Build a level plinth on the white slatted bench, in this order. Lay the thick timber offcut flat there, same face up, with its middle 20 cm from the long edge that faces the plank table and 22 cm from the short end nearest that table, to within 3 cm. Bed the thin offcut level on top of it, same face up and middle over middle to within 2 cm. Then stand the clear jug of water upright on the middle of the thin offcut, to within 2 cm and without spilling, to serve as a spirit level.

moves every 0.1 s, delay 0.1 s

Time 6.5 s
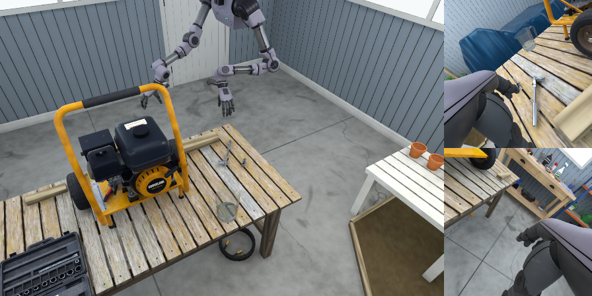C542 R383766660500600500413500451096t515488623i526605624m505606625r484606622l460602603e446689738 L498757632495600496467502594096t515512623i526395624m505394625r484394622l460398603e573701675

hold
R498501501500500501500 L500501500499500500500
R496501503500500502500 L501503499497501501500
R492502506499501505500 L502505499493502501500
R488503508499501508500 L503507498489502502500
R484504512498500511500 L505508499486503501500
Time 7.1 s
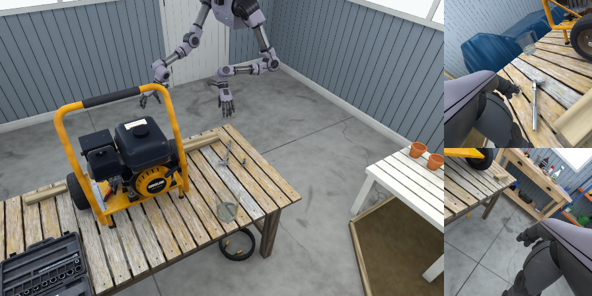C542 R380766662495600499413495452096t515488623i526605624m505606625r484606622l460602603e446689739 L498758631494599489469509595096t515512623i526395624m505394625r484394622l460398603e574701679

R482503513498500513500 L506507498483505501500
R482504515498500514500 L508506500482506500500
R482502514497499514500 L508505500481507500500
R483501515496497514500 L506503501481507500500
R484499516496496513500 L506502503482508499500
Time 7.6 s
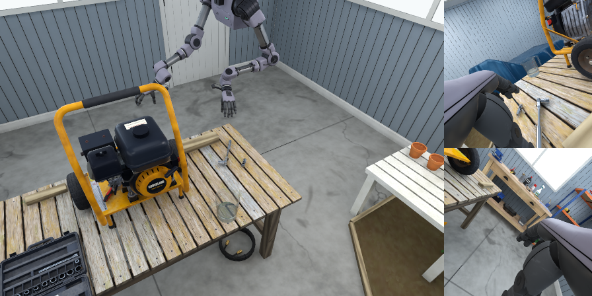C542 R370768669471596494417472451096t515488623i526605624m505606625r484606622l460602603e448694744 L502761630490591460478537590096t515512623i526395624m505394625r484394622l460398603e575700698

R486499517497496513500 L505500504483509499500
R487497516497495513500 L503500505483510499500
R488497516497494512500 L502500506484510498500
R488496517496494512500 L501499507485512498500
R490495518496493512500 L500498507487513498500
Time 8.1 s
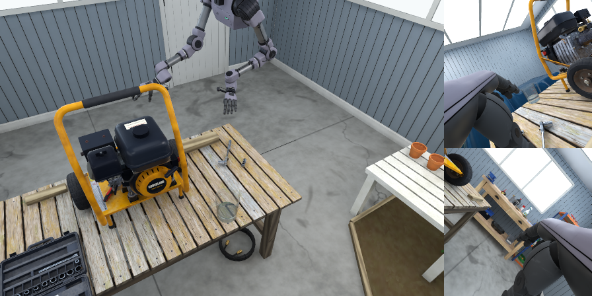C542 R361766677450586485431451446096t515488623i526605624m505606625r484606622l460602603e451699752 L503761631483576437495563577096t515512623i526395624m505394625r484394622l460398603e573698714

R493494517497492511500 L500496508488514498500
R491493517498491511500 L498495509489515497500
R491492517498491511500 L497494510490516497500
R492491517498491510500 L496492510491517497500
R493491517498490510500 L496490511492517496500
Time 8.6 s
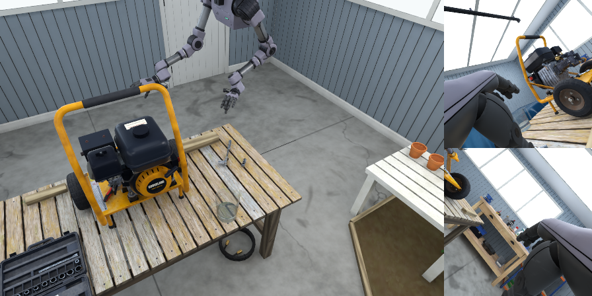C542 R356762686437573473452436440096t515488623i526605624m505606625r484606622l460602603e450703762 L502758636467563430518577561096t515512623i526395624m505394625r484394622l460398603e573695721

R492490517499489509500 L494489512494517495500
R491490516499489509500 L491488514495518495500
R491489514499489508500 L490487513496517494500
R491488515500489508500 L489486513496517493500
R490487515501489508500 L488485513497517492500
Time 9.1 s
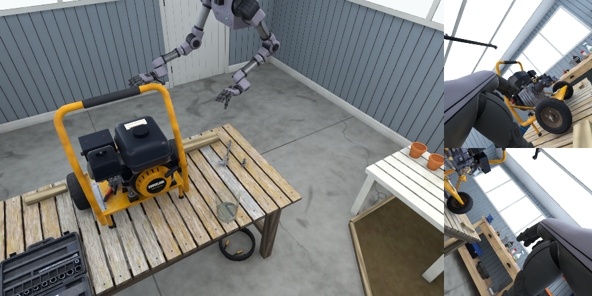C542 R352756694433561458477429434096t515488623i526605624m505606625r484606622l460602603e447704771 L497751643452561437544579543096t515512623i526395624m505394625r484394622l460398603e578690724

R489487514502489507500 L486484511499516491500
R488485513503488507500 L484483508500514489500
R488484513504488506500 L484482505500513487500
R487483513505488506500 L485480500501511484500
R486482512507489505500 L486479495501508483500
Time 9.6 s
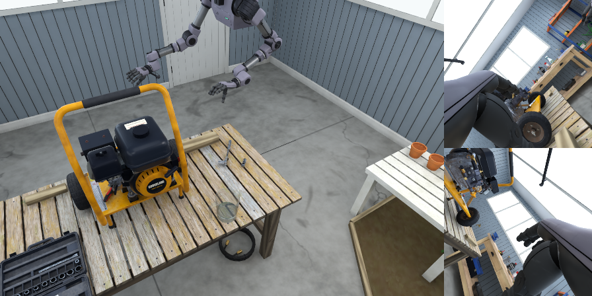C542 R346748701436555447501431427096t515488623i526605624m505606625r484606622l460602603e440701778 L489743648451571450569567527096t515512623i526395624m505394625r484394622l460398603e582686726

R484480512508490505500 L489479490501505483500
R484479511510492505500 L493480485501501482500
R484479509511494504500 L497480480500497482500
R482476507512496504500 L499480477499494482500
R482476505513499503500 L502481476499491483500
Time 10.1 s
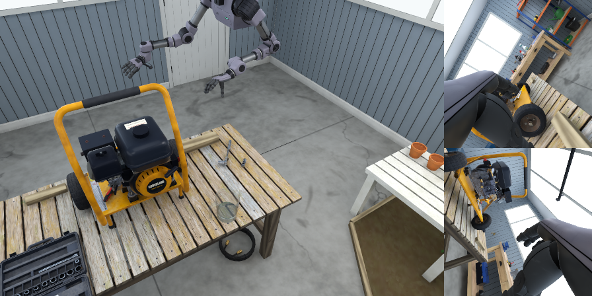C542 R338737707439559447519446418096t515488623i526605624m505606625r484606622l460602603e433697781 L486733641476585452588539526096t515512623i526395624m505394625r484394622l460398603e579690723

R485478504513503503500 L505482476499489485500
R487478502513505503500 L507482476498487486500
R489479501512507503500 L508484477497486487500
R489479501511509504500 L508485479497485488500
R492480501510511504500 L508485479496484488500
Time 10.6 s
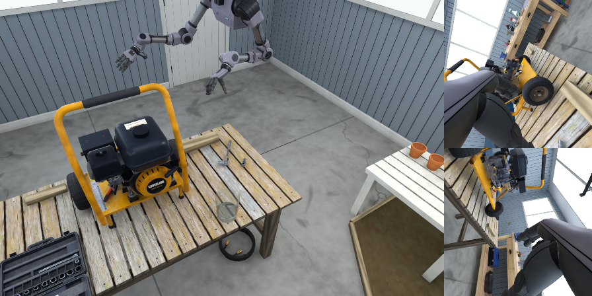C542 R330725709433566466515467407096t515488623i526605624m505606625r484606622l460602603e432696777 L490723628510585448587517545096t515512623i526395624m505394625r484394622l460398603e567700716

R494481502509511504500 L508485481496484489500
R495482503508511504500 L508485483496484489500
R496482503508512504500 L508484484496484489500
R497482503508512504500 L508484485496484490500
R498483503508512503500 L508483487496484490500
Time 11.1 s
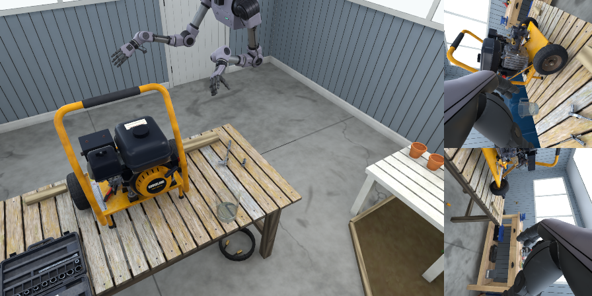C542 R327715712424565491497483402096t515488623i526605624m505606625r484606622l460602603e437698768 L496714619541577450572506569096t515512623i526395624m505394625r484394622l460398603e551707708

R499484504508512503500 L507483490496485489500
R499483504508512503500 L507482491496485489500
R500482503507512504500 L507482492496485489500
R501483502507511504500 L506483494496486490500
R501485502506510503500 L504484497497487491500
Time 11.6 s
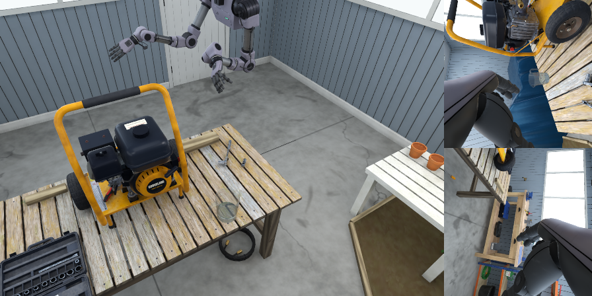C542 R326705715421560516476495403096t515488623i526605624m505606625r484606622l460602603e440697758 L502704614567563460551501586096t515512623i526395624m505394625r484394622l460398603e537711697

R501488502505508502500 L503487499498489493500
R501492501503505502500 L502491499498493496500
R501496501502503501500 L502495499499497498500
L501498500500499499500
hold
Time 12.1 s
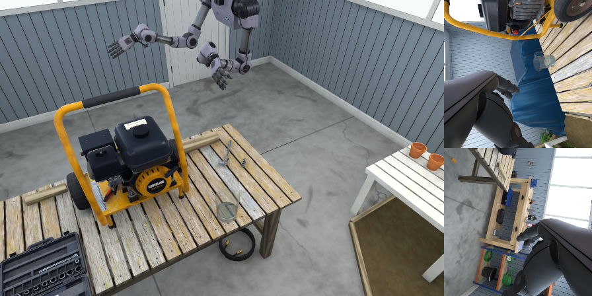C542 R327701716422556529466500406096t515488623i526605624m505606625r484606622l460602603e442695752 L504698613577556468538500592096t515512623i526395624m505394625r484394622l460398603e530711691

R500500499
hold
hold
B501500501
B507497506
B519493516
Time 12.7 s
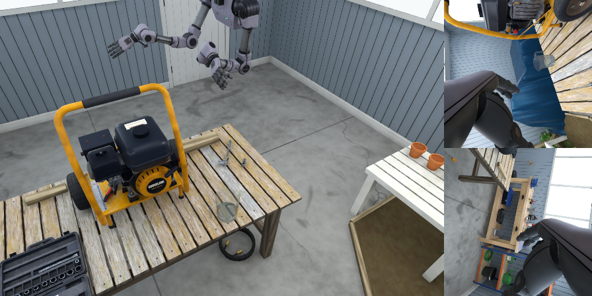C542 R327701716422556529466500406096t515488623i526605624m505606625r484606622l460602603e442695752 L504698614577556469538500593096t515512623i526395624m505394625r484394622l460398603e530711691

B532489526
B543485535
B551482543
B557481548
B559480549
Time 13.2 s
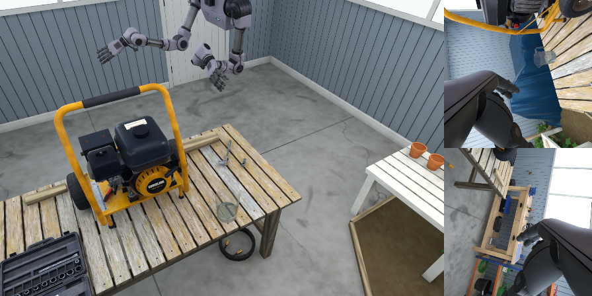C542 R312701693420556520476500403096t515488623i526605624m505606625r484606622l460602603e423695740 L499698609580556477528500596096t515512623i526395624m505394625r484394622l460398603e517711689

B559480549
L499500500 B555482546
B551483543
B542486535
B531489526
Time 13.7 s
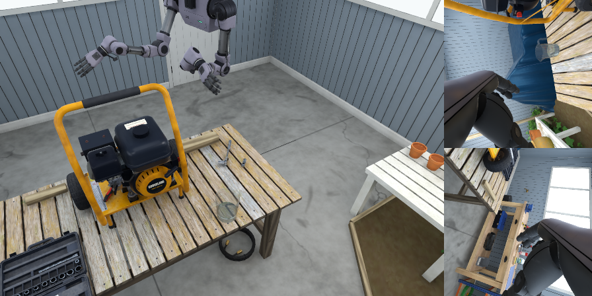C542 R292700650417556506493500400096t515488623i526605624m505606625r484606622l460602603e393695716 L491698601582556491511500599096t515512623i526395624m505394625r484394622l460398603e495711683

B518494515
B508496508
B507494508
B515487516
B527478527
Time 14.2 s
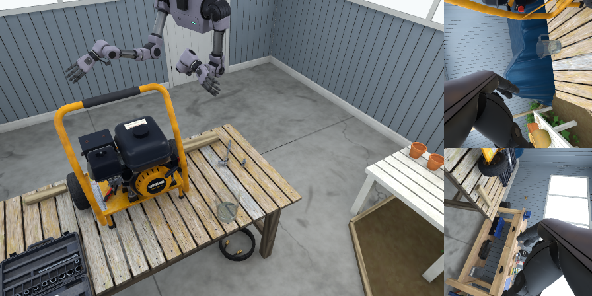C542 R288701635417556501499500400096t515488623i526605624m505606625r484606622l460602603e384695708 L489698598583556496505500600096t515512623i526395624m505394625r484394622l460398603e487711680

B537471536
B545465544
B550462549
B551461550
R500500500 B550462549
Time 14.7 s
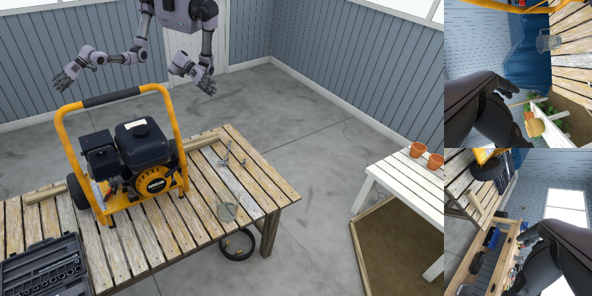C542 R278701611417556491511500401096t515488623i526605624m505606625r484606622l460602603e363695692 L482698598583556506493500600096t515512623i526395624m505394625r484394622l460398603e469711679

B545465545
B540469541
B532475532
B522482522
B512490513
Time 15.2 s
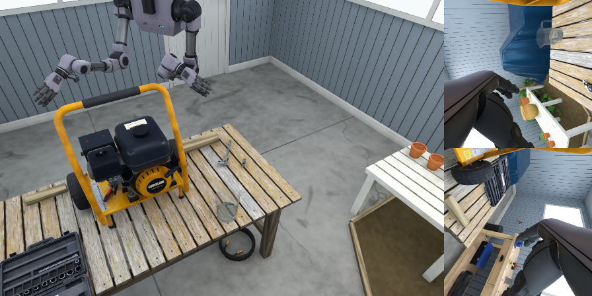C542 R269700573420556477528500404096t515488623i526605624m505606625r484606622l460602603e340695671 L472698596580556520475500597096t515512623i526395624m505394625r484394622l460398603e447711674

B505495507
B506490509
B513479519
B521467530
B527458539
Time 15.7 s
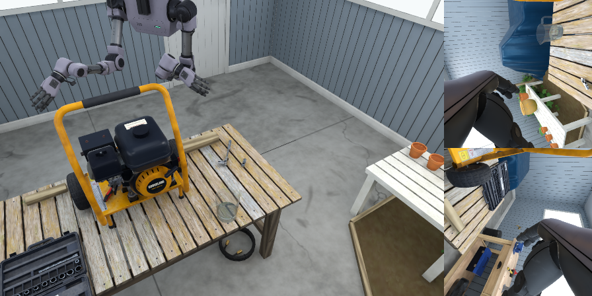C542 R268701564422556473533500406096t515488623i526605624m505606625r484606622l460602603e334695665 L470698598579556525470500596096t515512623i526395624m505394625r484394622l460398603e440711674

B532452545
B535448549
B535447550
B534449548
B531453545
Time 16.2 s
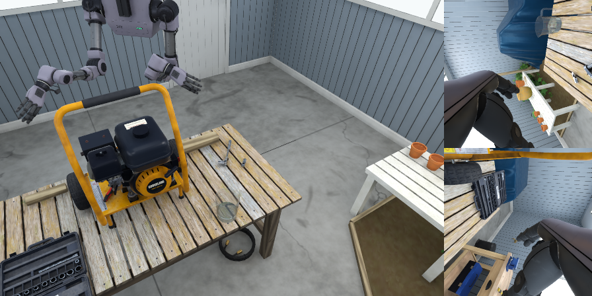C542 R263700537427556460548500412096t515488623i526605624m505606625r484606622l460602603e312695647 L456698603574556537455500589096t515512623i526395624m505394625r484394622l460398603e415711674

B526461538
B520469530
B514479520
B506490509
hold
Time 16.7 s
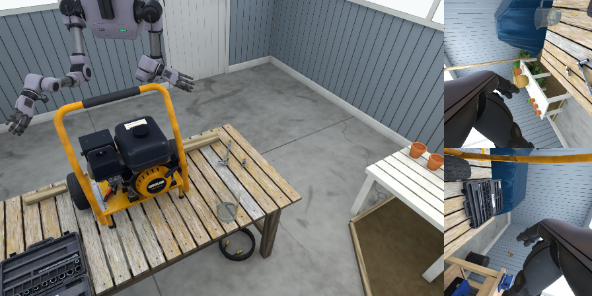C542 R263700515433556451559500420096t515488623i526605624m505606625r484606622l460602603e297695631 L446698606568556547444500583096t515512623i526395624m505394625r484394622l460398603e396711671

hold
hold
hold
hold
hold
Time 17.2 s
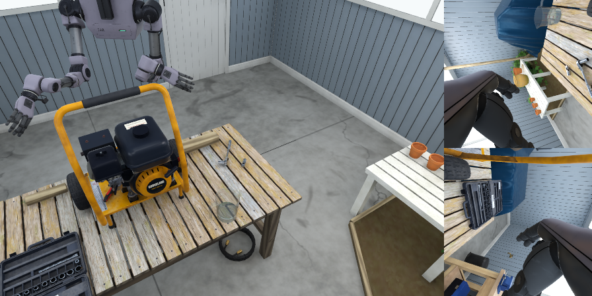C542 R263701515433556451560500420096t515488623i526605624m505606625r484606622l460602603e296695631 L446698607568556547444500583096t515512623i526395624m505394625r484394622l460398603e395711671

R500501500 L500501500
R500505500e500505500 L500505500e500505500
R500509500e500509500 L500509500e500510500
R500513500e500513500 L500512500e500513499
R500515500e500516500 L500515500e500516499
R500520500e500520500 L500520500e500520500
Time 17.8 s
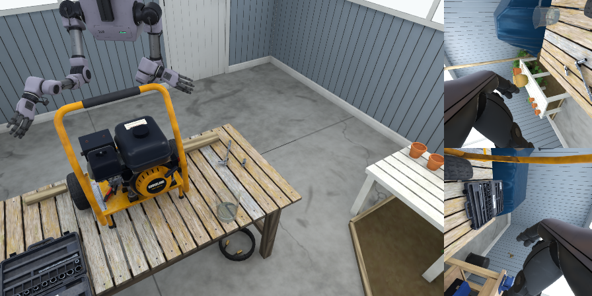C542 R263704515433556451560500420096t515488623i526605624m505606625r484606622l460602603e296698631 L446702606568556547444500583096t515512623i526395624m505394625r484394622l460398603e395714671

R500523500e500522500 L500524500e500522501
R500526500e500523501 L500526500e500522503
R500526500e500523502 L500526500e500522503
R500523500e500522501 L500523500e500522501
R500521500e500521500 L500521500e500521500
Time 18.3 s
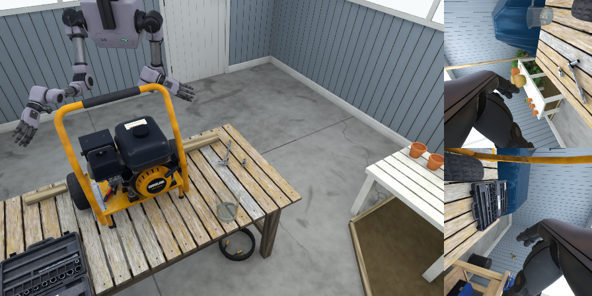C542 R263717515433556451560500420096t515488623i526605624m505606625r484606622l460602603e296710631 L446715607568556547443500582096t515512623i526395624m505394625r484394622l460398603e395726672

R500522500e500522500 L500522500e500521500
R500522501e500522500 L500522500e500521500
R500520500e500521500 L500520500e500521499
R500520500e500521500 L500520500e500521499
R500520500e500521500 L500520500e500521499
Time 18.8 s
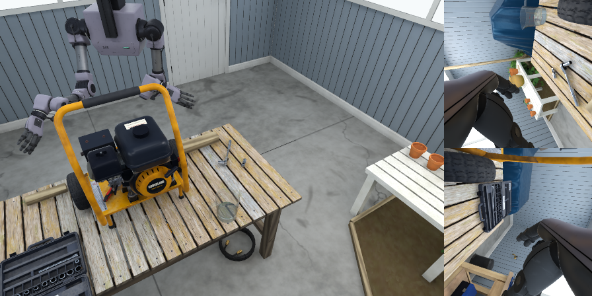C542 R263727515433556451560500420096t515488623i526605624m505606625r484606622l460602603e296721631 L446725606568556547443500582096t515512623i526395624m505394625r484394622l460398603e395737672

R500522500e500521500 L500522500e500521500
R500521500e500521500 L500521500e500521500
R500520500e500521500 L500520500e500521499
R500522500e500522500 L500521500e500522500
R500521500e500521500 L500521500e500521500
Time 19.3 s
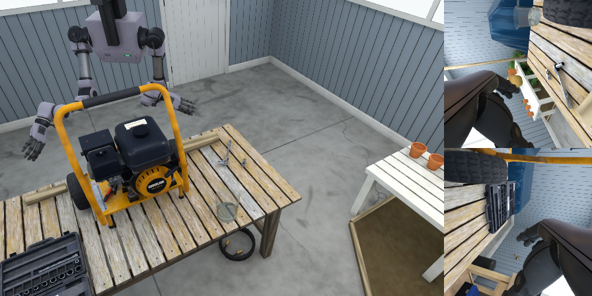C542 R263740515433556451560500420096t515488623i526605624m505606625r484606622l460602603e296733631 L446737607568556547443500583096t515512623i526395624m505394625r484394622l460398603e395748672

R500520500e500520500 L500520500e500521500
R500520500e500520500 L500521500e500520500
R500520500e500520500 L500520500e500520500
R500521500e500521500 L500520500e500521499
R500521500e500521500 L500520500e500521499
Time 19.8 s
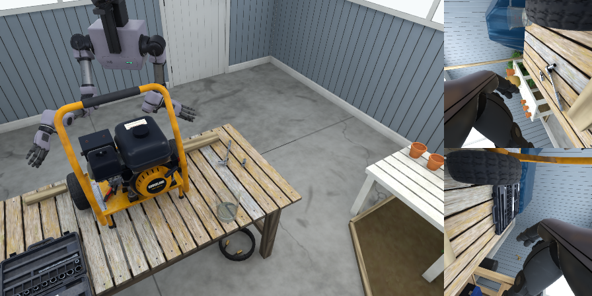C542 R263751515433556451560500420096t515488623i526605624m505606625r484606622l460602603e296744631 L446749606568556547443500583096t515512623i526395624m505394625r484394622l460398603e395760672

R500521500e500521500 L500521500e500521500
R500521500e500521500 L500522500e500521500
R500521500e500521500 L500521500e500521500
R500520500e500520500 L500520500e500520500
R500520500e500520500 L500520500e500520500
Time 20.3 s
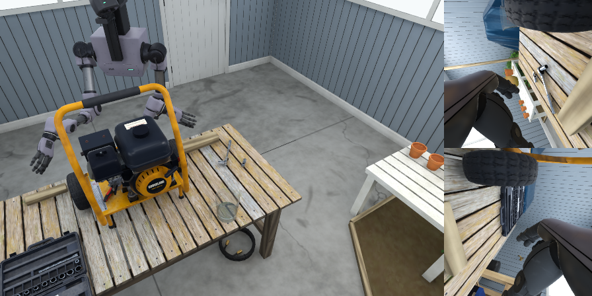C542 R263762515433556451560500420096t515488623i526605624m505606625r484606622l460602603e296755631 L446760607568556547443500583096t515512623i526395624m505394625r484394622l460398603e395771672

R500521500e500521500 L500521500e500521500
R500520500e500520500 L500520500e500521499
R500521500e500521500 L500521500e500521500
R500521500e500521500 L500521500e500521500
R500519500e500520499 L500519500e500520499
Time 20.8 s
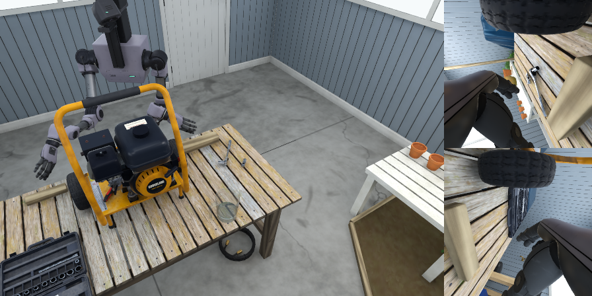C542 R263773515433556451560500420096t515488623i526605624m505606625r484606622l460602603e296766631 L446771606568556547443500582096t515512623i526395624m505394625r484394622l460398603e395782672

R500517500e500520499 L500517500e500521497
R500513500e500518498 L500513500e500519496
R500509499e500513499 L500510500e500514497
R500506499 L500506500e500507499
R500502500
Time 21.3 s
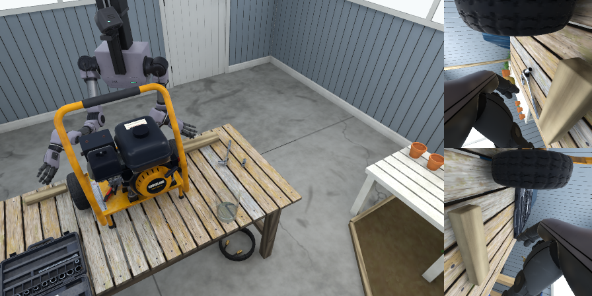C542 R263781515433556451560500420096t515488623i526605624m505606625r484606622l460602603e296776631 L446779607568556547444500583096t515512623i526395624m505394625r484394622l460398603e395792671

hold
hold
hold
hold
R500505497500502500500t500502501i500498501m500497500r500497500l500498501 L504504501499501501500t500498501i500502501m500503500r500503500l500502501
R500511493500503499500t500506501i499494501m500494500r501494500l501496502 L508509502499502502500t500496501i500505501m500505500r500505500l501503502
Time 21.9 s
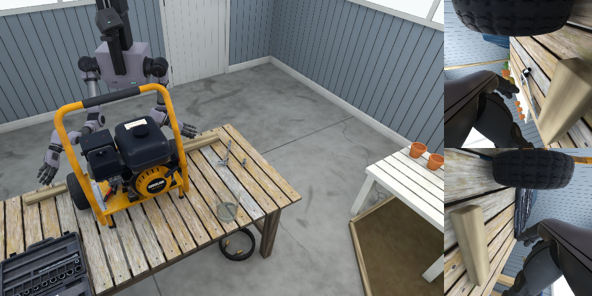C542 R263782515433556451559500420096t515488623i526605624m505606625r484606622l460602603e296776631 L446780606568556547444500583096t515512623i526395624m505394625r484394622l460398603e395792671

R500518488501505499500t500509501i499491501m500491500r501491500l501494503 L515516504498503503500t500496501m500505500r500505500
R498524484501507498500i499490500m500490500r501490500l501494503 L519523505497504504500t500496501i500504500m500504500r500504500l501502501
R496528484501507498500t500506500i500496500m500495500r500495500l501494503 L520527506497505504500t500492502i500503501m500501500l500502501
R495529487501505499500t500505500i500496500m500495500r500496500l500498501 L518528506498504504500t500498500i500501500m500501500
R493528490500503500500t500510501i500496500l501497501 L514528506t500495501i500503500m500502500
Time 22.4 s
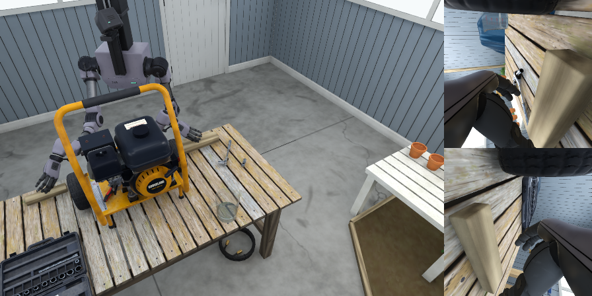C542 R262792508430559458551500414081t515498624i525594626m505595625r485594622l462594607e296773626 L454789608568561541449500586090t515505625i525401626m505400625r484400622l461403606e410792682

R492525493t500502500i500499500m500499500r500499500l500499500 L510525505499501501500t500491501i500505500m500504500
R492521496i500500499m500499500r500499500l500499501 L507521504t500502499i500498499m500501500
R493518497i500501500l500499500 L506518503i500497500m500499500
R496513498l500499500 L504513503
R498508498 L503508501i500499500
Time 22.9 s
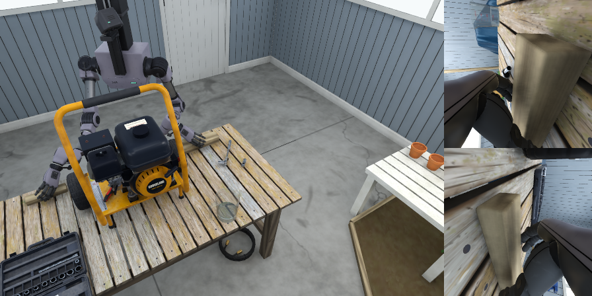C542 R258805505429559460549500413075t515502624i525592625m505592625r485592622l463591608e292770623 L459802611567563539450500587086t515503625i525402625m505402625r485401622l461403606e419789691

L501504500
hold
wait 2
Rt500504500i500497500m500496500r500497500l501498500 Lt500495500i500504500m500504500r500503500l501503501
Rt500505500i500496500m500495500r500495500l501496500 Lt500494500i500505500m500505500r500505500l501504502
Rt500505500i500496500m500495500r500495500l501497500 Lt500494500i500505500m500505500r500505500l500502501
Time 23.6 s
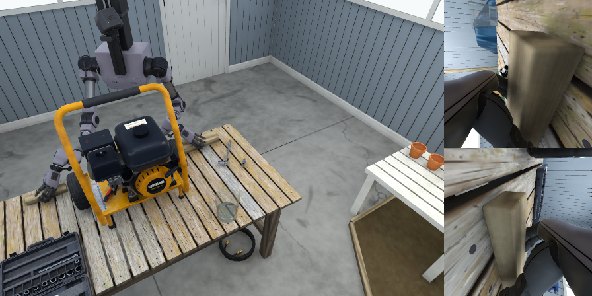C542 R257807504429559460549500413074t515503624i525591626m505591625r485592622l464586610e291770622 L460804611567563538450500587087t515504624i525402625m505402625r485401622l462404606e419788692

Rt500505500i500496500m500495500r500495500l500501499 Lt500494500i500505500m500505500r500505500l500501501
Rt500505500i500496500m500495500r500495500l499503498 Lt500494500i500505500m500505500r500505500l501503501
Rt500505500i500496500m500495500r500495500l499504498 Lt500494500i500505500m500505500r500505500
Rt500505500i500496500m500495500r500495500l499504498 Lt500494500i500505500m500505500r500505500
Rt500504500i500495500m500495500r500495500l499504498 Lt500495500i500501500m500505500r500505500l501504501
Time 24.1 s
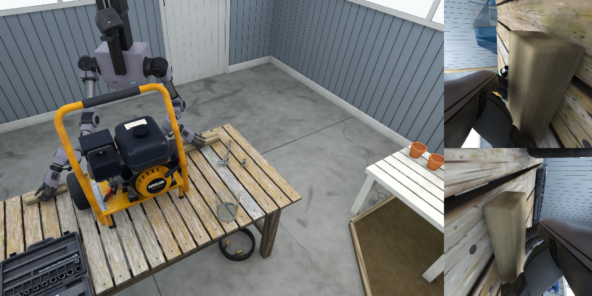C542 R257807504429559460549500413058t515511624i524585626m505583625r486583622l465580611e291770622 L460804611567563538450500587069t515494624i524410625m505410625r485410622l463409608e419788692

Rt500504500i500495500m500495500r500495500l498508498 Lt500486500i500507500m500503500r500505500l502507501
Rt500504500i500495500m500495500r500495500 Lt501472497i499515500m500507499
Rt500504500i500495500m500500499r500495500 Lt503460492i498521499m500511499
Rt500499500i500495500m500501500r500495500
Rt500505499i500497499m500497499 L501500500t503461491i498523498m500513498r500502500l500502500
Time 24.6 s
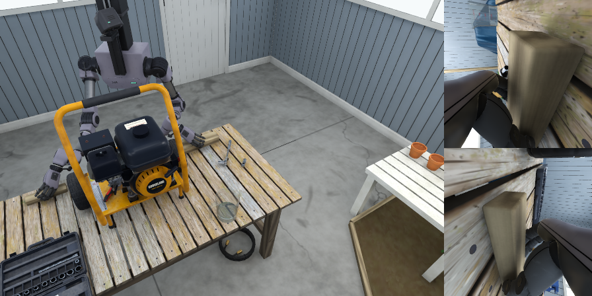C542 R257807504429559460549500413048t515515624i523578626m505578625r487575622l463588609e291770622 L460804611567563538450500587064t515491624i524412625m505411625r486416622l464416609e419788692

Rt501521496i499490498m500493499r500498500l500499500
Rt503535491i499483497m500490498 Lm500514498r500505500
R500500500t503538489i498481496m500489498l500499500
R500498500t504537488i498479495m500487497r500499500 L500498500
R500495500i498478494m500486496r500498500 L500495500
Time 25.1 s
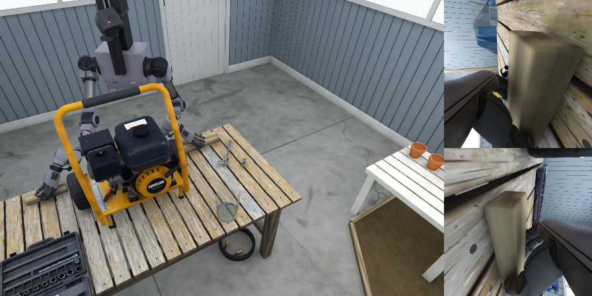C542 R257807504429559460549500413044t515518624i523577625m505578625r487572622l464584611e291770622 L460804611567563538450500587064t515490625i524412625m505411625r486416622l465418609e420788692

R500490499i498477495m500485496 L501489500
R500483499 L501482499
R501478503500500499500 L502475496500501500500
R501476510501499499500 L505471493500503500500
R502477520501498500500 L511469487500507499500
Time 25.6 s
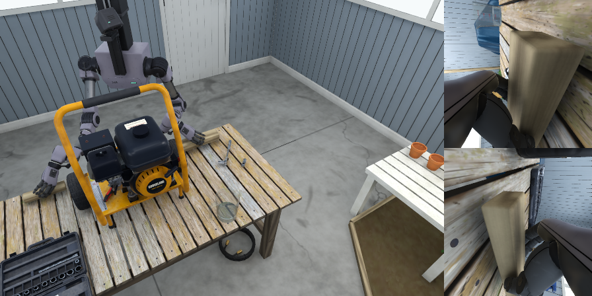C542 R257801505429559460549500413044t515519624i523577626m505578625r487570622l464583611e292771623 L460799611567563538451500587064t515490625i524412625m505411625r486416622l465418609e422788690

R504478531500497500500 L517468481500510498500
R506481540500495499500 L520469478501511498500
R506482544501495499500 L519472478501512498500
R505482547501495500500 L515477481500510498500
R505483548500495500500 L510485487500507498500
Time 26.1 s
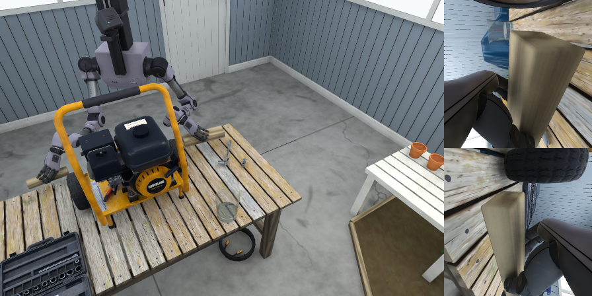C542 R259789522433560455555500417044t515519624i523577626m505578625r487570622l464583611e295781637 L469782601574561526467500594064t515490625i524412625m505411625r486416622l465418609e444780683

R505483548501494500500 L505492493500504499500
R504483547501494500500
R504484544501495499500
R504485540501496499500 L500499499
R504488531501497499500
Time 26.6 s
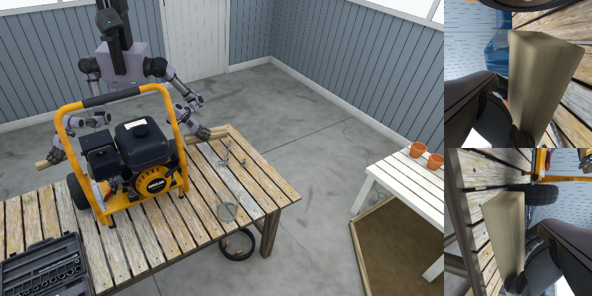C542 R263780547439560449564500423044t515519624i523577626m505578625r487570622l464583611e297788654 L471778597577560521474500596064t515490625i524412625m505411625r486416622l465418609e452774682

R503493521500498500500 Lt504461491
R501496511500499500500
hold
hold
hold
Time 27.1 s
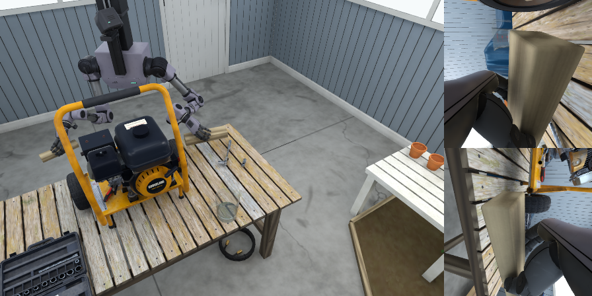C542 R264776557441560446567500426044t515519624i523577626m505578625r487570622l464583611e298790660 L472778597577560521474500596064t516490625i524412625m505411625r486417622l465418609e452774682

hold
Rt506535488
hold
L501499499
hold
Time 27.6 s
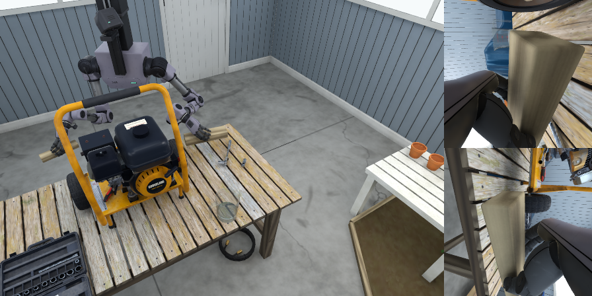C542 R264776557441560447567500426044t516519624i523578626m505578625r487570622l464584611e298790660 L472778597577560521474500596064t516490625i524412625m505411625r486417622l465418609e452774682

hold
hold
Rt503535488 B499501500
B496506499
B491515497
L503498501 B484526496
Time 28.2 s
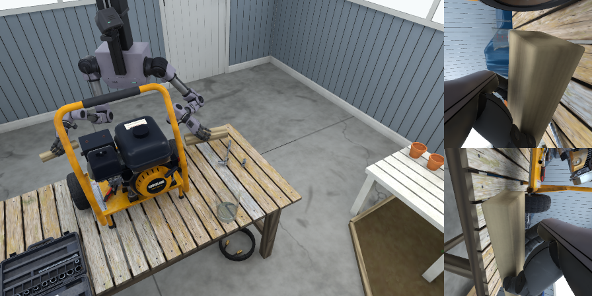C542 R264776557441560447567500426044t517519624i523578626m505578625r487570622l464584611e299790661 L472778597577560521474500596064t516490625i524412625m505411625r486417622l465418609e454774682

Lt502461491r500505499 B478536495
B472545494
B469550492
B467554492
B467555492
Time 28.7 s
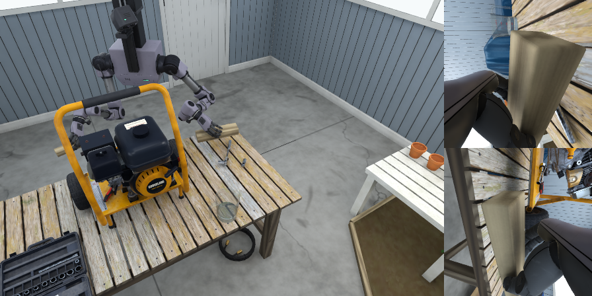C542 R282776570440560448565500424044t516519624i523578626m505578625r487570622l464584610e319790673 L491778605577560519476500597064t516490625i524412625m505411625r486417622l465418609e475774691

Rt502535489 B467554492
B469550492
B473544493
Lt501461491 B478536494
B483527496
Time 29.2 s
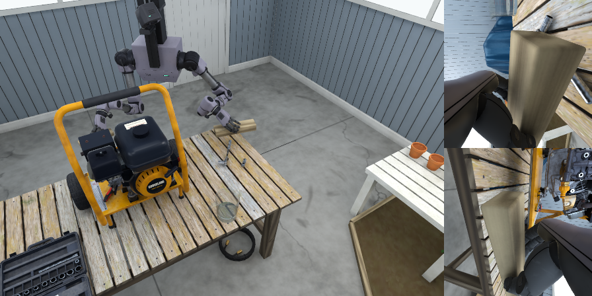C542 R309776588438560450563500422044t515519624i523577626m505578625r487570622l464584610e348790688 L519778616578560517479500598064t516490625i524412625m505411625r486417622l465418609e504774702

B489518497
B495508499
B496507500
B492515499
B486529498
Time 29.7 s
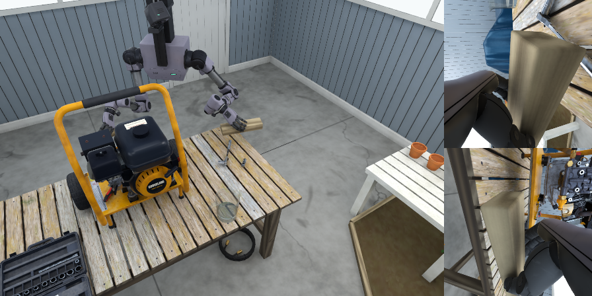C542 R317776592438560450562500422044t515519624i523577626m505578625r487570622l464585610e357790693 L527778619578560516479500598064t515490625i524412625m505411625r486416621l465418609e514774705

B481540498
B476548498
B473554497
B471557497
B471557497
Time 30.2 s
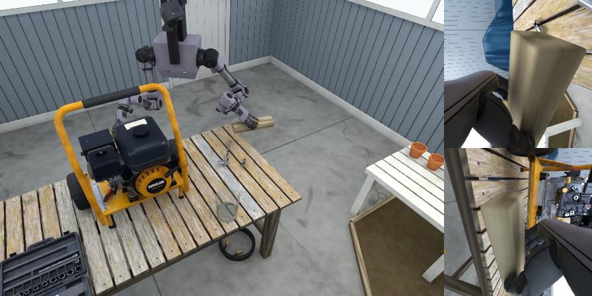C542 R338776601437560451562500421044t515519624i523577626m505578625r487570622l464585610e379790701 L549778626578560516480500598064t515490625i524412625m505411625r486416621l465418609e536774712

Rt505536489 B473554497
B476549497
B480540497
B485531498
B490520499
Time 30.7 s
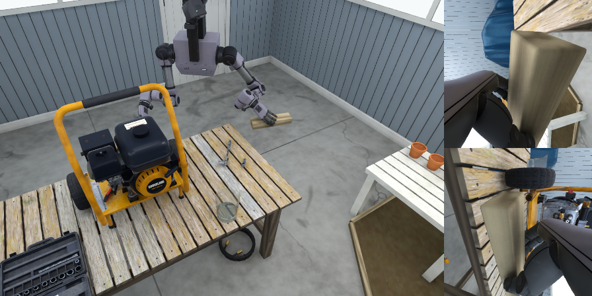C542 R367776612437560452561500421044t515519624i523577626m505578625r487570622l464585610e409790712 L578777635579560515481500598064t515490625i524412625m505411625r486416621l465418609e565774721

B496509500
B498507500
B495517501
B490531502
B486544503
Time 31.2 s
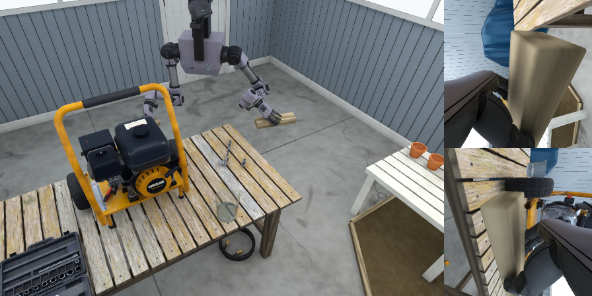C542 R373775614436560452561500420044t515519624i523577626m505578625r487570622l464585610e417790714 L584778636578561515482500598064t515490625i524412625m505411625r486416621l465418609e574774723

B484553503
B482559504
B481560504
B481560504
B483555503
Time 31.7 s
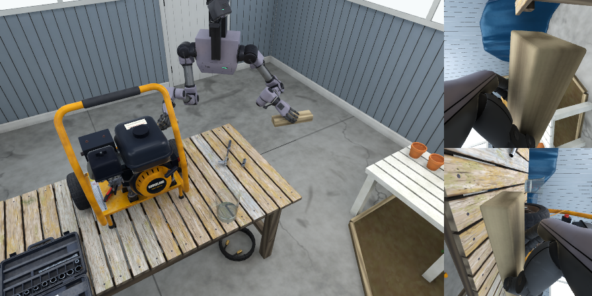C542 R405776617437560451562500421044t515519624i523577626m505578625r487570622l464585610e446790718 L615778643578560516480500598064t515490625i524412625m505411625r486416621l465418609e603774729

B485549503
B488539502
B492526502
B496513501
B499507501
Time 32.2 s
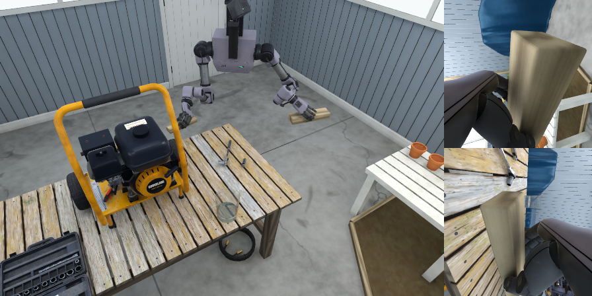C542 R432776621438561450562500422044t515519624i523577626m505578625r487570622l464585610e471790721 L642777648578560517479500598064t515490625i524412625m505411625r486416621l465418609e628773734

B499513502
B498527504
B497541507
B496551509
B495559510
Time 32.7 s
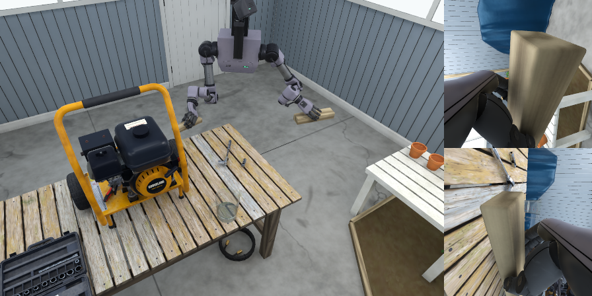C542 R443776619438560449564500423044t515519624i523577626m505578625r487570622l464585610e482790720 L653778649578560517478500598064t515490625i524412625m505411625r486416621l465418609e639774735

B495562510
L500499500 B495563511
B495560511
B496552509
B497543507
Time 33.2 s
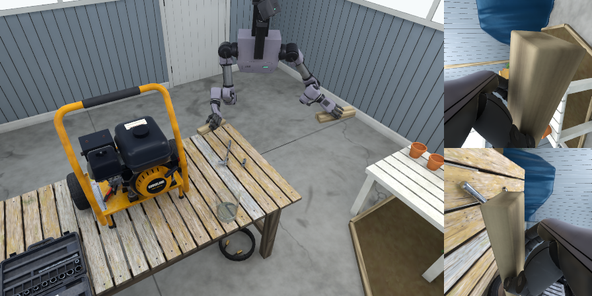C542 R482776615441561447566500425044t515519624i523577626m505578625r487570622l464585610e516790718 L690777653577560520474500597064t515490625i524412625m505411625r486416621l465418609e671774738

B498531505
B498519503
B500508502
B502509503
B505520506
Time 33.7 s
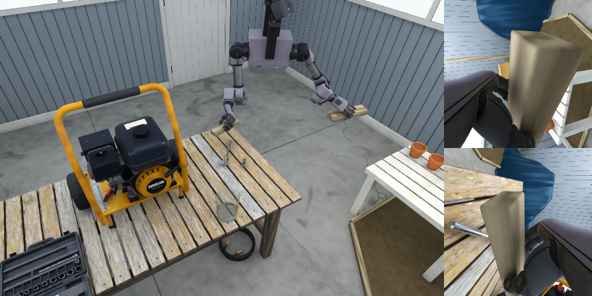C542 R499776614441560446568500426044t515519624i523577626m505578625r487570622l464585610e532790717 L707777656577560522472500596064t515490625i524412625m505411625r486416621l465418609e687774740

B507535510
B509548513
B511557516
B512561517
B512562518
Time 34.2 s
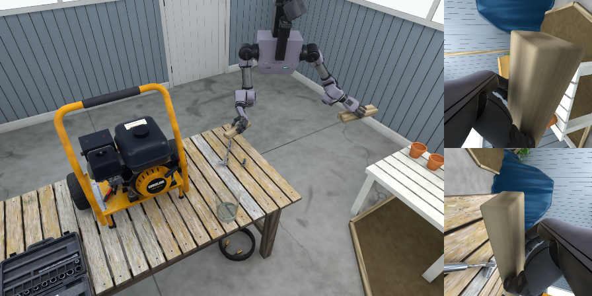C542 R523776606444560444571500429044t515519624i523577626m505578625r487570622l464585610e552790710 L729778656576560525469500595064t515490625i524412625m505411625r486416621l465418609e706774739

Lt503461491r500505500 B512561517
B511555515
B510550514
B508540512
B505528508
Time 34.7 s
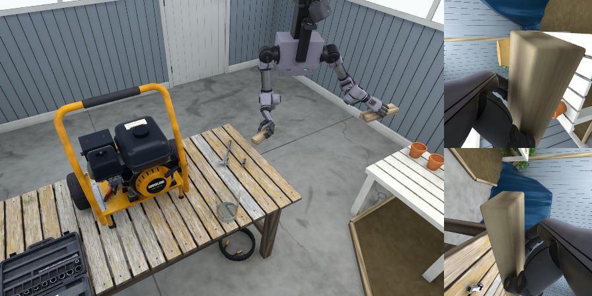C542 R562776595447560441575500433044t515519624i523577626m505578625r487570622l464585610e584790701 L765777658574560529463500593064t515490625i524412625m505411625r486416622l465418609e737774740

B502513504
B502506502
B506510504
B513522509
B519534514
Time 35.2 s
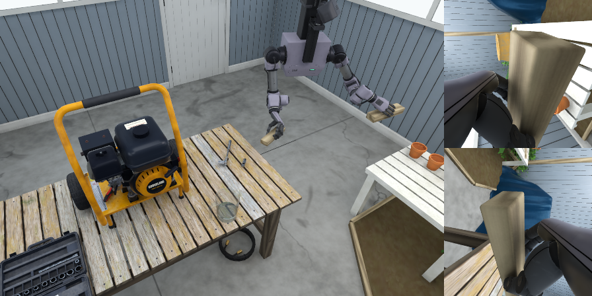C542 R573776592448560439576500435044t515519624i523577626m505578625r487570622l464585610e595790699 L774778659573561531461500592064t515490625i524412625m505411625r486416622l465418609e746774740

B523543518
B527551521
B530555522
B531558523
B530557523
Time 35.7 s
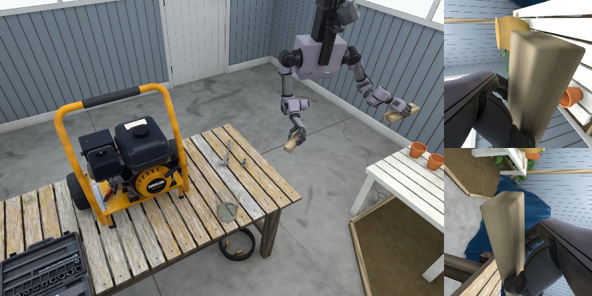C542 R607776577452560436580500440044t515519624i523577626m505578625r487570622l464585610e621790685 L804778657571560536455500589064t515490625i524412625m505411625r486416622l465418609e769774737

B529554522
B526548519
B521540516
B516530512
B511520508
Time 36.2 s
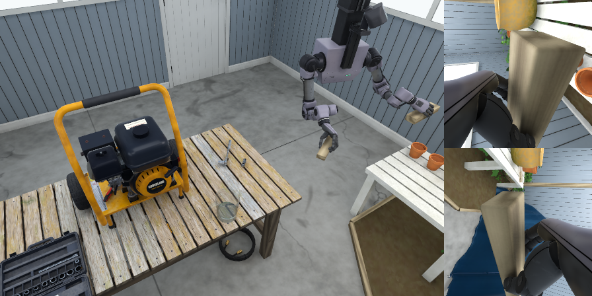C542 R649776563457560433584500446044t515519624i523577626m505578625r487570622l464585610e653790672 L838777657569560541449500586064t515490625i524412625m505411625r486416622l465418609e797774734

B505508504
hold
hold
hold
hold
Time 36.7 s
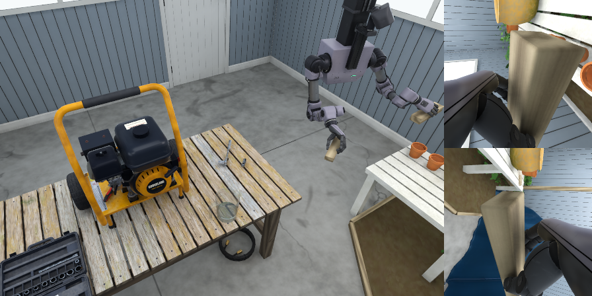C542 R655776561458560432585500448044t515519624i523577626m505578625r487570622l464585610e659790669 L843778658568560542447500585064t515490625i524412625m505411625r486416622l465418609e802774734

hold
hold
hold
L499502497500502500500
L498506493500505500500
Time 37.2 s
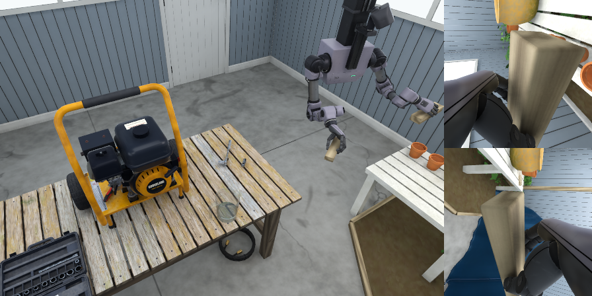C542 R656776561458560432585500448044t515519624i523577626m505578625r487570622l464585610e659790669 L844778658568560542447500585064t515490625i524412625m505411625r486416622l465418609e802774734

L495513487500509500500
L493518483500512500500
L492523478500516500500
L492526475500519501500
L491528475500519501500
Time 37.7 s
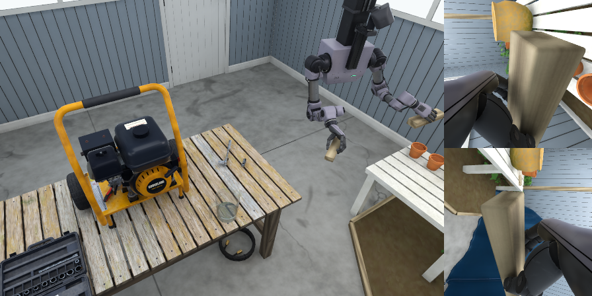C542 R656776561458560432585500448044t515519624i523577626m505578625r487570622l464585610e659790669 L841786650574560529464500593064t515490625i524412625m505411625r486416622l465418609e794779735

L491529474500520501500
L491528473500520501500
L492527474499519501500
L492527474499519501500
L492528474500520500500
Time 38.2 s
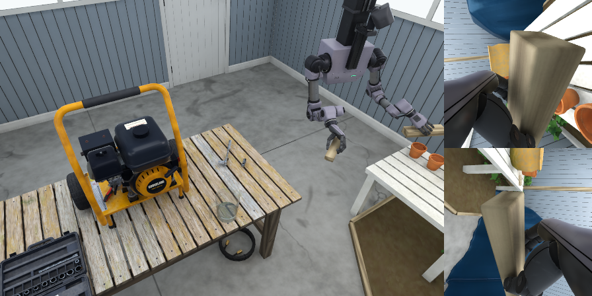C542 R656776561458560432585500448044t515519624i523577626m505578625r487570622l464585610e659790669 L837801635579561502498499600064t515490625i524412625m505411625r486416622l465418609e786782736

L492528473500520501500
L492528473499520501500
L492527474499520501500
L492528473500520501500
L493528473500520501500
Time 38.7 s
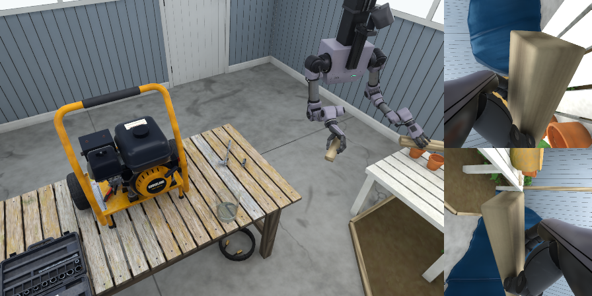C542 R656776561458560432585500448044t515519624i523577626m505578625r487570622l464585610e659790669 L832816621574562474533499594064t515490625i524412625m505411625r486416622l465418609e783785732

L494527473500520501500
L494527473500520501500
L494526473500519501500
L493527472500519501500
L493527473500520501500
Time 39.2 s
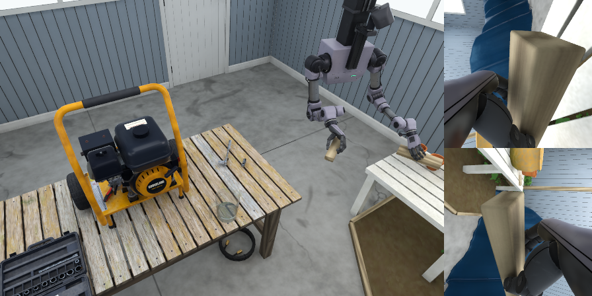C542 R656776561458560432585500448044t515519624i523577626m505578625r487570622l464585610e659790669 L828831607562562453561499579064t515490625i524412625m505411625r486416622l465418609e785786720

L494528474500519502500
L495529477500517502500
L496529481500513501500
L497527487500509501500
L498523494
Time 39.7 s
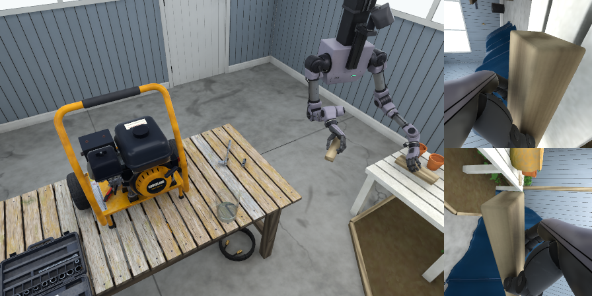C542 R656776561458560432585500448044t515519624i523577626m505578625r487570622l464585610e659790669 L824848593542563434584499554064t515490625i524412625m505411625r486416622l465418609e790784701

L499517498
L500511500
L500507500
hold
hold
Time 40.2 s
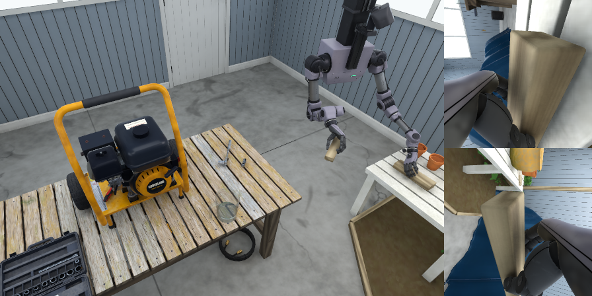C542 R656776561458560432585500448044t515519624i523577626m505578625r487570622l464585610e659790669 L823857591539563433586500551064t515490625i524412625m505411625r486416622l465418609e790782692

hold
Rm500485495
hold
L500499499
hold
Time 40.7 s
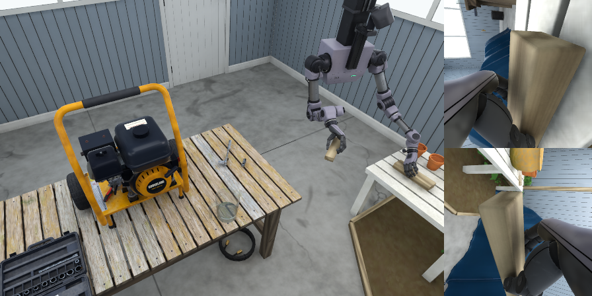C542 R656776561458560432585500448044t515518624i523577626m505577625r487570622l464585610e659790669 L823858591539563433586500551064t515490625i524412625m505411625r486416622l465418609e790782692

L500499499
L500499499
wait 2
L500501499
L500504500
L500505500
L501505500
L501505500500501500500
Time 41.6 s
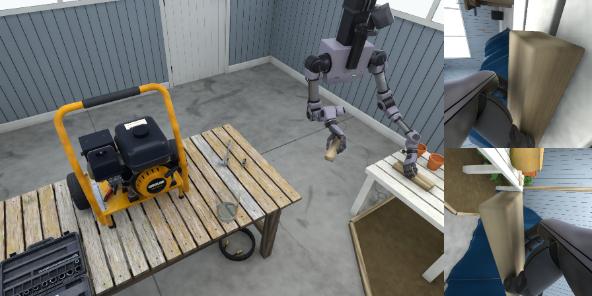C542 R656776561458560432585500448044t515518624i523577626m505577625r487570622l464585610e659790669 L823859591539563433586500551064t515490625i524412625m505411625r486416622l465418609e790782691

L500498500500500500500
hold
hold
hold
hold
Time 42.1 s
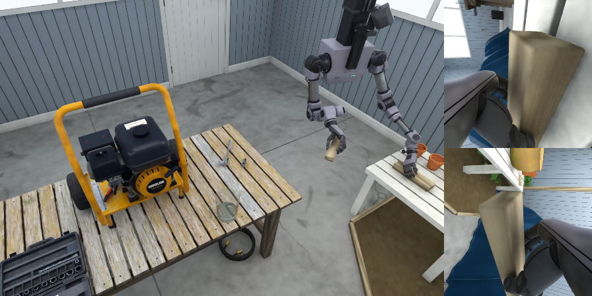C542 R656776561458560432585500448044t515518624i523577626m505577625r487570622l464585610e659790669 L823859591539563433586500551064t515490625i524412625m505411625r486416622l465418609e790782691

L500499500
R501502499 L500500500500501500500t502478497i499513500m500507500r500503500
R504507497500498500500 Lt500498500i500501500m500501500r500501500
R508514495500496500500 Lt500501500i500499500m500499500r500499500l500499500
R512524492500495500500
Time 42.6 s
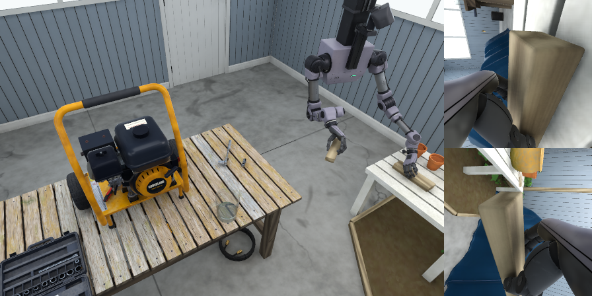C542 R657778560460560431586500449044t515518624i523577626m505577625r487570622l464585610e659790670 L823859590539563433587500550066t515492625i524411625m505410626r486417622l465418609e790782690

R517534489500493500500 Lt500499500i500499500m500499500r500498500l500498500
R520541486500491500500 Lt500499500i500499500m500499500r500498500
R521543484500490500500 L500499500t500507500i501493500m500493500r499493500l499495500
R522545484500490500500 L500496500t500513499i501491500m500489499r499490500l498492499
R523544484500490499500 L500490500t500514499i501491500m500489499r499488500l498491498
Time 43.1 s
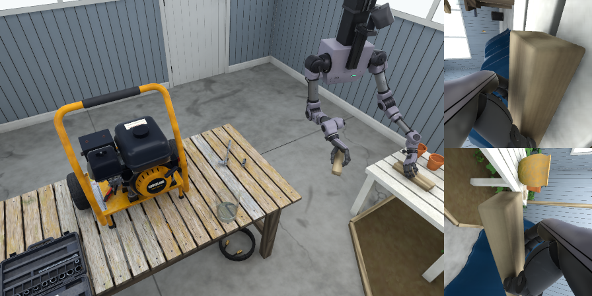C542 R667798553470560426593501463044t515518624i523577626m505577625r487570622l464585610e658790672 L823859590539563433587500550077t515497625i525405626m505405626r485411622l463413609e790782690

R523545484500489499500 L500483500t500510499i501491499m500491500r499489500l498490496
R521542485499490500500 L499476501t500508499r499489500l498492496
R518537487499491500500 L496470502499500499500l498493496
R516530489500493500500 L494464504498501499500l499495497
R511521492500495500500 L490459505497501499500
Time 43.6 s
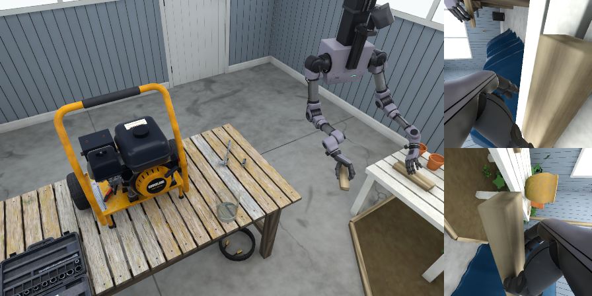C542 R679821545483560422598500479044t515518625i523577626m505577625r487570622l464585610e657789666 L822847591539562432587500550096t515512623i526394624m505394625r484394622l461402605e790783699

R506511495500497500500 L488458506497501498500l499496498
R502505499 L488462507497501498500
L490470506497501499500
L493478503498501499500
L497488501498501499500
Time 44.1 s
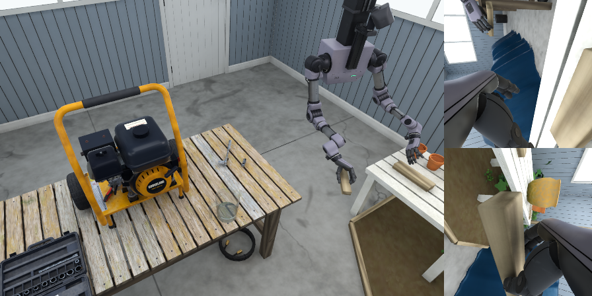C542 R681825543486560421598500482044t515518625i523577626m505577625r487570622l464585610e657789663 L817827594539558429588500548096t515512623i526394624m505394625r484394622l460398603e791784713

L498496500
L499499500
hold
hold
B500501503
B499505511
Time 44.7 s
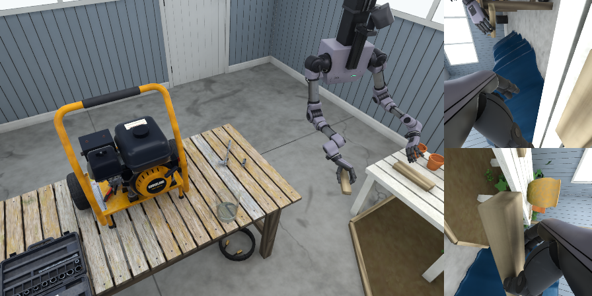C542 R681825543486560421598500482044t515518625i523577626m505577625r487570622l464585610e657789663 L816825595539557428588500548096t515512623i526394624m505394625r484394622l460398603e792784714

B497512524
B495519538
B493524551
B492528560
B491532568
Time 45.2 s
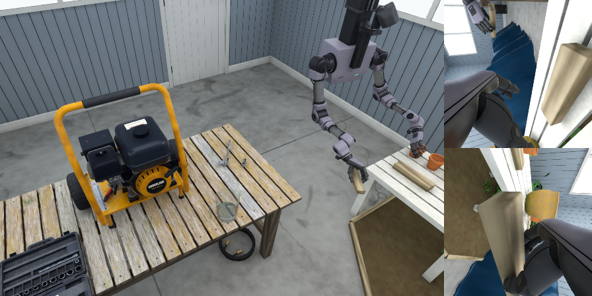C542 R705825546494560420600500493044t515518625i523577626m505577625r487570622l464585610e669789662 L834825611547557432582500557096t515512623i526394624m505394625r484394622l460398603e797784728

B490535574
B489536577
L502500502 B489535575
B490534572
B491531567
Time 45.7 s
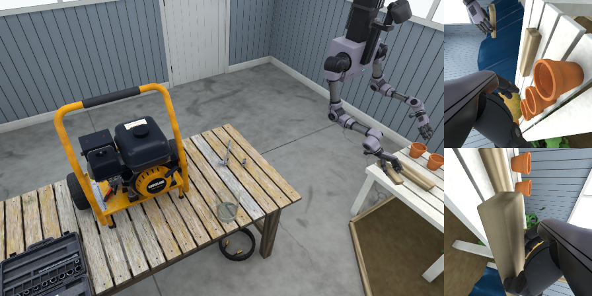C542 R765825565516560422598500520044t515518625i523577626m505577625r487570622l464585610e698788667 L871825662563557447564500577096t515512623i526394624m505394625r484394622l460398603e804783765

B492528560
B494523550
B495518538
B497511524
B499505510
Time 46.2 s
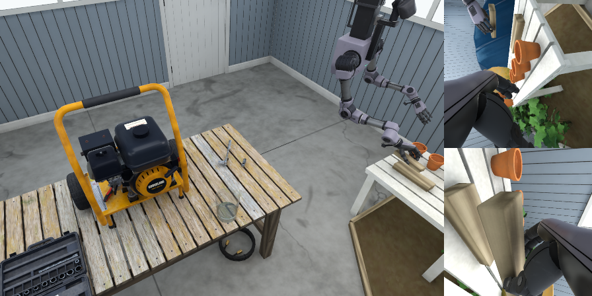C542 R805825589531560427592500540044t515518625i523577626m505577625r487570622l464585610e719789676 L889825707572557461547500588096t515512623i526394624m505394625r484394622l460398603e803783793

hold
hold
hold
hold
hold
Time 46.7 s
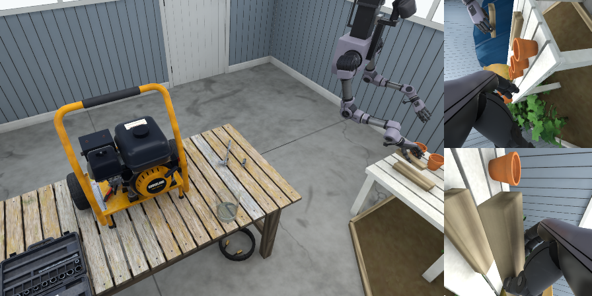C542 R808825591533560427591500541044t515518625i523577626m505577625r487570622l464585610e720789677 L890825710573557463545500589096t515512623i526394624m505394625r484394622l460398603e802783795

hold
hold
R503503499
R508508497501499500500
R515515495501497500500
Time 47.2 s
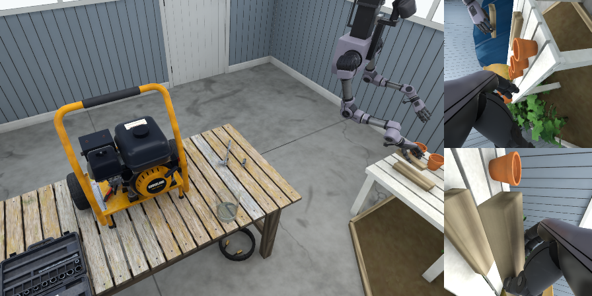C542 R809826591533560427591500542044t515518625i523577626m505577625r487570622l464585610e721788676 L890825710573557463545500589096t515512623i526394624m505394625r484394622l460398603e802783795

R521522493501496501500
R525527492501496501500
R526530491502496501500
R522529492502496500500
R516525494501497500500
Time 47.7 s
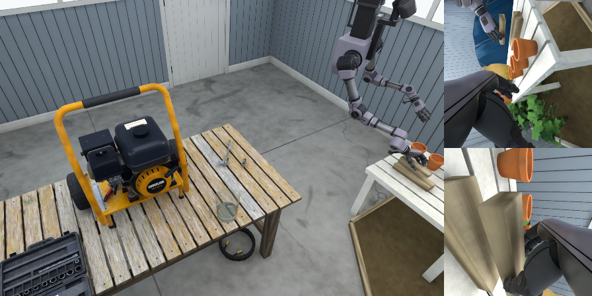C542 R821840587537562431588500548044t515518625i523577626m505577625r487570622l464585610e731782665 L890825711573557463545500589096t515512623i526394624m505394625r484394622l460398603e802784795

R508521498
R503517500
R501514501
R500509500
R500505499
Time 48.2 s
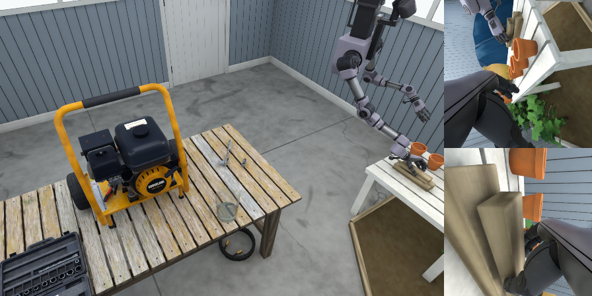C542 R825850586539562432587500549044t515518625i523577626m505577625r487570622l464585610e738774655 L890825710573557463545500589096t515512623i526394624m505394625r484394622l460398603e802783795

R500503499
hold
hold
hold
R500500500500500500500
hold
hold
hold
R500500500
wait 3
Rt503526493i499484497m500490498l500501500
Rt501508499i500495500m500497500
Rt500499500i500501500m500501500
Rr500501500
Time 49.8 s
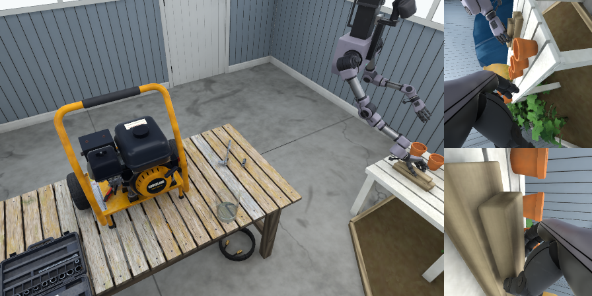C542 R825850586539562432587500549045t515518624i523577626m505578625r487570622l464586610e739773654 L890825710573557463545500589096t515512623i526394624m505394625r484394622l460398603e802783795

Ri500501500m500501500r500502500l500501500
Rt500500499r500502500
Rt500497500i500503500m500503500r500504500l499503499
Rt500492500i501507500m500507500r499509500l498507498
Rt500493500r499510500l498507497
Rt500497500i500502500m500503500l499505498
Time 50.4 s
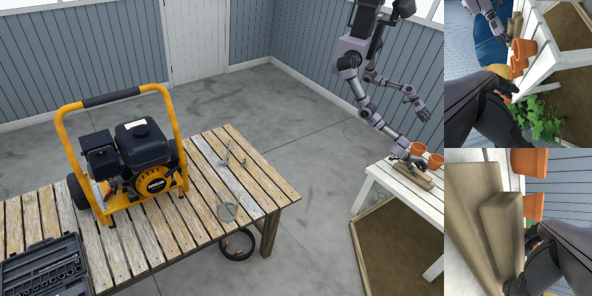C542 R825850586539562432587500549055t515513624i524582626m505582625r487575622l463589609e739773654 L890825710573557463545500589096t515512623i526394624m505394625r484394622l460398603e802783795

R500499500t500498500i500501499m500503500r499506500l499504498
R500497501t500496500i500504499m500505500r499507500l499505498
R500493501501499500500t500492500i501508500m500509500r499510500l499506497
R499485500t500490500i501510500m500510500r499511500l499506497
R496477497500500500500t500489500i501510500m500511500r499511500
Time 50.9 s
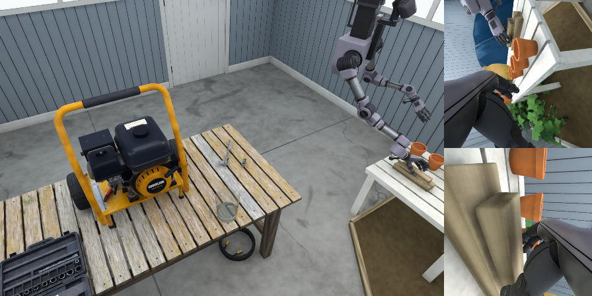C542 R825849586539563433587500550070t515505624i524590625m505591625r485589622l461598605e738774655 L890825710573557463545500589096t515512623i526394624m505394625r484394622l460398603e802783795

R490470494499502500500t500489500i501509500m500511500r499510500
R484465489499503500500t500490499m500508500r499508500
R477464484499505500500i501505499r499507500
R472463479498506499500
R469464477498506499500
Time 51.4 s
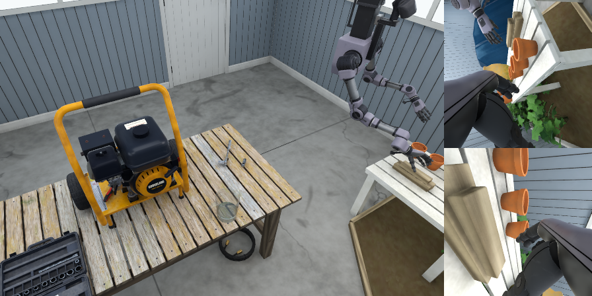C542 R818833581536562431589500546096t515489623i526603625m505606626r484605622l460602603e729782662 L890825711573557463545500589096t515512623i526394624m505394625r484394622l460398603e802783795

R467463476498506499500
R466462475498506499500
R466463476498506500500
R467463475499506500500
R468464474499506499500
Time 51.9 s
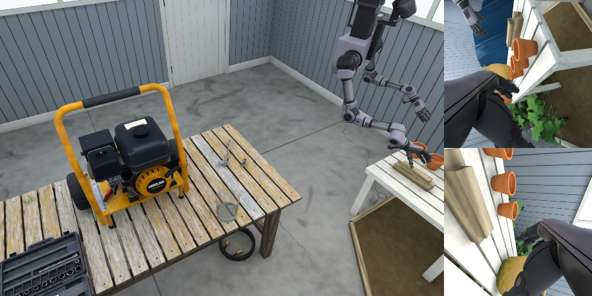C542 R800812569529560425593500536096t515488623i526605624m505606625r484607622l460602603e716785658 L890825710573557463546500589096t515512623i526394624m505394625r484394622l460398603e802783795

R468463472499507499500
R468463472499507500500
R470463472499507500500
R470464471499507500500
R470464470498507500500
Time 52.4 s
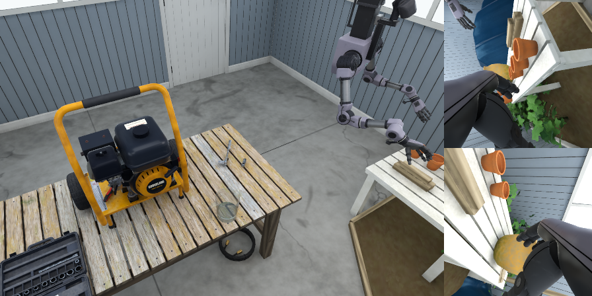C542 R782793554520558421597500525096t515488623i526605624m505606625r484607622l460602603e703782647 L890825710573557463545500589096t515512623i526394624m505394625r484394622l460398603e802783795

R470465472499506500500
R473467475499506500500
R477472478499505500500
R485482485499503500500
R491488490500502500500
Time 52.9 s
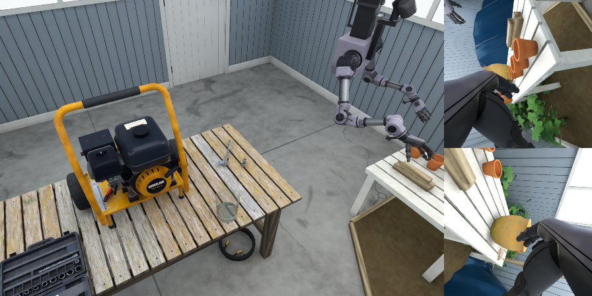C542 R767775540511557418599500514096t515488623i526605624m505606625r484607622l460602603e692773634 L890825710573557463545500589096t515512623i526394624m505394625r484394622l460398603e802783795

R496495496
hold
hold
hold
hold
Ri500501500
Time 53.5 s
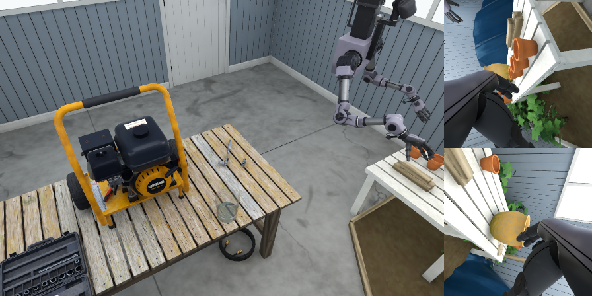C542 R765772538510557418599500512096t515488623i526605624m505606625r484607622l460602603e691771632 L890825710573557463545500589096t515512623i526394624m505394625r484394622l460398603e802783795

Rt501497499i501505498m500502499
Rt500488495i502514493m500510495r499505497l499502499
Rt500481489i502521485m500516489r499510494l498509494
Rt500480487i503522483m500522484r498519487l497515488
Rt501487490m500515488r498518486l496516486
Ri501507492m500511491l497514485
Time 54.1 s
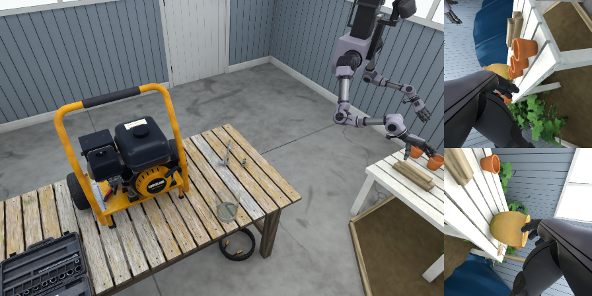C542 R765772538510557418599500512096t515469613i528628609m505626612r482622612l458613595e691771632 L890825710573557463545500589096t515512623i526394624m505394625r484394622l460398603e802783795

Rt500496496m500505495r499507493
Rr499505495l499505493
hold
B498497498
B494487491
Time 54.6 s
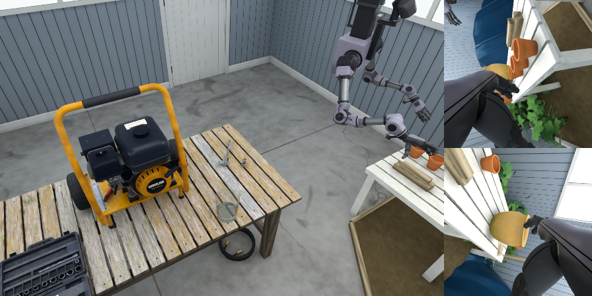C542 R765772538510557418599500512096t515462607i529632604m505633605r481633602l456623585e691771632 L890825710573557463545500589096t515512623i526394624m505394625r484394622l460398603e802783795

B487473481
B480460472
B475451466
B474448464
B475451466
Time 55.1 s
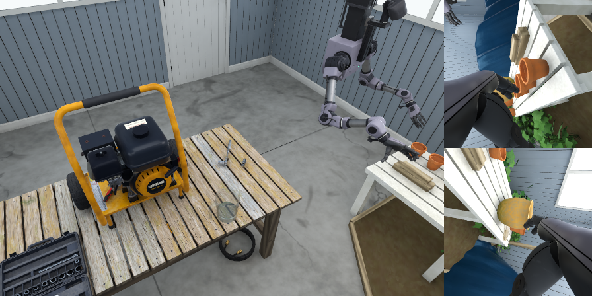C542 R727772528503557418600500503096t515462607i529632604m505633605r481633601l456623585e667771629 L867825689569557456553500585096t515512623i526394624m505394625r484394622l460398603e790783784

B478458470
B483468477
B491481486
B497491494
B498489493
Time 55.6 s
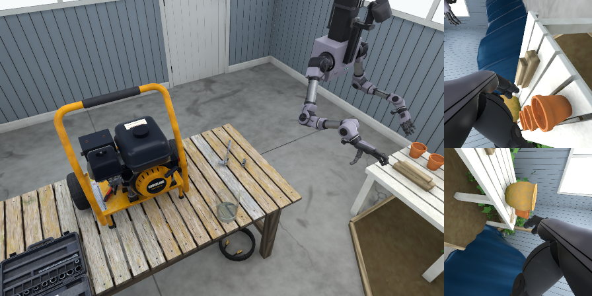C542 R689772522496557418600500495096t515462607i529632604m505633605r481633601l456623585e634771628 L843826670565557450560500580096t515512623i526394624m505394625r484394622l460398603e773784770

R502500500 B496477486
B492461476
B489449469
B488443465
B487441464
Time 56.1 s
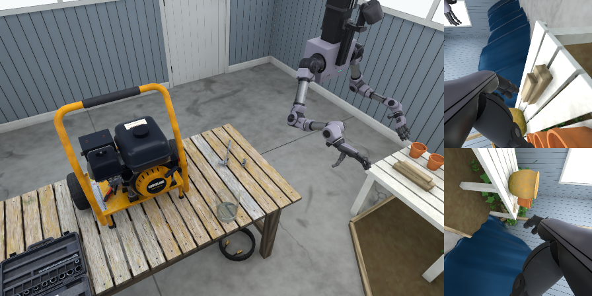C542 R658772515489557418599500487096t515462607i529632604m505633605r481633601l456623585e615771626 L823825651561557445566500575096t515512623i526394624m505394625r484394622l460398603e762783758

B488444466
B490451470
B492461476
B494474484
B497488492
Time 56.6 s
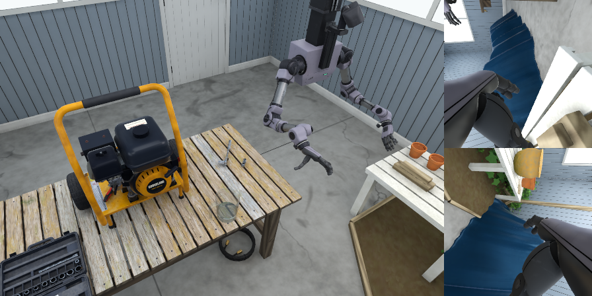C542 R610771509480557420597500476096t515462607i529632604m505633605r481633601l456623585e577771624 L789825625555557439574500567096t515512623i526394624m505394625r484394622l460398603e739784737

R504501502500501500500 B500492495
B502483490
B503468481
B503454473
B502445468
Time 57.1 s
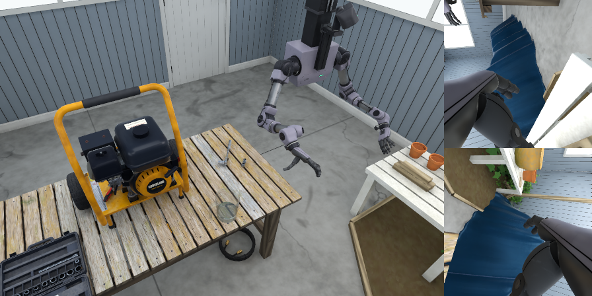C542 R593772506476557421596500471096t515462607i529632604m505633605r481633601l456623585e565772623 L777825614552557436577500563096t515512623i526394624m505394625r484394622l460398603e732783729

B502439465
B503438464
B503440465
B503446468
B502455473
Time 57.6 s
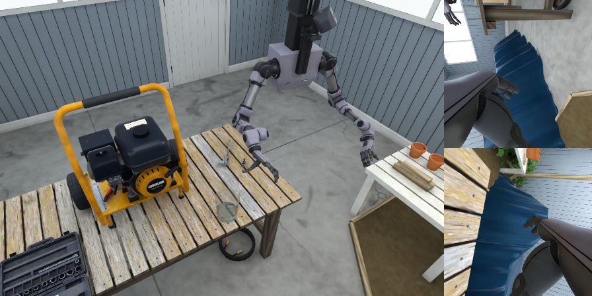C542 R543771500467556424592500460096t515462607i529632604m505633605r481633601l456623585e527771619 L738825586544557431584500554096t515512623i526394624m505394625r484394622l460398603e705783704

B502467481
B501481489
hold
hold
R503502501
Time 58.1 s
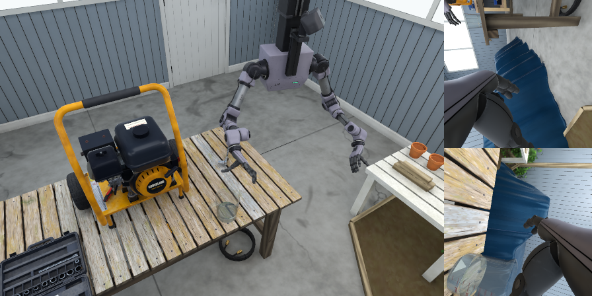C542 R516771500462557427589500454096t515462607i529632604m505633605r481633601l456623585e508771620 L716825573540557428587500549096t515512623i526394624m505394625r484394622l460398603e691784693

hold
hold
hold
hold
R499503496i500499501m500499501r500499501l500498503
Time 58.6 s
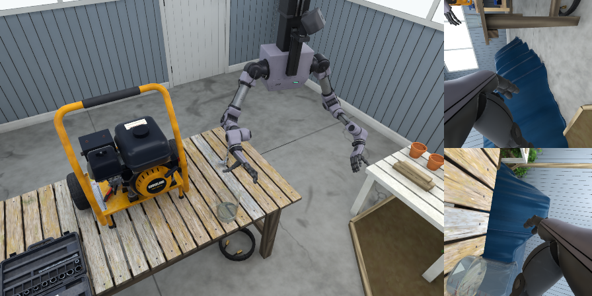C542 R517772500462557427589500454096t515462607i529632604m505633605r481633601l456623585e508771620 L717825574540557428587500549096t515512623i526394624m505394625r484394622l460398603e692783693

R496507491499501500500t500502501i499496504m500495504r501495505
R492513483499502501500t500503502i499495505m500495505
R489518477498503501500t500503502m500496504r500496504
R488520472498503501500t499505504i500497502m500498501r500498502
R486520470498503501500t500501501i500499501m500499501
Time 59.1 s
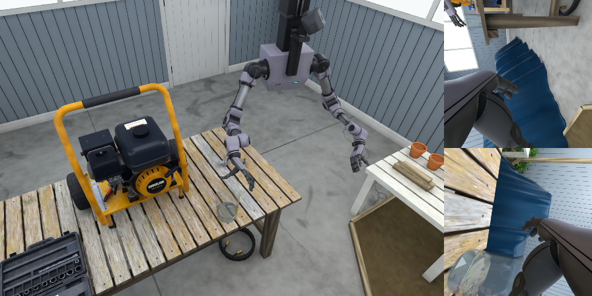C542 R513778492459555427587500451096t515465609i528627609m505628610r482628607l456621588e512771616 L717825574540557428587500549096t515512623i526394624m505394625r484394622l460398603e692783693

R486516472498502501500t500504503i500498502m500499501
R487511476t500499499i500500501m500500501
R489506481
R492503485500501500500i500501499
R495501490
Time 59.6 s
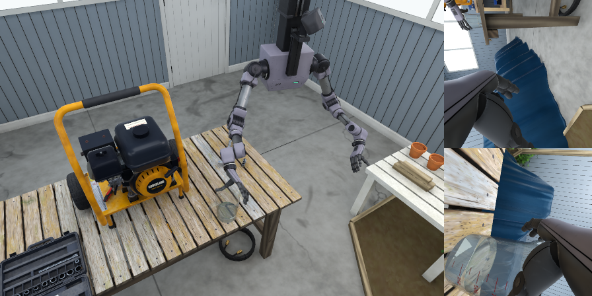C542 R506784479457553427586500449096t515467610i528626610m505628611r482627607l456621588e518764605 L717825574540557428587500549096t515512623i526394624m505394625r484394622l460398603e692783693

R497501494
hold
R499501500
R500500500
hold
Rt500501501i500498502m500498502r500497502l500498502
Rt500504504i499495504m500494504r501494504l501496505
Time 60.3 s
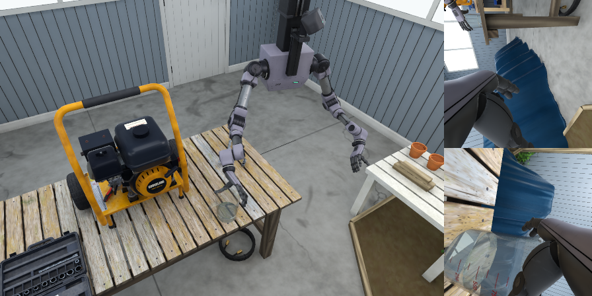C542 R505785477457553427586500449096t515466610i528627610m505628611r482627607l456621588e519762602 L717825574540557428587500549096t515512623i526394624m505394625r484394622l460398603e692783693

Rt500504504i499495504m500494504r501494504
Rt500503504i499495504m500494504r500495504l501496504
Rt500505504i499495504m500495504r500496503l501495505
Ri499495504m500496504r500496503l501495504
Rt500504502i499494504m500495504r500496503l501495504
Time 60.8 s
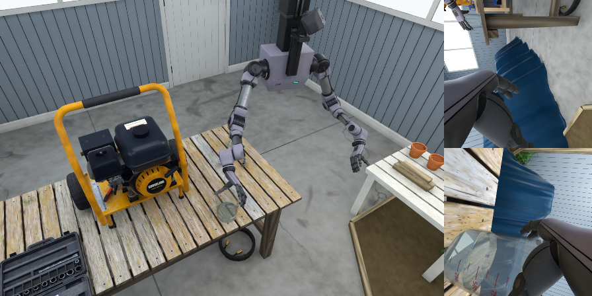C542 R505785477457553427586500449096t515472615i528620616m505620617r482620613l458613595e519762602 L717825574540557428587500549096t515512623i526394624m505394625r484394622l460398603e692783693

Ri499494504m500495504r500496503l501495503
Rt500502500i499494503m500494503r500496503l501495503
Ri499494503m500494503r500496503l501495503
Rt500503500i499495503m500494503r500495503l501497503
Rt500505502m500495502r501495503l501497503
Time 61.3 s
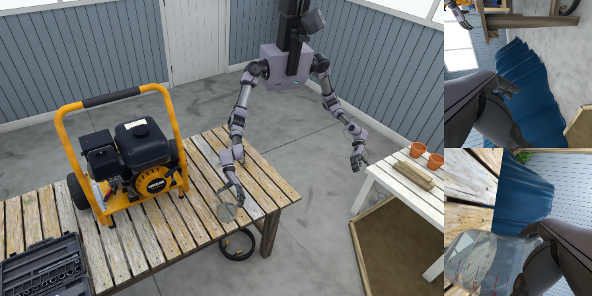C542 R505785477457553427586500449096t515477618i526610621m505611623r483614618l460605601e519762602 L717825574540557428587500549096t515512623i526394624m505394625r484394622l460398603e692783693

Rt500505503i500502499m500495502r501495503l501497502
R499500500t500504503m500499500r500498501l501496502
Rt500504503r500500499l501496502
Rt500507502i500495502m500498500r500497501l500501500
Rt500522504i499487504m500492501
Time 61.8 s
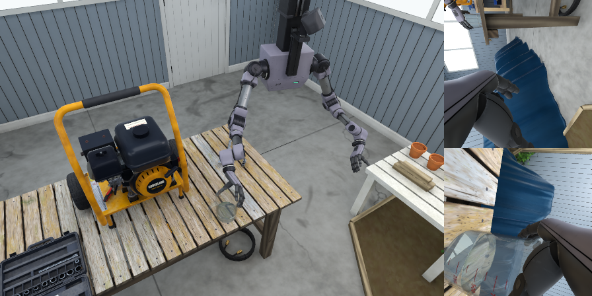C542 R505785477457553427586500449096t515481620i527611621m505608624r484610620l461597606e519762602 L717825574540557428587500549096t515512623i526394624m505394625r484394622l460398603e692783693

Rt500536504i499480505m500487502r500494502
Rt500537503i499481504m500485502r501491502
R500497499t500537503i499480504m500484502r501490503
R500493499499500500500t500536503i499480504m500483502r501491502l500499500
R500485499498500501500i499480504
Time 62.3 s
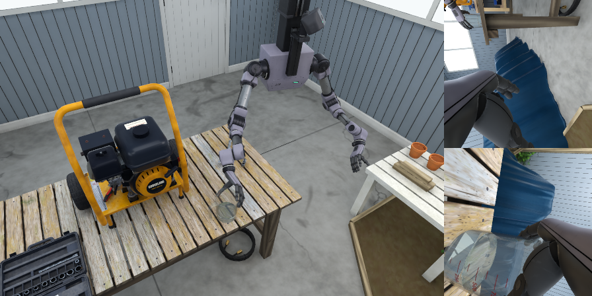C542 R505785477457554428586500449096t516487622i526606623m505608625r483610620l461600604e519761602 L717825574540557428587500549096t515512623i526394624m505394625r484394622l460398603e692783693

R501479500498499501500t498536503i499480505
R504476503498499501500
R509477508498499501500
R516481514498498501500
R521485519499497500500t497534502i499479504
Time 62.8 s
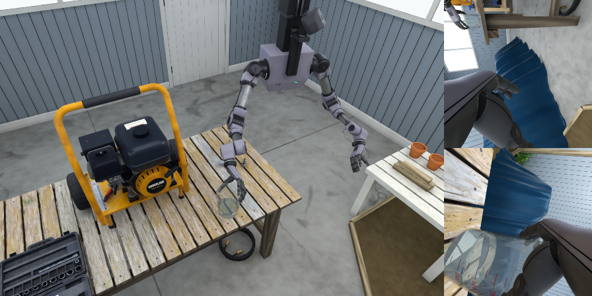C542 R507775479457551426586500450096t517488623i526606624m505608625r483610619l461599605e518763604 L717825574540557428587500549096t515512623i526394624m505394625r484394622l460398603e692783693

R526489523500496500500
R529490525500496500500t496533502i499479504m500482502
R531491527500496500500
R530492526500496500500
R526492523501496499500
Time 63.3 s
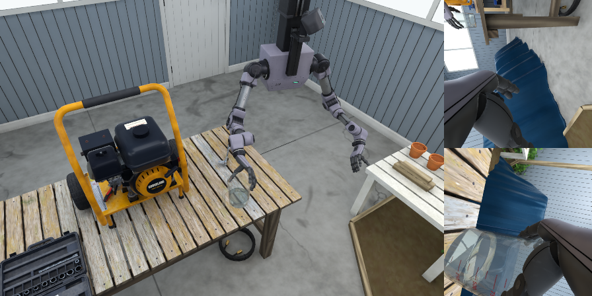C542 R521769491461550423590500455096t517488623i526607623m505609625r483611619l461599605e517771613 L717825574540557428587500549096t515512623i526394624m505394625r484394622l460398603e692783693

R522493519501496499500t495532502i499479505m500481502r501489503
R516495514t495531502i499479505
R511496509i499478505
R505497504500499500500i499478504
Ri499479504
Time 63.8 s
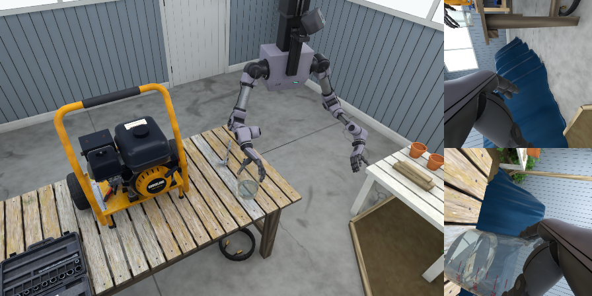C542 R532766501465552422592500460096t516488623i526607624m505609625r483611619l461599605e520775618 L717825574540557428587500549096t515512623i526394624m505394625r484394622l460398603e692783693

R500499499i499479504r502488503
Rt495530502i499479504
Ri499479504 B500501501
Ri499479504 B498509509
R500499500499500500500i499479504m500480502 B493522524
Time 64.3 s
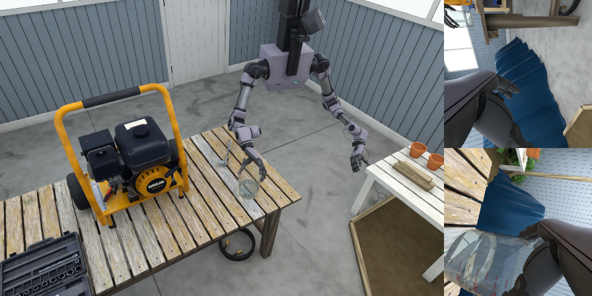C542 R532766501466552421592500461096t515488623i526607623m505609625r483611619l461599605e520775618 L717825574540557428587500549096t515512623i526394624m505394625r484394622l460398603e692783693

Ri499479504r502487504 B488536541
Rt496529502i499479504 B485547554
Ri499479504 B483553561
Ri499479504r502485504 B483553561
Ri499479504 B484548555
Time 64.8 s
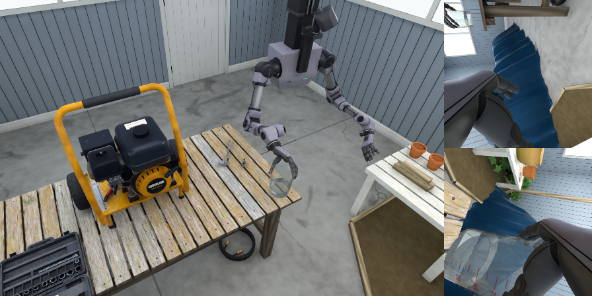C542 R579767504479551417597500475096t515488623i526607623m505609625r483611619l461599605e549776618 L751825605551557435579500562096t515512623i526394624m505394625r484394622l460398603e707783719

Ri499479504 B487539544
Ri499479504 B492523527
Rt496528502i499479504 B497510513
Ri499479504 B500510512
Ri499479504r502484504 B501522525
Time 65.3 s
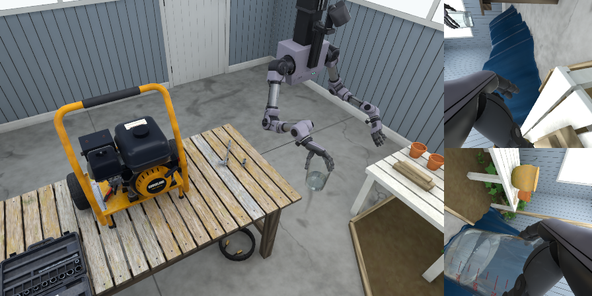C542 R620767514490552415599500489096t515488623i526607623m505609625r483611619l461599605e574776622 L776825638559557443570500572096t515512623i526394624m505394625r484394622l460398603e717783744

Ri499479504 B501539543
Ri499480504 B500552556
Ri499480504 B499557562
Rt497528502i499479504 B498556561
Ri499479504 B499550555
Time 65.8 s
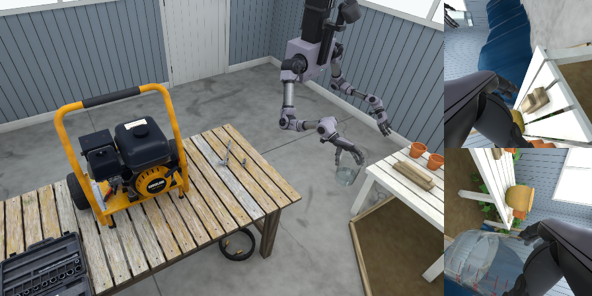C542 R662767523502551414600500503096t515488623i526606623m505609625r483611619l461599605e606776625 L800825667566557452559500581096t515512623i526394624m505394625r484394622l460398603e727783769

Ri499479504 B500538542
Ri499479504r502484504 B500523526
Ri499479504 B500510512
Ri499479504 B503510513
Ri499479504r502483504 B508522527
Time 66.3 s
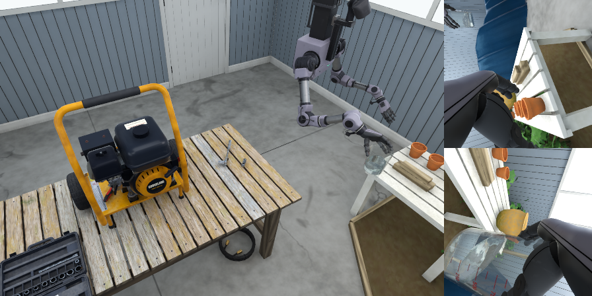C542 R709767543516551416598500518096t516488623i526607623m505609625r483611620l461599605e633776633 L822825707573557463545500589096t515512623i526394624m505394625r484394622l460398603e733783792

Ri499479504 B513538544
Ri499480504 B515549556
Ri499479504 B516554562
Rt495528502i499479504 B516554562
Ri499479504 B514547554
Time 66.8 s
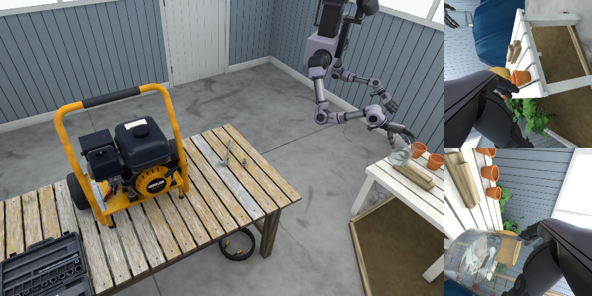C542 R757766564530551419594500534096t516488623i526606623m505609625r483611620l461599605e667775641 L841825745578557475530500595096t515512623i526394624m505394625r484394622l460398603e740783814

Ri499479504 B511536542
Ri499480504 B507521525
R496498496i499480504
Ri499480504
Ri499480504
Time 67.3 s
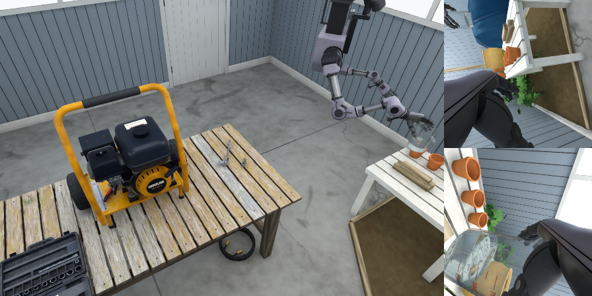C542 R793767589540551424589500546096t516488623i526606623m505609625r483611620l461599605e694776652 L853825779581557486517500598096t515512623i526394624m505394625r484394622l460398603e744783833

Ri499480504
Ri499480504
Ri499480504
Ri500480504
Ri500480504
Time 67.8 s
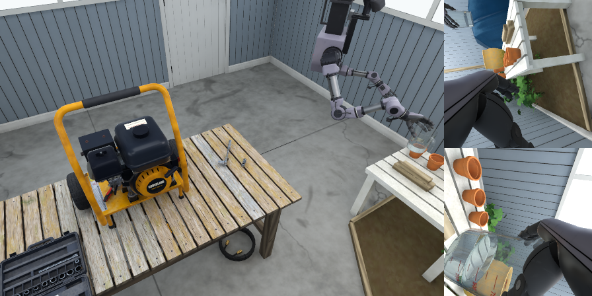C542 R792766587540551424589500546096t516488623i526606623m505609625r483611620l461599605e693775651 L852825777581557486518500598096t515512623i526394624m505394625r484394622l460398603e743783832

Ri500480504
Ri500480504
R501500500i500480504
R503504500i500480504
R507511502500499500500i500480504
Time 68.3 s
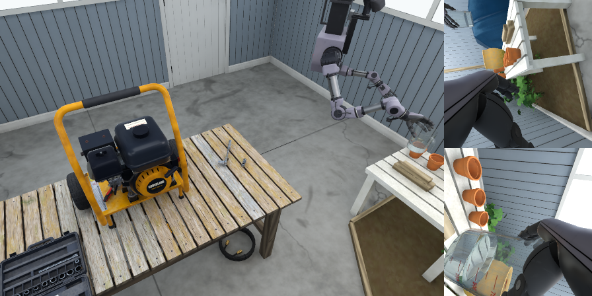C542 R792767587540551424589500546096t516488623i526606623m505609625r483611620l461599605e693776652 L852825777581557486517500598096t515512623i526394624m505394625r484394622l460398603e743783832

R513519504500498500500t495529502i500480504
R518527505500497500500i500480504
R521532505499496500500i500480504r502483504
R523536505499496500500i500480504
R524537506500496499500i500480504
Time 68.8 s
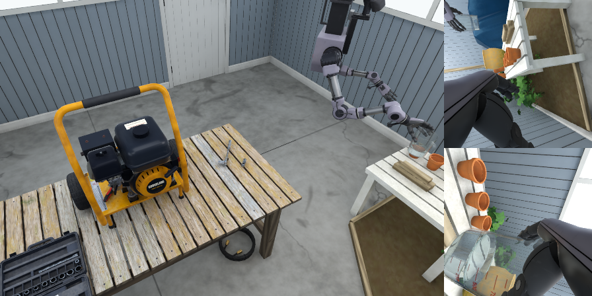C542 R799778589543552426587500550096t516488623i526606623m505609625r483611620l461599605e698777657 L852825777581557486517500598096t515512623i526394624m505394625r484394622l460398603e743783832

R524538506500496499500i500480504
R523538506500496500500i500480504
R523537506499496500500i500480504
R524535506499496500500i500480504
R522535505500496500500i500480504
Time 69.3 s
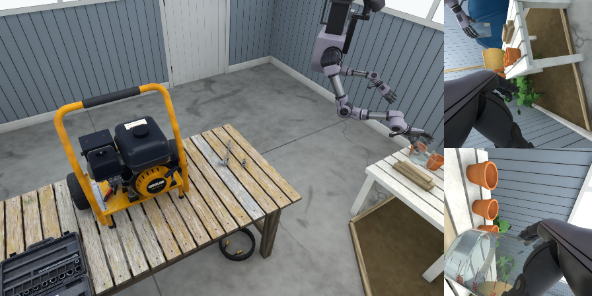C542 R812799592548551429583500556096t516488623i526606623m505609625r483611620l461599605e708777662 L852825777581557486517500598096t515512623i526394624m505394625r484394622l460398603e743784832

R518532504i500480504
R513529503500498500500i500480504
R508524502i500480504r502483504
R504519500i500480504r502483504
R501513500i500480504
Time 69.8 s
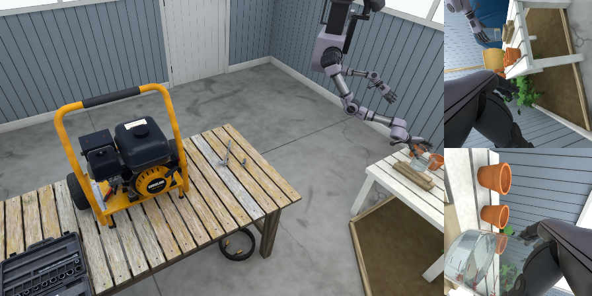C542 R821817594551551431580500560096t516488623i526606623m505609625r483611620l461599605e717771662 L852825777581557486517500598096t515512623i526394624m505394625r484394622l460398603e743784832

R500508500i500480504r502483504
R500505500i500480504r502483504
R501503499t495529502i500480504
Ri500480504
R499502500i500481504
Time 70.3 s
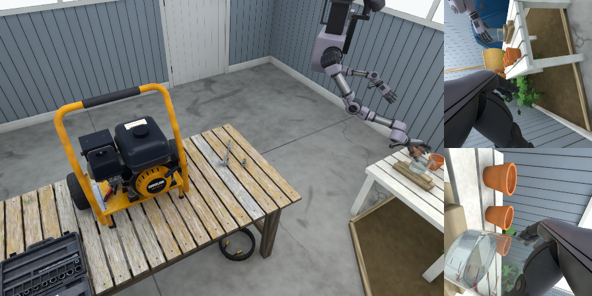C542 R821821594551551431580500560096t515488623i526606623m505609625r483611620l461599605e719769662 L852825777581557486517500598096t515512623i526394624m505394625r484394622l460398603e743783832

Ri500481504
R499502500t497529502i500481504
R500499500i500481504
Rt498529502i500481504
Ri500481504m500480502
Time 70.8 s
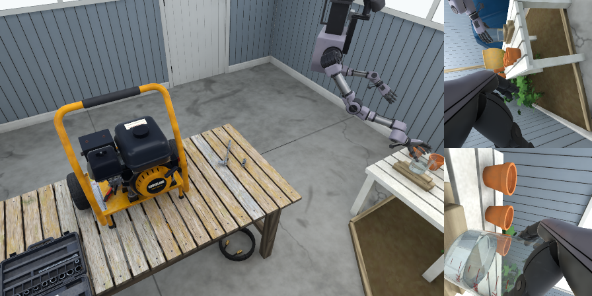C542 R821821594551552431580500560096t514488623i526606623m505609625r483611620l461599605e719769661 L852825777581557486517500598096t515512623i526394624m505394625r484394622l460398603e743783832

Ri500481504
Ri500481504
Ri500481504
Ri500481504
Ri500481504
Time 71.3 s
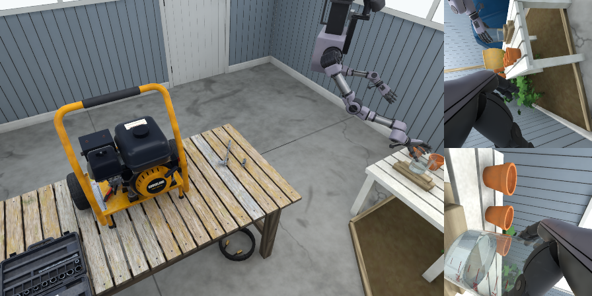C542 R821821594551552431580500560096t515488623i526606623m505609625r483611620l461599605e719769661 L852825777581557486517500598096t515512623i526394624m505394625r484394622l460398603e743783832

R500500500500500500500t498523503i500485504m500484502r501490503
Rt499509502i500494502m500494501r501495502
Rt500499500i500500499m500500499r500499500
Rm500501500r500500499l500501500
Ri500501499m500501499r500501499l500502499
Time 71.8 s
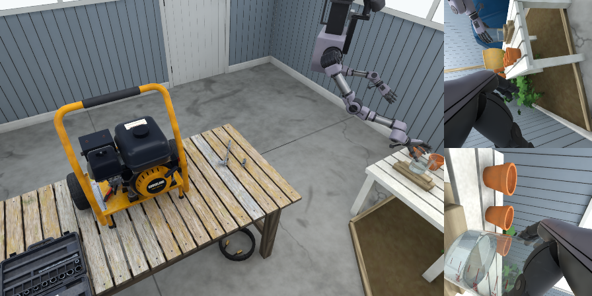C542 R821821594551552431580500560096t515486622i526607623m505610625r483612619l461599605e719769661 L852825777581557486517500598096t515512623i526394624m505394625r484394622l460398603e743783832

Rt500501501i500501500
Rt500499500i500503499m500502498r500503499l499503498
Rt500496498i501506496m500506496r499505496l498508495
Rt500492495i501510494m500508494r499507494l497512492
Rt500491495r499506495
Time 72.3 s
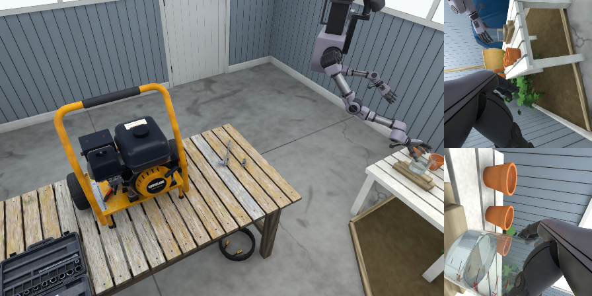C542 R821821594551552431580500560096t515483621i527611621m505613622r483615617l460604602e719769662 L852825777581557486517500598096t515512623i526394624m505394625r484394622l460398603e743783832

Rt500496497m500501498r500503498l499506495
Ri500501500m500498501r500499501l500502498
Rt500497499i500502498m500501499r500501499l499503497
R498500502t500493497i501505495m500505496r499505496l499506495
R495501505t500491494i501509492m500509493r499508493l498508492
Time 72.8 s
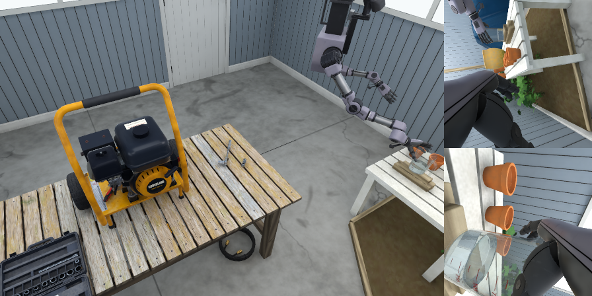C542 R821821594551552431580500560096t515477617i527619616m505618618r482620613l458614594e719769662 L852825777581557486517500598096t515512623i526394624m505394625r484394622l460398603e743783832

R491499511t500491492i501511491m500510491r499510491l498508490
R488497516t501493493i501508493m500511491r499508493
R485494520500500499500t501495495
R482492523l499503496
R479488523500500500500m500501499
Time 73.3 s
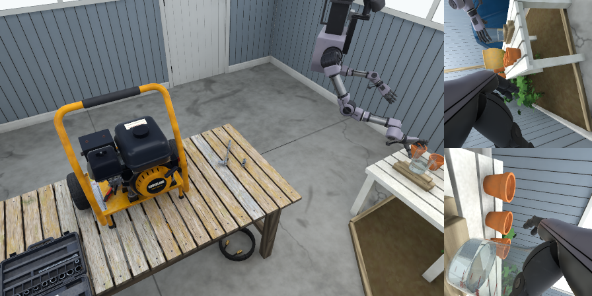C542 R816819601551552432580500560096t515464608i529632605m505633606r481632602l456622585e711777667 L852825777581557486518500598096t515512623i526394624m505394625r484394622l460398603e743783832

R476486523501500501500
R472482523502500501500
R469479523502500502500
R469479520502500502500
R473481517503500502500
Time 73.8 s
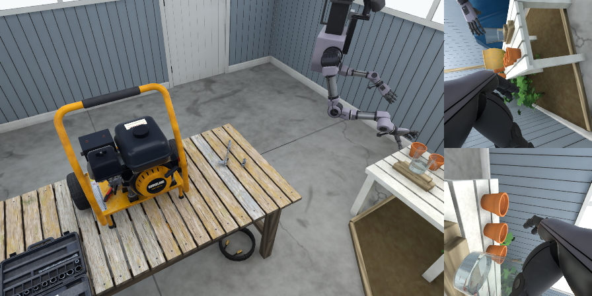C542 R802811613550554433580500560096t516463607i529632605m505634605r481633602l455625582e695787677 L852825777581557485518500598096t515512623i526394624m505394625r484394622l460398603e743783832

R480485512
R487490507
R494496503
hold
R500500500501500500500
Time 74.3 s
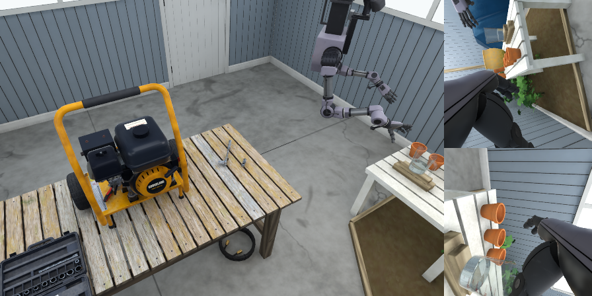C542 R792804620549557434580500560096t516463607i529632605m505634605r481633602l455625582e685790680 L852825777581557486518500598096t515512623i526394624m505394625r484394622l460398603e743783832

hold
hold
hold
hold
hold
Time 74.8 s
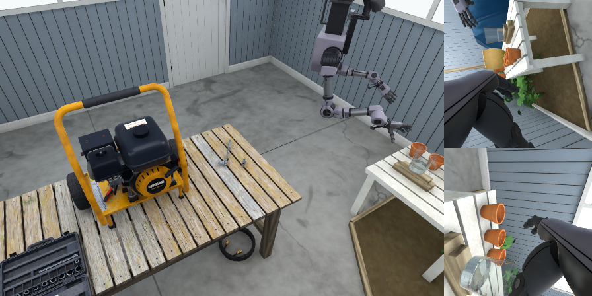C542 R792804620549557435580499560096t516463607i529632605m505634605r481633602l455625582e685790680 L852825777581557486517500598096t515512623i526394624m505394625r484394622l460398603e743783832

hold
hold
hold
hold
hold
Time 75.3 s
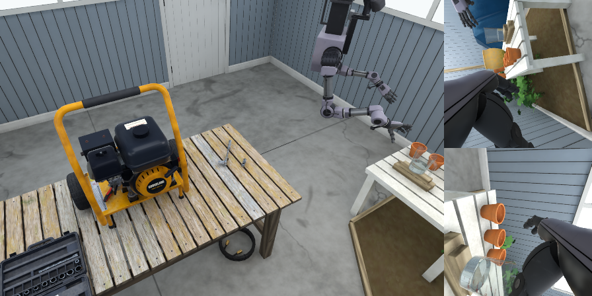C542 R792804620549557435580499560096t516463607i529632605m505634605r481633602l455625582e685789680 L852825777581557486517500598096t515512623i526394624m505394625r484394622l460398603e743783832

hold
hold
hold
hold
hold
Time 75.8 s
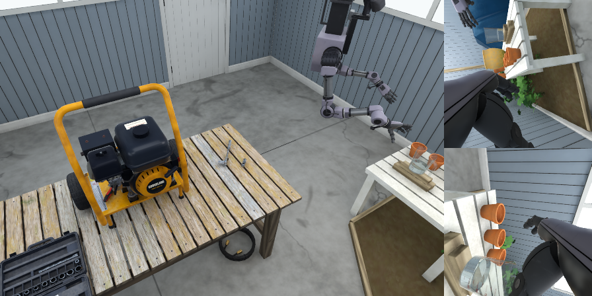C542 R792804620549557435580499560096t516463607i529632605m505634605r481633602l455625582e685789680 L852825777581557486517500598096t515512623i526394624m505394625r484394622l460398603e743783832

done
